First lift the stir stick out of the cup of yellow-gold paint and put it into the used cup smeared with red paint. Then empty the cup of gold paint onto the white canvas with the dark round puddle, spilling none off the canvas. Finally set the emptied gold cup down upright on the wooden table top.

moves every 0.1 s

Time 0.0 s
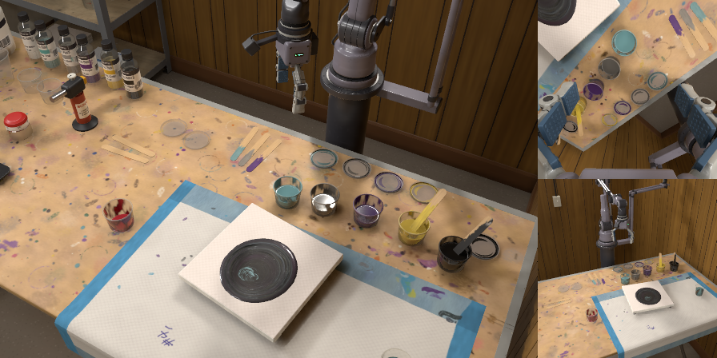C545 R508679485496600494475505597106

R500500500500500500496
R508503498500499499500
R520508494501498498489
R532514489501497496500
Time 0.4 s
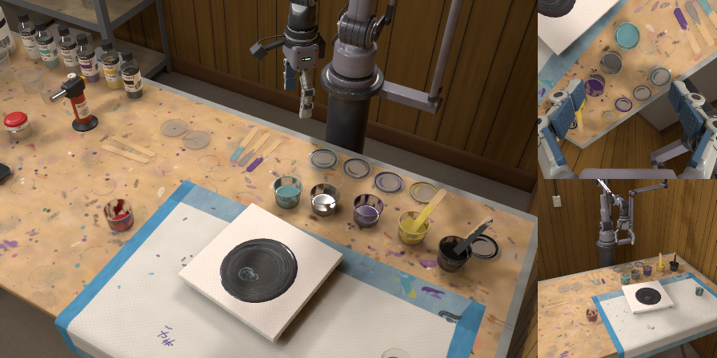C545 R513681484498600495474504596095

R541518485501495495493
R546520484501495494500
R548520485501495494493
R548520485501495494500
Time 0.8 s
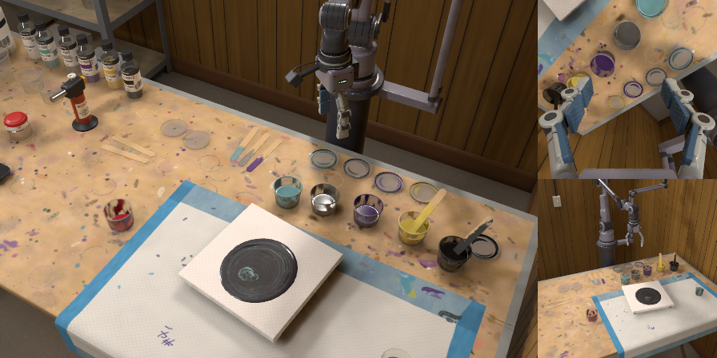C545 R533690477506600497467505594081

R548520484501495493493
R547520484501495493500
R547520484501494494493
R548520484501494494500
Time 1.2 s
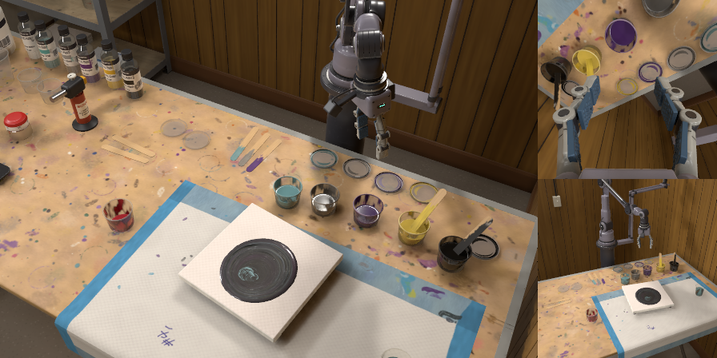C545 R554699470515599500459507591066

R548520484501495493494
R547520484501495493500
R545520484501495494495
R543521486501496494500
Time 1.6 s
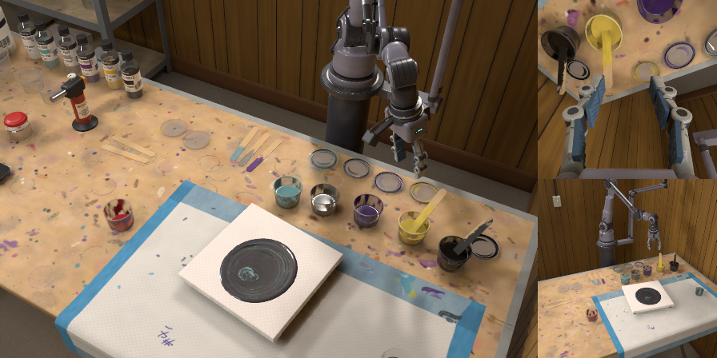C545 R574708463524597503454509588054

R540523487501496495500
R533525490501497496500
R525525494500498497500
R516518497500499498500
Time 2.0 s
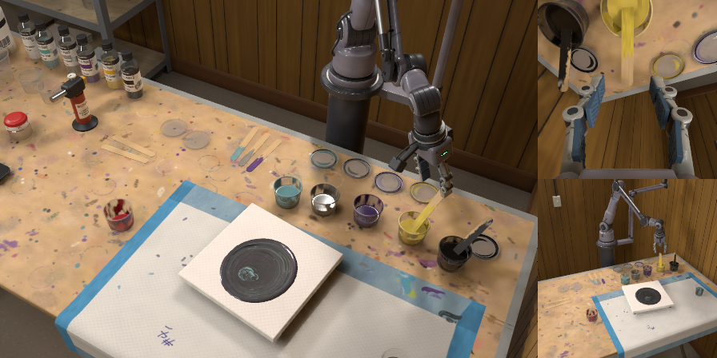C545 R587719459528596505451510586054

R506508499
hold
R499500500
R500500500500500500496
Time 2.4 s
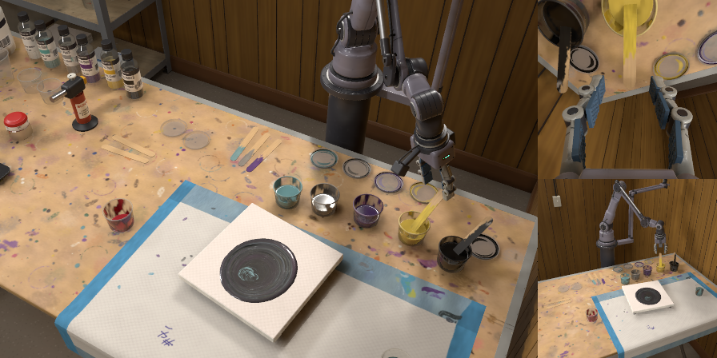C545 R588720459529596505450510586054

R501505500
R503512501500500500494
R505517502
R506520502
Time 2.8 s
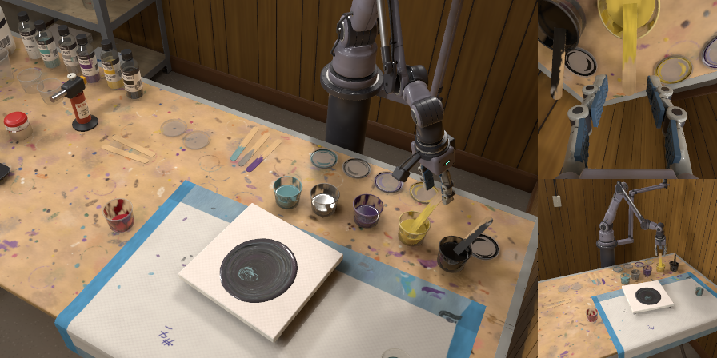C545 R589725460529596505450510586047

R505519502
R505516502
R503511502
R501505500500500500497
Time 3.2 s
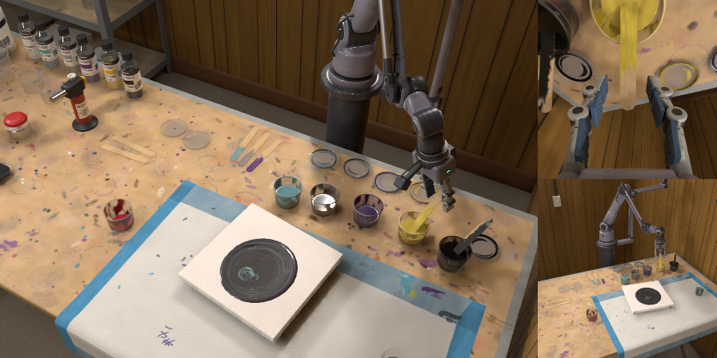C545 R591731460529596505450510586046

R500501500
R500500500500500500460
R500500500500500500460
R500500500500500500468
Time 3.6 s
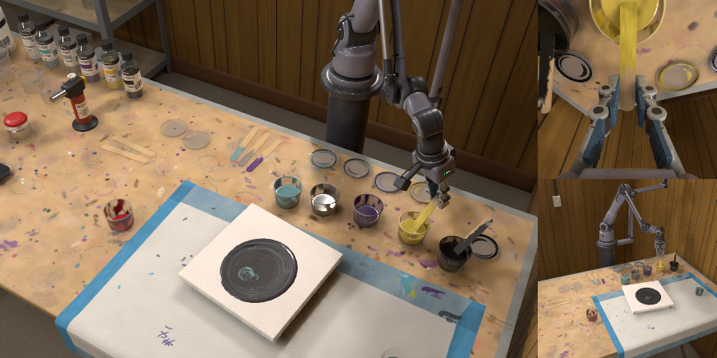C545 R591731460529596505451510586016

hold
hold
hold
hold
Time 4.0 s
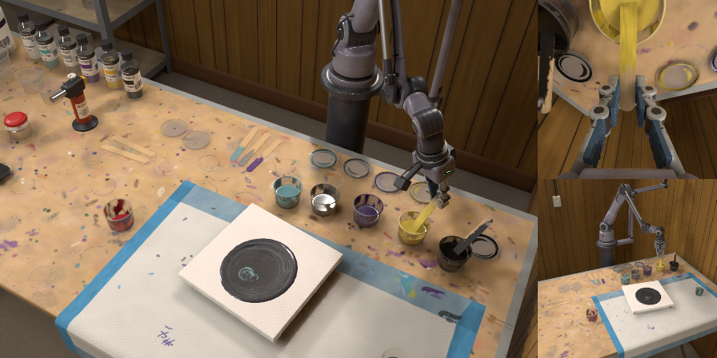C545 R591731460529596505451510586016

R500497500
R502486501
R504474503500501500500
R505466504500502500500
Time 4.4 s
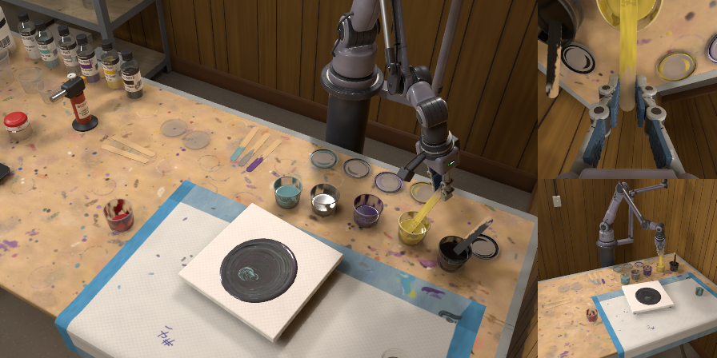C545 R592724461528596505451510587016

R502462503499504500500
R488464500499507499500
R473470496499511499500
R458482492499515499500
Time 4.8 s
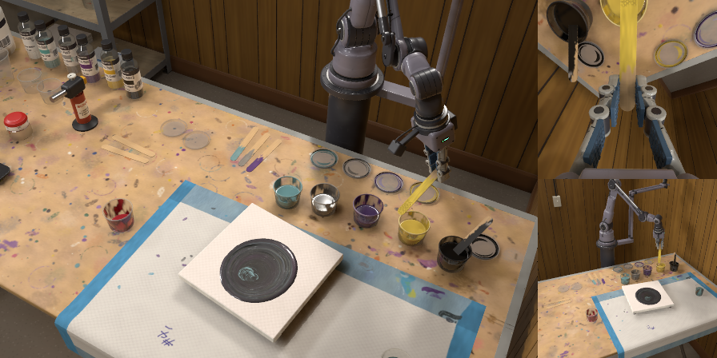C545 R585709461530596500463511592016

R449493489499517500500
R445498488499517500500
R444499488499517500500
R445499488499517501500
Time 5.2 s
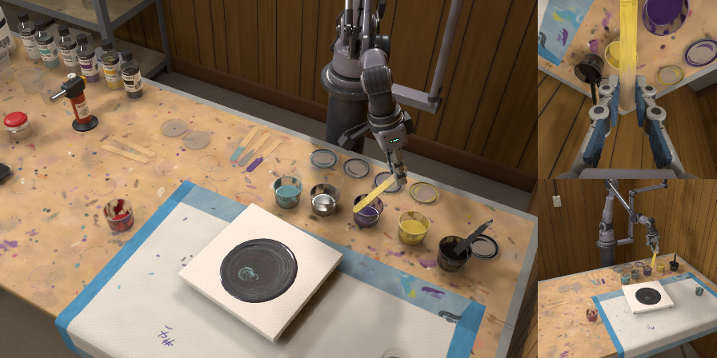C545 R561708456529595491487513598016

R445499488499517501500
R445500488499517501500
R444500488499517500500
R445499489499517500500
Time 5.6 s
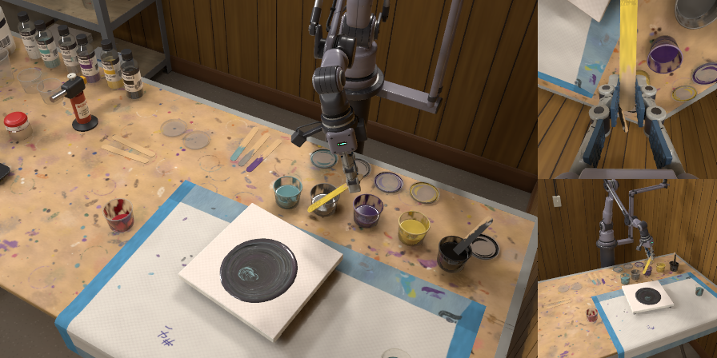C545 R537708451526595483512514598016

R445499490499517500500
R445499490498518501500
R444499491498518501500
R444499491499517500500
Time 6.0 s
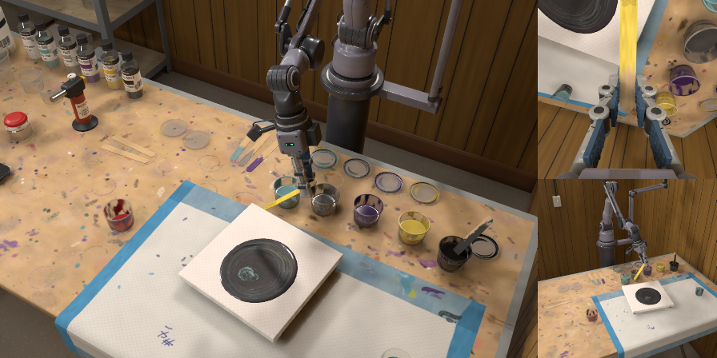C545 R513707447521594475538516591016

R444500492499517500500
R444500493499518500500
R445500494499518501500
R444500495499518501500
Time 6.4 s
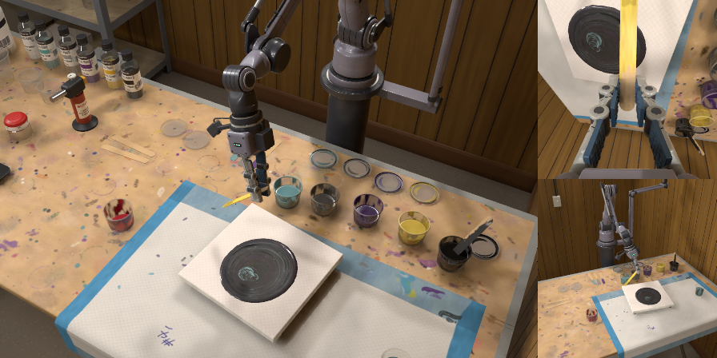C545 R489707444513594469560517578016

R444500496499518500500
R443500497498519500500
R444501498498519501500
R444501499499518501500
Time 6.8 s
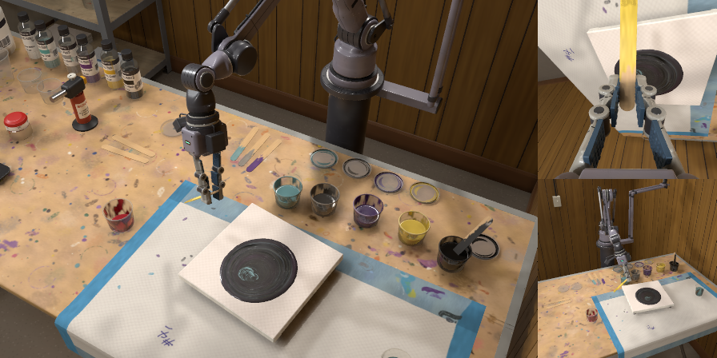C545 R464707443504593464579518558016

R444501500499518500500
R443501500499519500500
R443501500499519500500
R444501500498519500500
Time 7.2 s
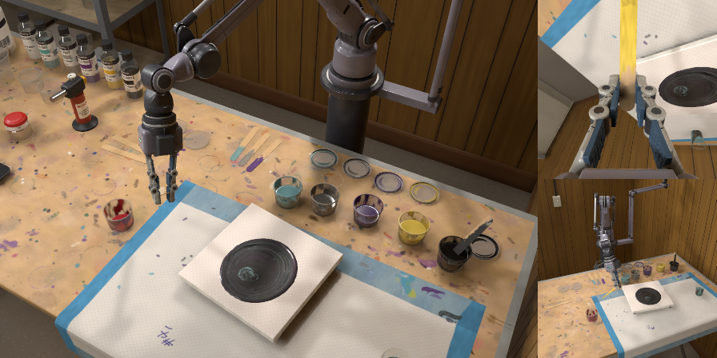C545 R439708444495593463592518534016

R444501500498519501500
R446503501499519501500
R449506501499518500500
R462512500498516500500
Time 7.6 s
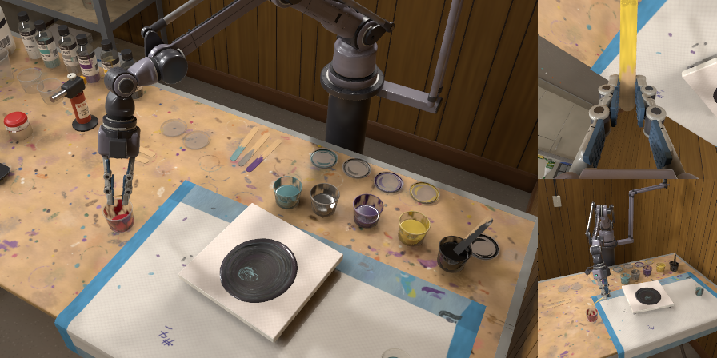C545 R417710444485592465598518507016

R476516500498513501500
R489512500500508501500
hold
hold
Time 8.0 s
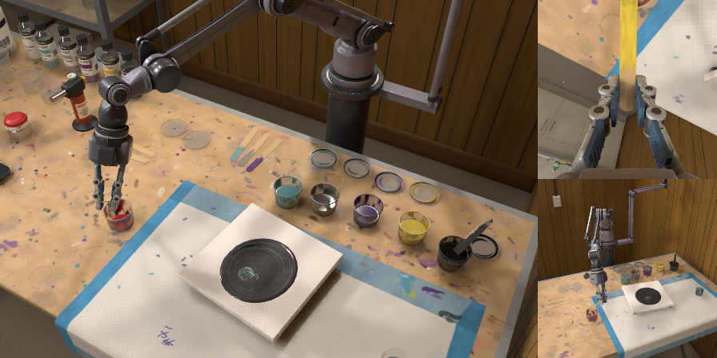C545 R412714444481592466598519497016

hold
hold
hold
hold
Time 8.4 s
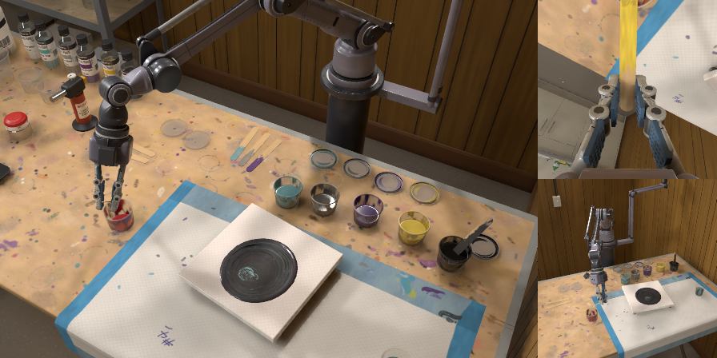C545 R413714444481592466598519497016

hold
hold
hold
hold
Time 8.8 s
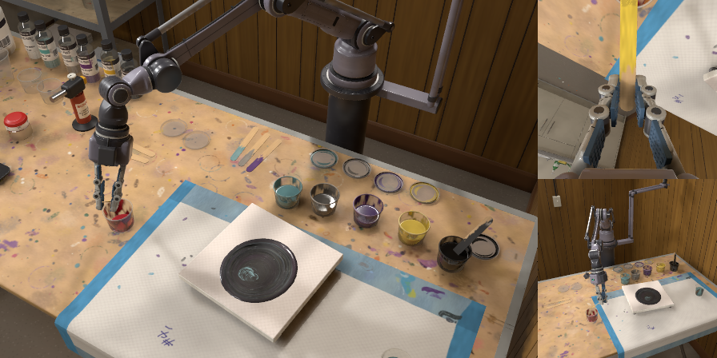C545 R413714444481592466598519497016

hold
hold
R500511502
R500521504499500500500
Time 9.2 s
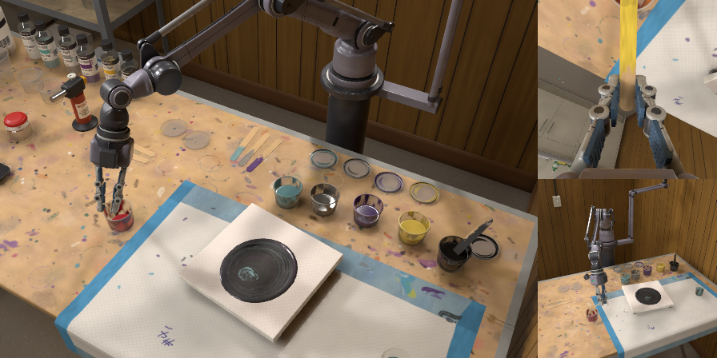C545 R413717445481592465598519497016

R499525505
R499525506
R499524506
R499521505500501500530
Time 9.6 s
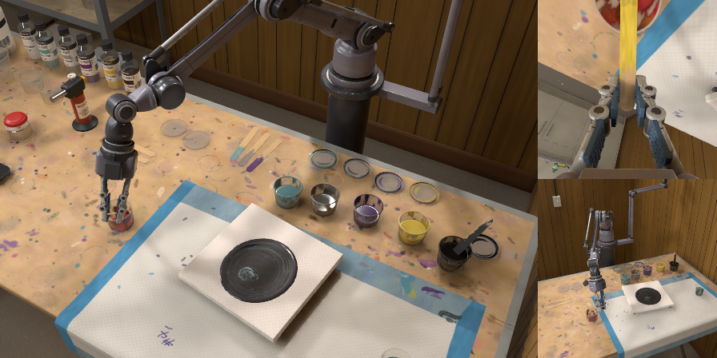C545 R412727447481592465598519497017

R500513502
hold
R500500500
hold
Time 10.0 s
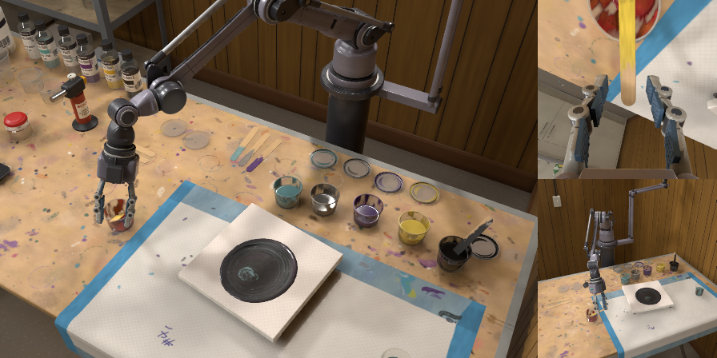C545 R412730447481592465598519496046

hold
hold
R500498501
R502487504
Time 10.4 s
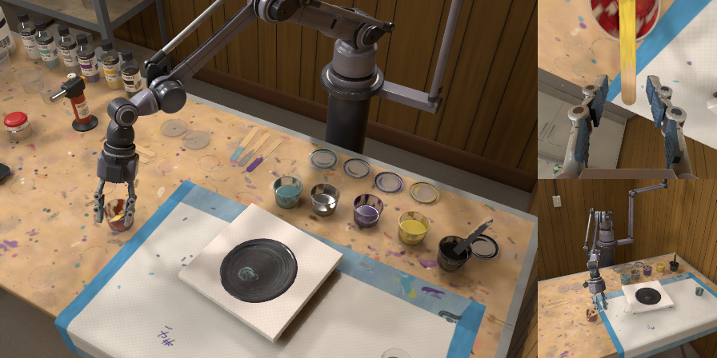C545 R412729448481592465598519496046

R506475508
R513466511500499499500
R521465511500498499506
R536476505500496499500
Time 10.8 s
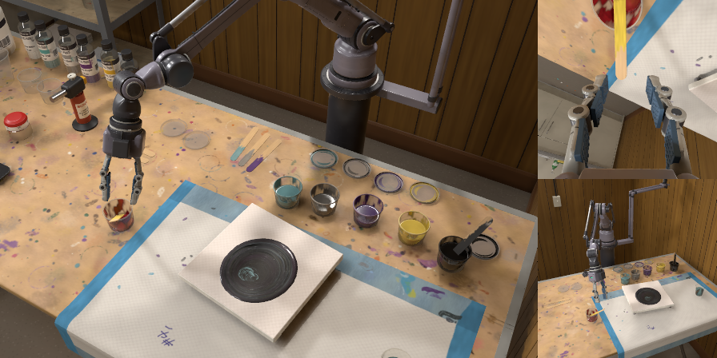C545 R419715452482592464598518498049

R549490499501494498511
R554498496501493498500
R555501495501493498504
R555501494501494498500
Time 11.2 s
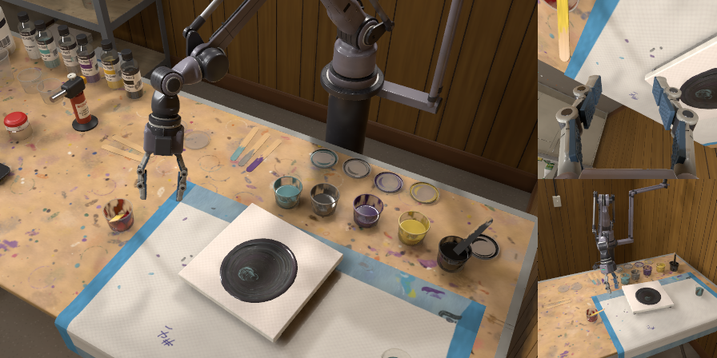C545 R443714450488592464598516508061

R555501495501494497505
R555501496500493497500
R555501496500493498503
R555502497501493498500
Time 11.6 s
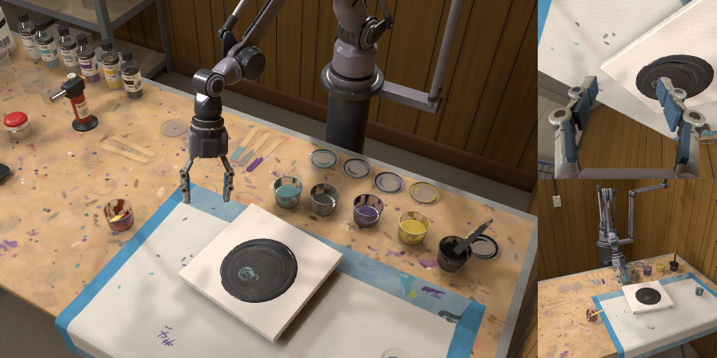C545 R464714448493593463598514516070

R555502498501493497504
R555502500501494497500
R555502501501494497503
R555502502501494498500
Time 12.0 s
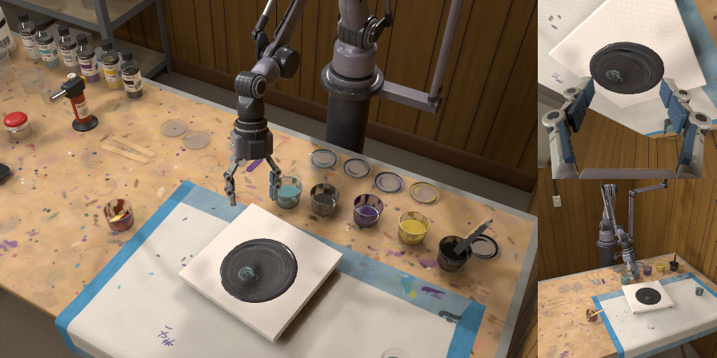C545 R490715448500594465596510527077

R555502503500493498503
R555503504500493498500
R554503505501494497503
R554503506501494497500
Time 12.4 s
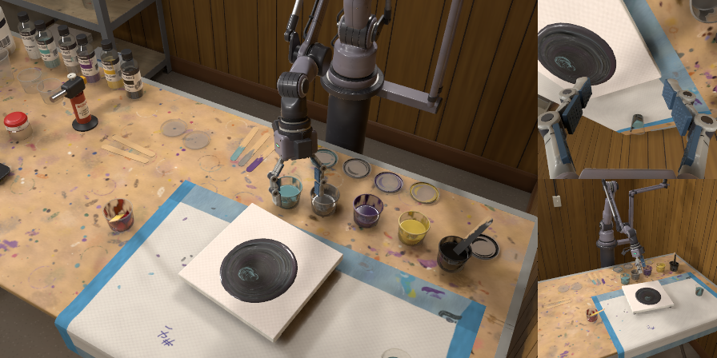C545 R511716449505594465594507535083

R554503506501494498503
R554503507500494498500
R554504508500494497500
R554504509501494497500
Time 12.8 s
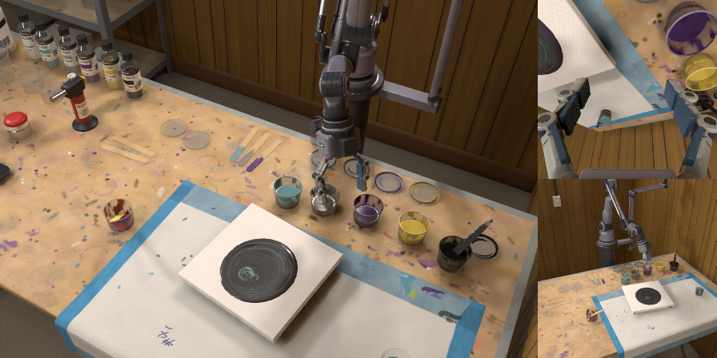C545 R535718452511594467590505543086

R554503509501494498505
R554503508500494498500
R553504508500494498500
R551508506501495497500
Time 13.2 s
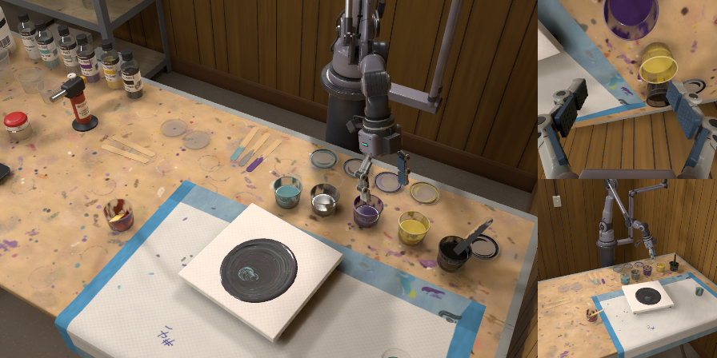C545 R559719456516594468586503550091

R546513504501495497503
R535519499
R523522496500498499500
R512515496
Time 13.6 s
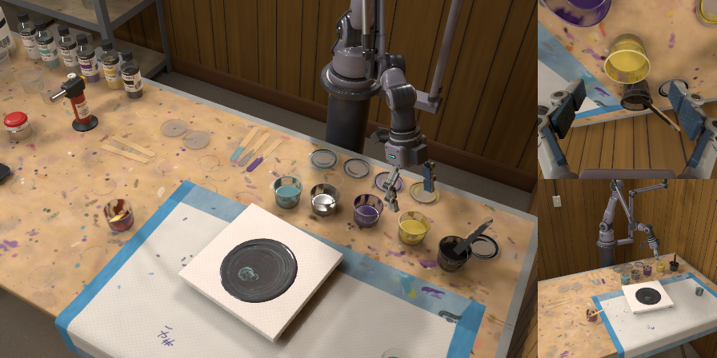C545 R575728455519593470584501555094

hold
R500501500
hold
R500501499500500500497
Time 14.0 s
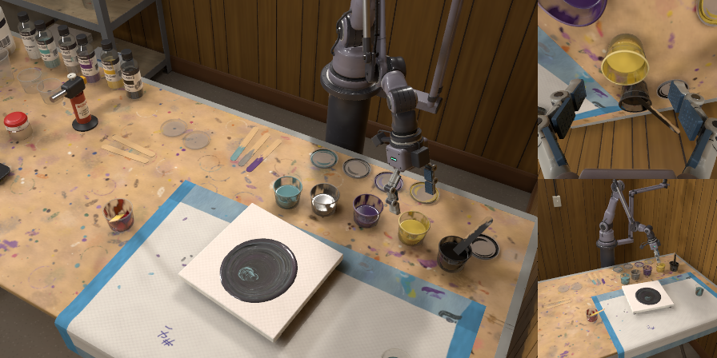C545 R575729455520593470584500555094

R502509496
R504518493500500500494
R505523491
R505524491
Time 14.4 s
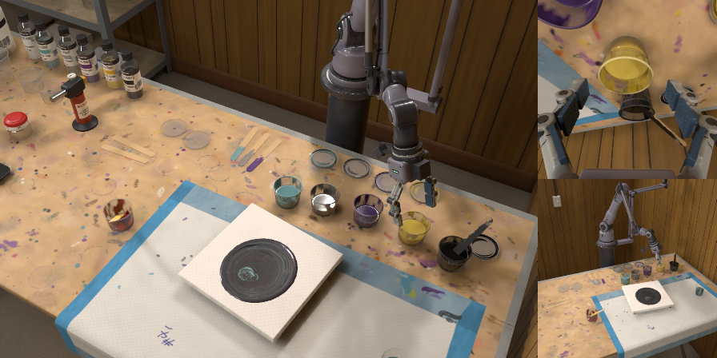C545 R577737452520593470584500555088

R504523491
R503519493
R502511496
R501503499501500500497
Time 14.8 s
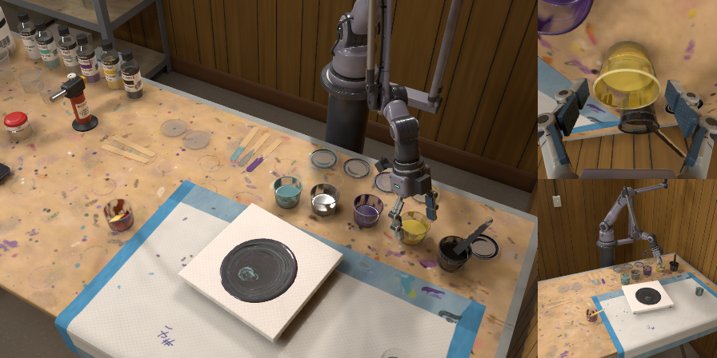C545 R578743450520593470584500555088

R500500500
R500500500500500500475
hold
hold
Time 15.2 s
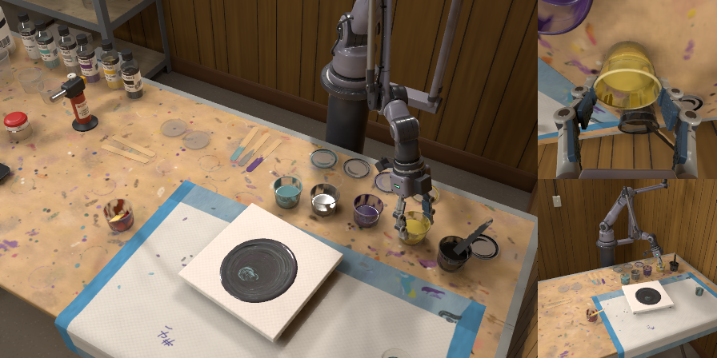C545 R578743450520593470584500555065

hold
hold
R500500500500500500494
hold
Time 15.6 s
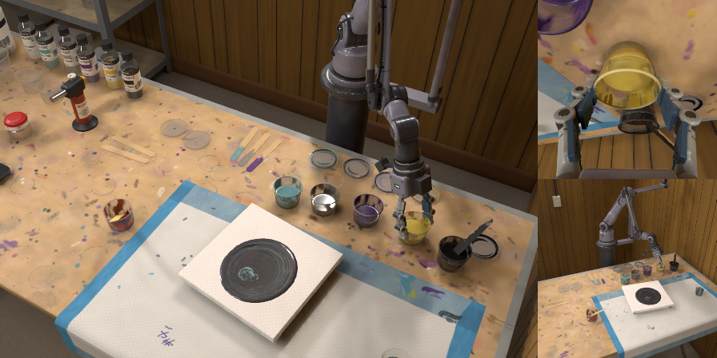C545 R578743450520593470584500555065

hold
R500487499
R500473499
R498465500500499500500
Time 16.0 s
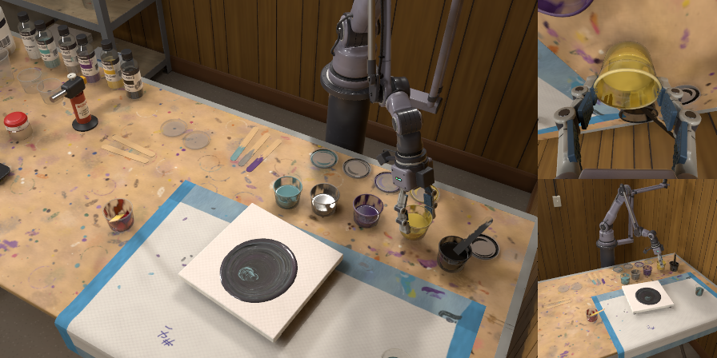C545 R578736450519594471584500555065

R495463499500497500500
R482467495500493500500
R468474491499488500500
R456486488499484499500
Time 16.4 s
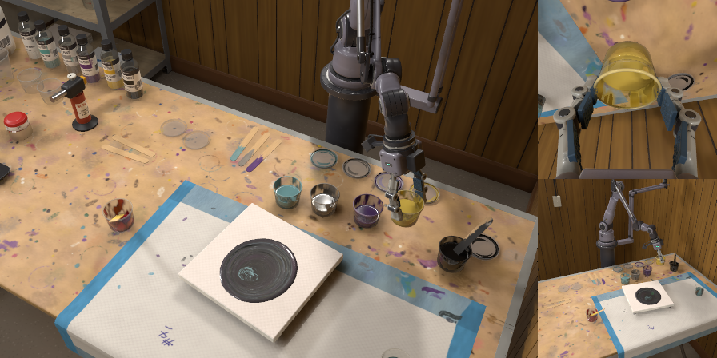C545 R568722447523593473575500566065

R449496486500482500500
R446501485500481500500
R446502486500480501500
R447502486500480501500
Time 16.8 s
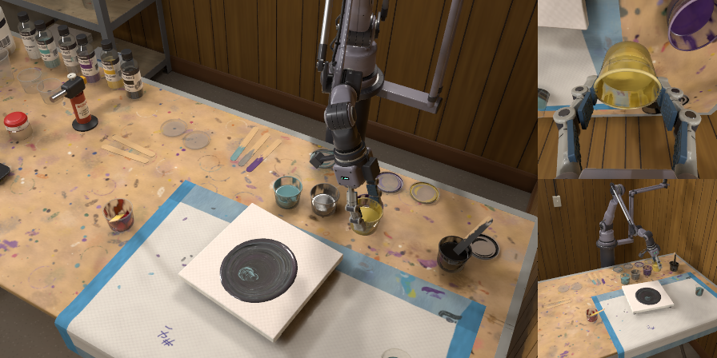C545 R545723441531593481553500585065

R447502486500481501500
R447503486500481501500
R446503486500481502500
R447503486501481505500
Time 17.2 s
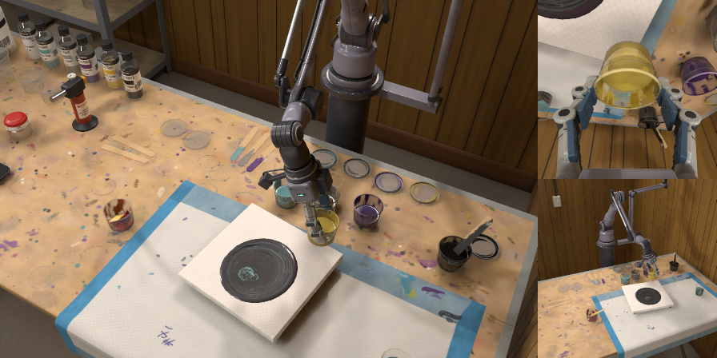C545 R522724435533594491527500596065

R449504487501482507500
R451504487501482508500
R451504487500483509500
R452504487500483511500
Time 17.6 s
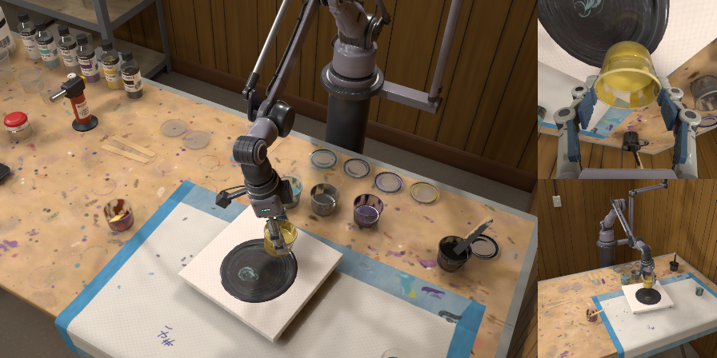C545 R500725430523597500501500600065

R454504487499484511500
R459503489499486510500
R466503491498488509500
R481501494499493506500
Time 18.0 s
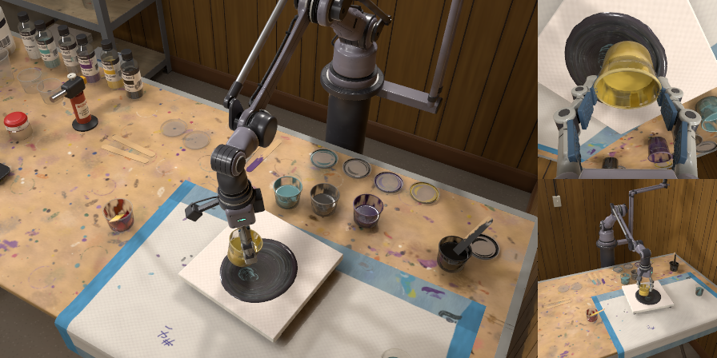C545 R484727426509600502481500598065

R493500498
hold
R501500500
hold
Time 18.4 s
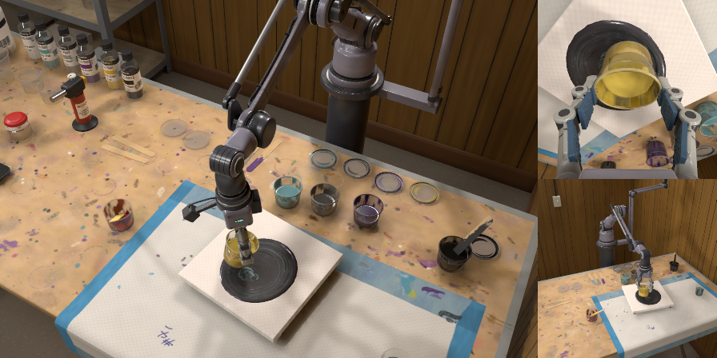C545 R483727426508600502480500598065

hold
hold
hold
hold
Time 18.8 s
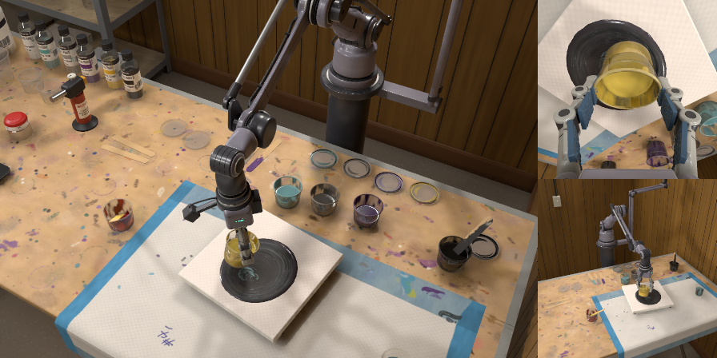C545 R483727426508600502481500598065

hold
hold
hold
hold
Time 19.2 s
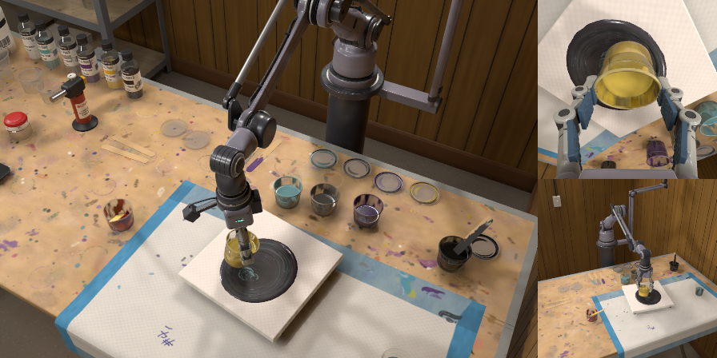C545 R483727426509600502481500598065

hold
hold
hold
hold
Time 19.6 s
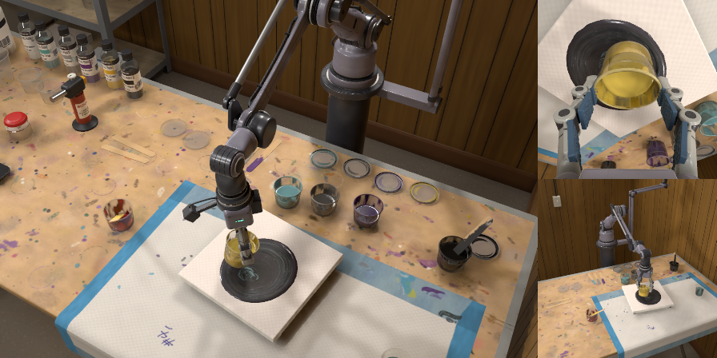C545 R483727426509600502481500598065

R501499500499500505500
R501499500498500510500
R502499500497499514500
R502499500496500517500
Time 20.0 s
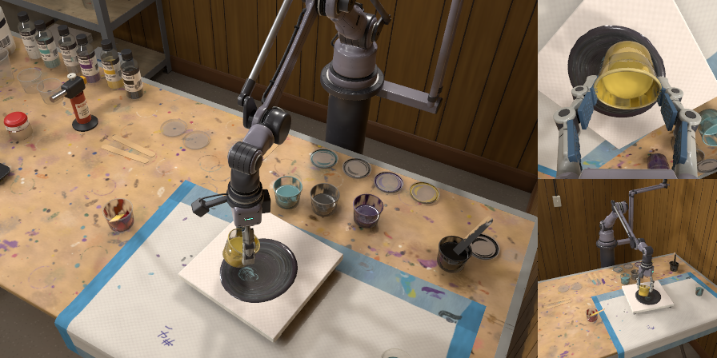C545 R484727426493600499480500598065

R502499500496500519500
R502498501496500519500
R503498501496500518500
R503499501496500517500
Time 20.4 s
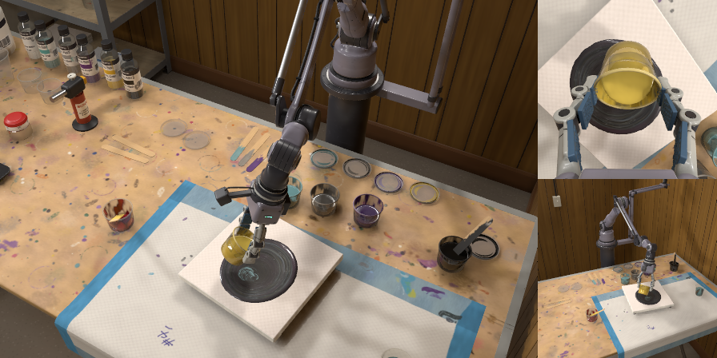C545 R485726426466594493480500598065

R503498501497500517500
R503498501497500516500
R504498500497500515500
R504497500497500515500
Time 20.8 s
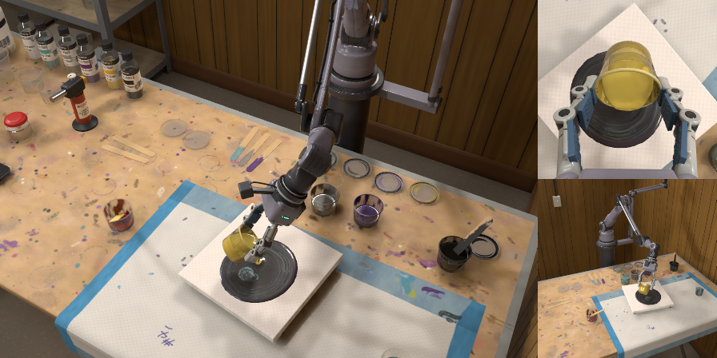C545 R486725426444582488480500598064

R504497501497500516500
R503498501497500516500
R504497501497500515500
R504497501497500515500
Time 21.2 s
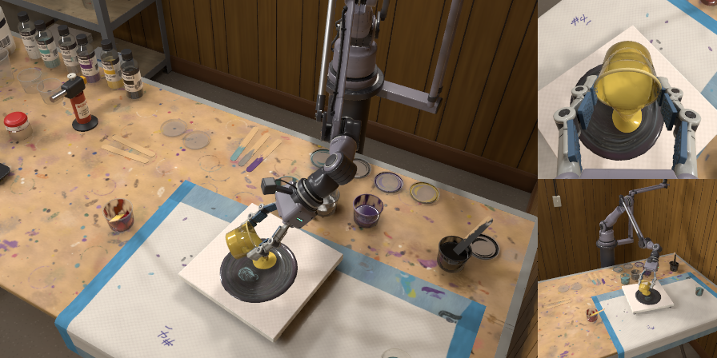C545 R488724427427567485480500598064

R504496501497500515500
R504496501497500515500
R504496501497501516500
R504495501497501516500
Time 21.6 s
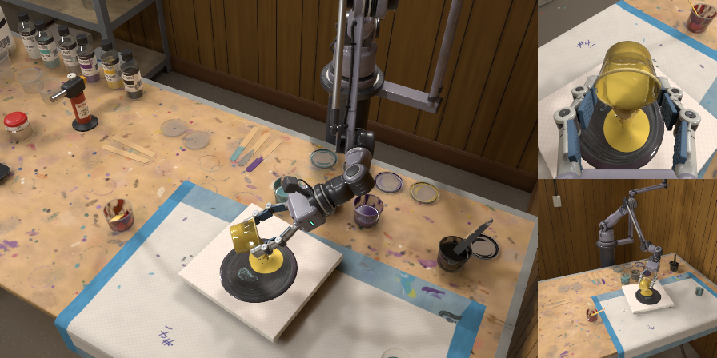C545 R489723427415550483480500598064

R505495501497500515500
R505496501497500515500
R505496501497500516500
R504495501497500515500
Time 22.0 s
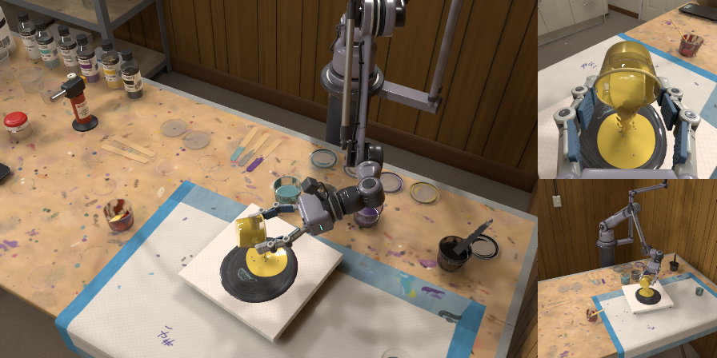C545 R492720427405525481480500598064

R504495500497500514500
R503496501497500513500
R503497501498500510500
R503497500498500508500
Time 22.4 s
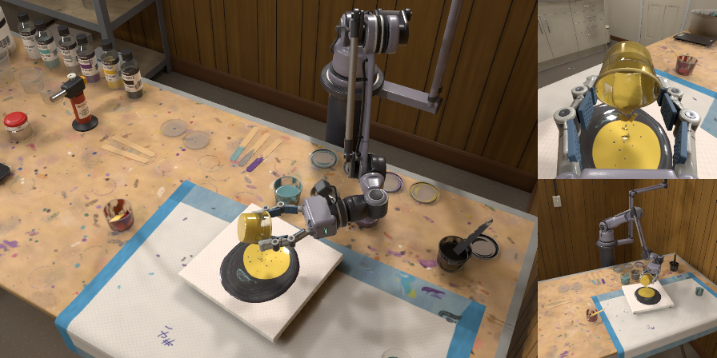C545 R493719428402508480480500598064

R502498500498501507500
R501498500499501507500
R501498500499500506500
R502498501499500506500
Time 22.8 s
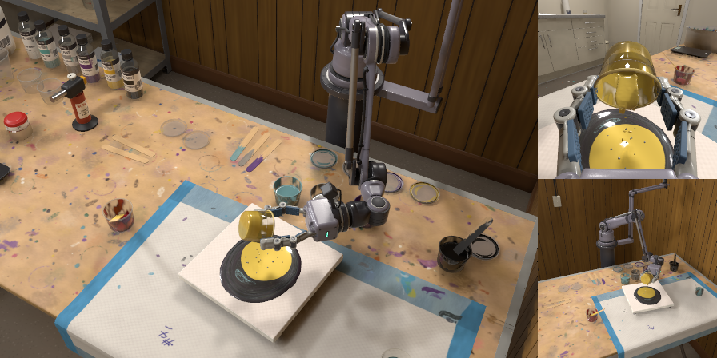C545 R494718428402497480480500598064

R502497501499500506500
R501498500499500505500
R501498500499500505500
R501498500499500505500
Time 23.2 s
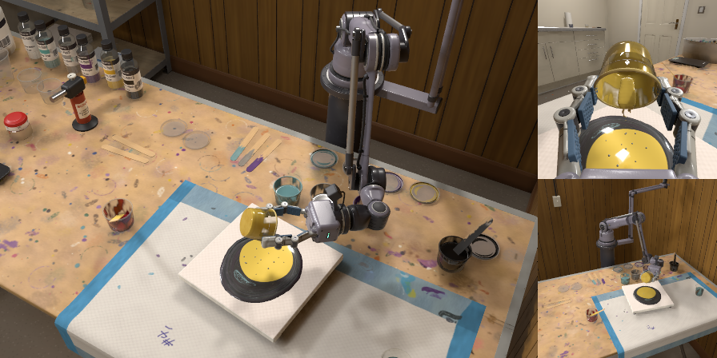C545 R495717428403489480480500598064

R501498500499500505500
R501498500499500504500
hold
hold
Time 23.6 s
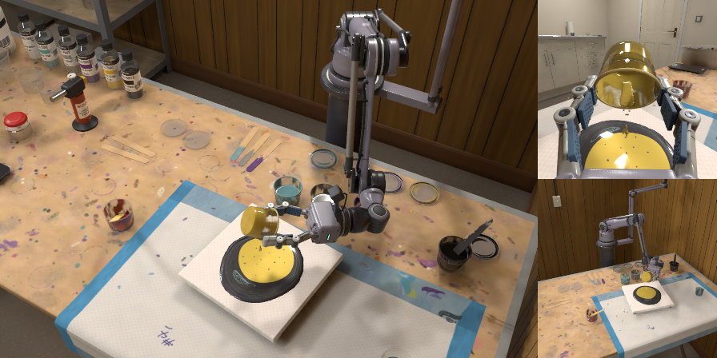C545 R495716428403485481480500598064

hold
hold
hold
hold
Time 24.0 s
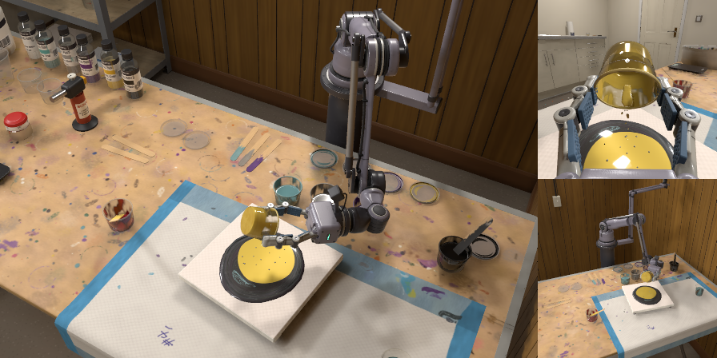C545 R495716428403485481480500598064

hold
hold
hold
hold
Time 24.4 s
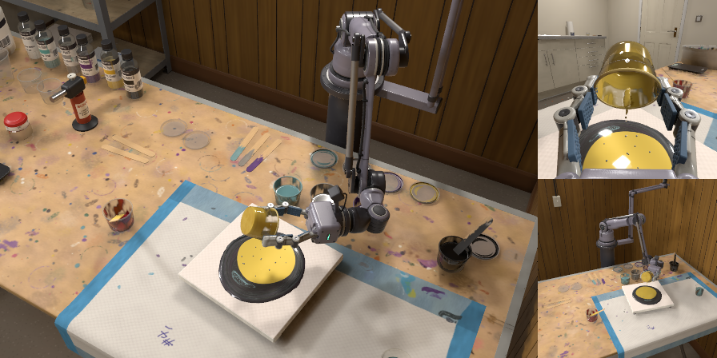C545 R495716428403485481480500598064

hold
hold
hold
R499500500
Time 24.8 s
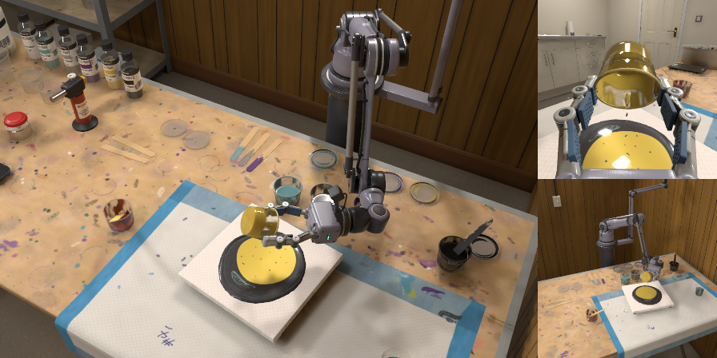C545 R495716428403485481480500598064

hold
hold
hold
hold
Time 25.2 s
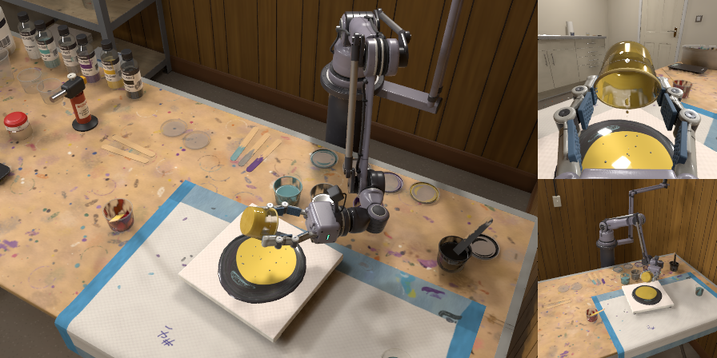C545 R495716428403485481480500598064

hold
hold
hold
hold
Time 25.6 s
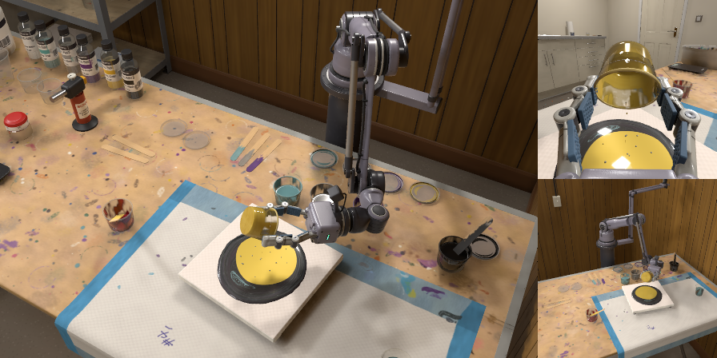C545 R495716428403485481480500598064

hold
hold
hold
hold
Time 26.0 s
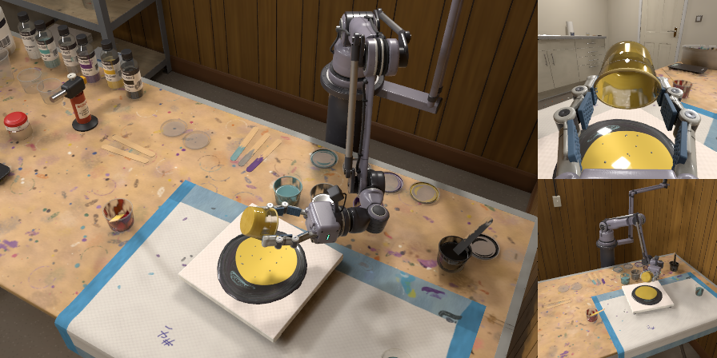C545 R495716428403485481480500598064

hold
hold
hold
hold
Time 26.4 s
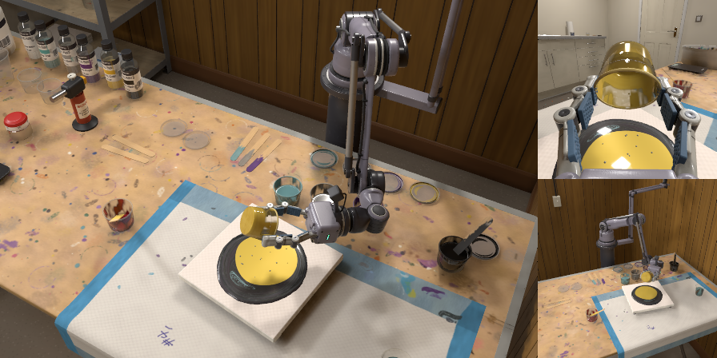C545 R495716428403485481480500598064

hold
hold
hold
hold
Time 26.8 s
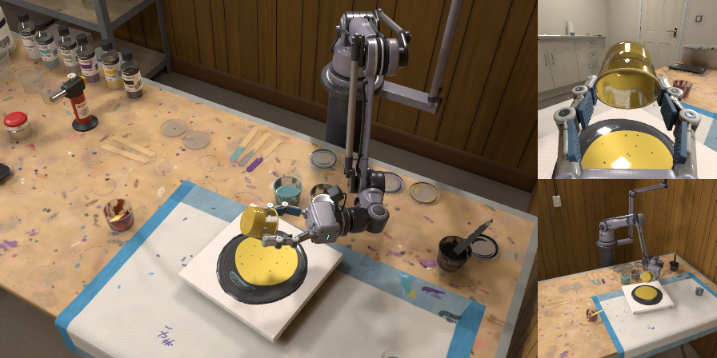C545 R495716428403485481480500598064

hold
hold
hold
hold
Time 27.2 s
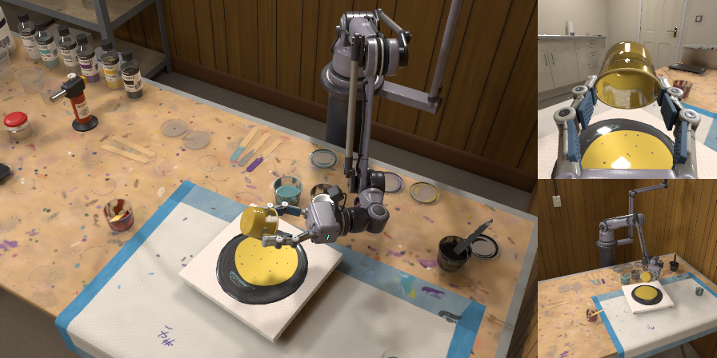C545 R495716428403485481480500598064

hold
R499501500501500496500
R497502500502500490500
R495503499503500485500
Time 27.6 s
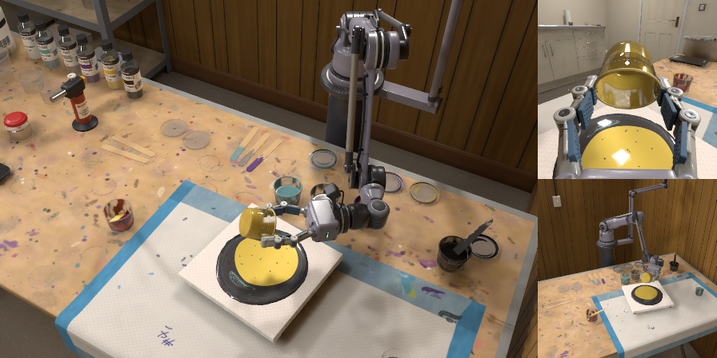C545 R494717428402495480480500598064

R494504499504500483500
R495505499504500482500
R496504499503500481500
R498504500503500480500
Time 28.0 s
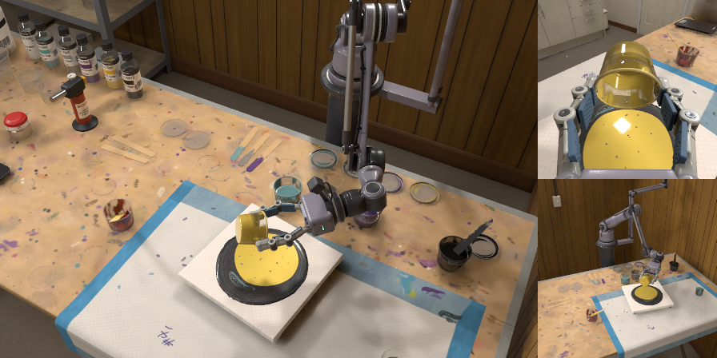C545 R492719427404523481481501598064

R501503501502501481500
R507502502501503481500
R513502504499504481500
R519501506497505482500
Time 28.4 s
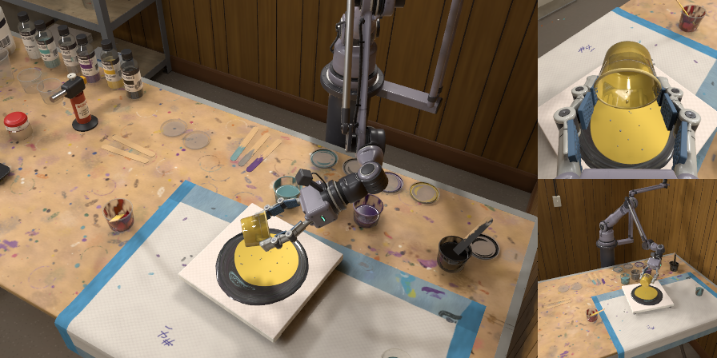C545 R495720428412546485485504599064

R524499507496507483500
R529498508495509484500
R531498509495510484500
R533498509494510485500
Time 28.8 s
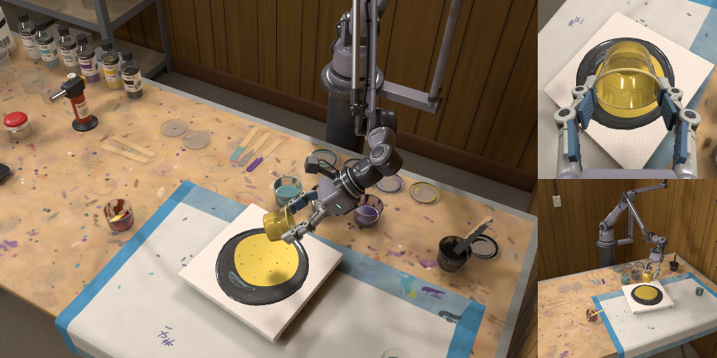C545 R507719432425565491500514599064

R534498509494510485500
R534499509494510485500
R534499509494510484500
R533499509494510484500
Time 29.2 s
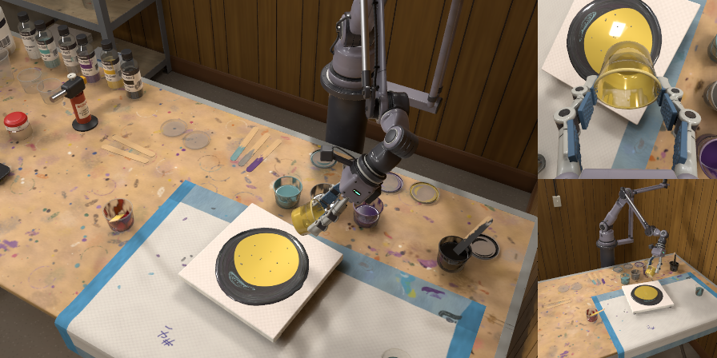C545 R523718436442582494521522595064

R534500509494510485500
R534501509494510485500
R534501509494510484500
R534501509494510484500
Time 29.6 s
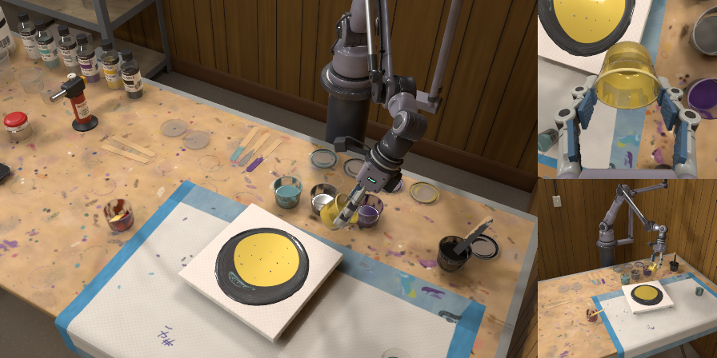C545 R538718440461592493540523589064

R534501509494510485500
R534502509494510485500
R534503509494510484500
R534503509494510484500
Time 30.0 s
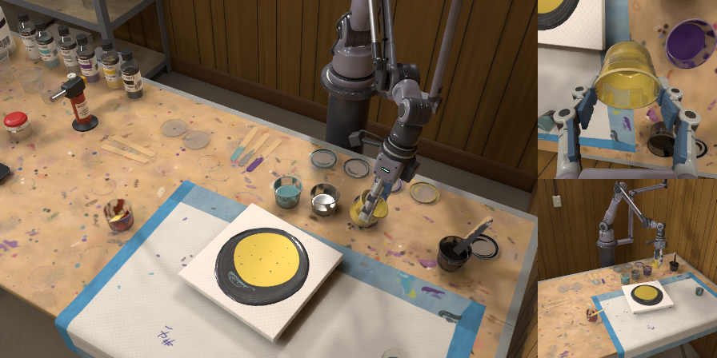C545 R553719444482598489558520579064

R534503509494510485500
R535504509494510485500
R534504509494510484500
R534505508494510484500
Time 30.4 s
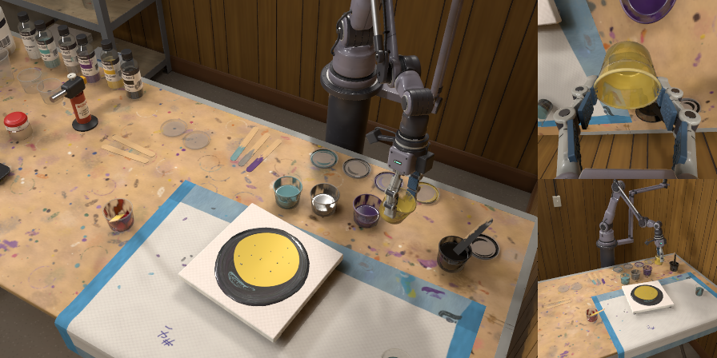C545 R568721448502598481573512567064

R532508508494510485500
R525520506494509486500
R517532504495507488500
R509537502497505491500
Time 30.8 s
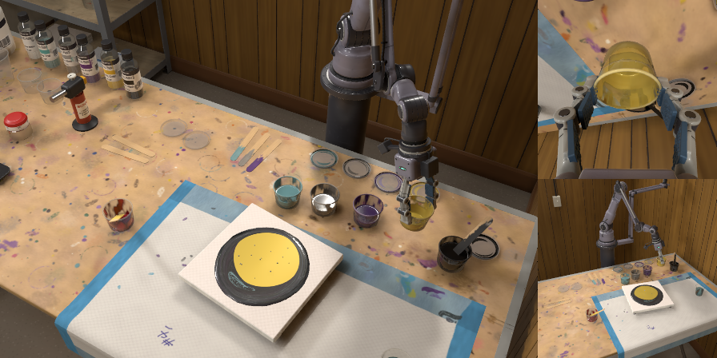C545 R578732450517594471582502557064

R503536501498503495500
R500529500
R499521500500501499500
R499511501
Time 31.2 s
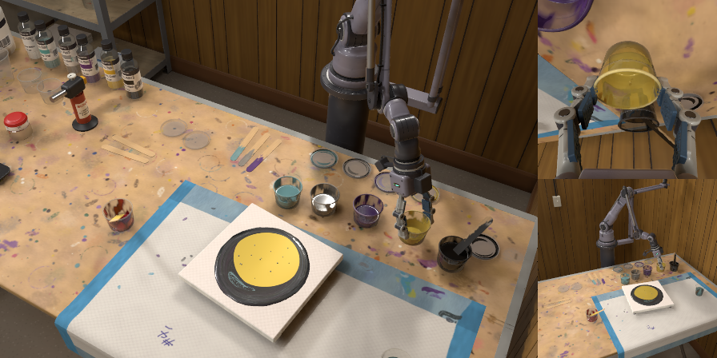C545 R578743450520593469584500555064

R500503500501500500500
hold
hold
hold
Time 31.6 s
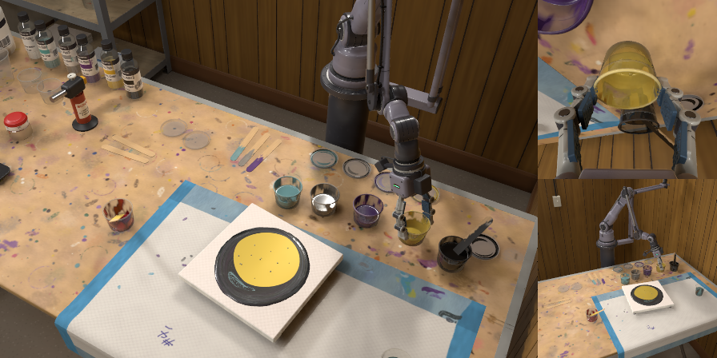C545 R578743450520593470584500555064

R500501500500500500524
hold
hold
hold
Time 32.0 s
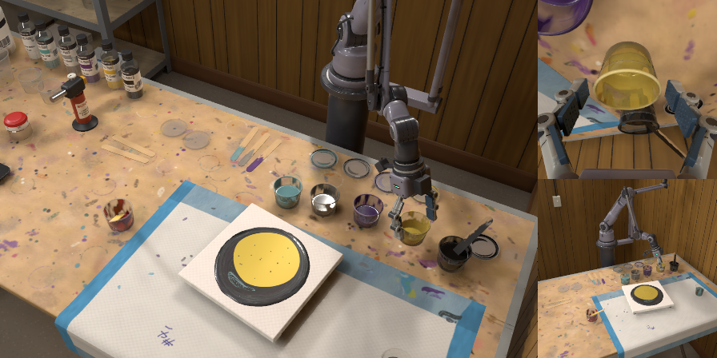C545 R578743450520593470584500555088

R499495502
R496483505
R493471509500500500506
R492461513
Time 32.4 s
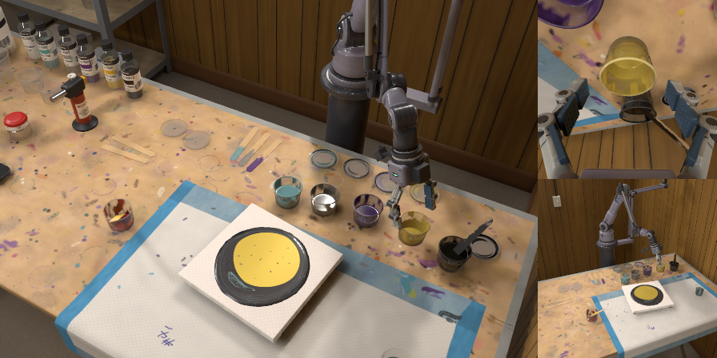C545 R576734453520593470584500555092

R492458514500500500508
R492466512
R494478507
R498490503
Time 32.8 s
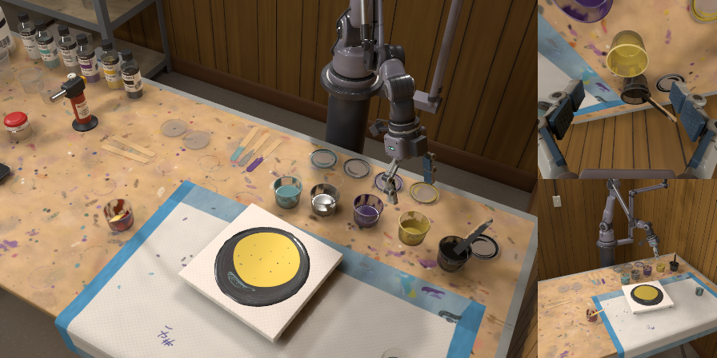C545 R573721457520593470584500555097

R500497501
hold
hold
hold
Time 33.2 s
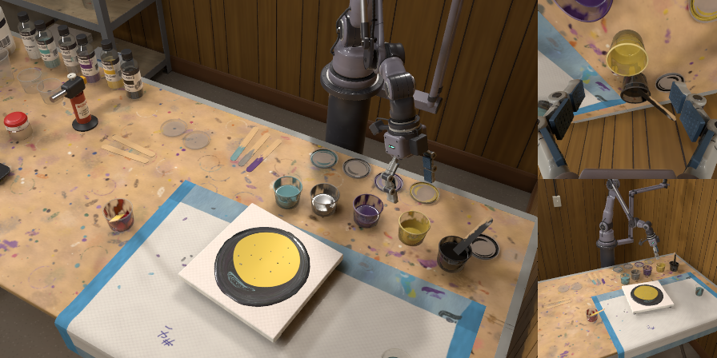C545 R574721457520593470584500555097

hold
hold
hold
hold
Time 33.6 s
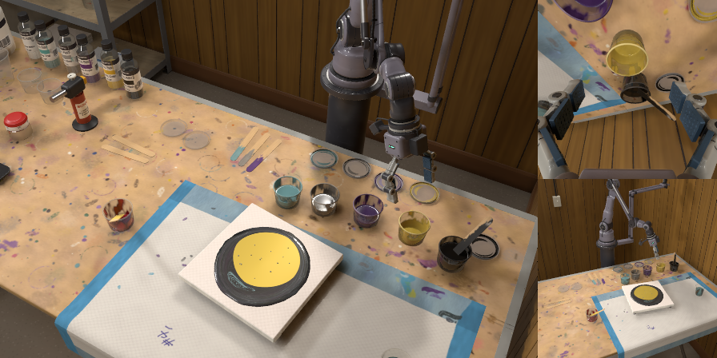C545 R574721457520593470584500555097

hold
hold
hold
hold
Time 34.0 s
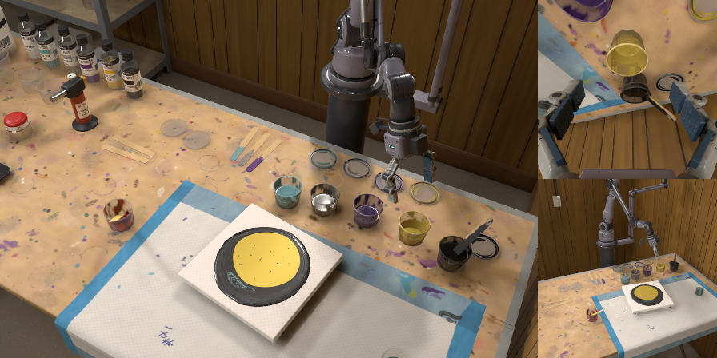C545 R574721457520593470584500555097

hold
hold
hold
hold
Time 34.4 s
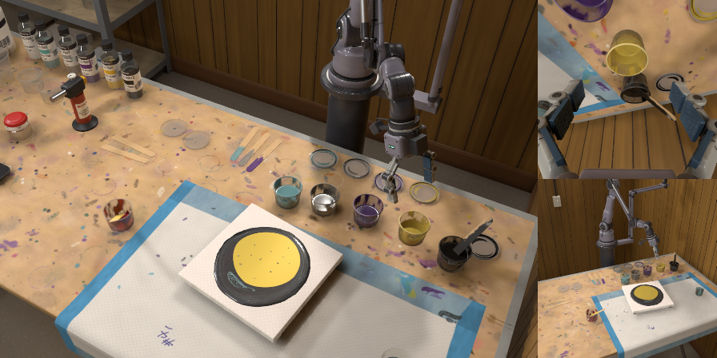C545 R574721457520593470584500555097

done
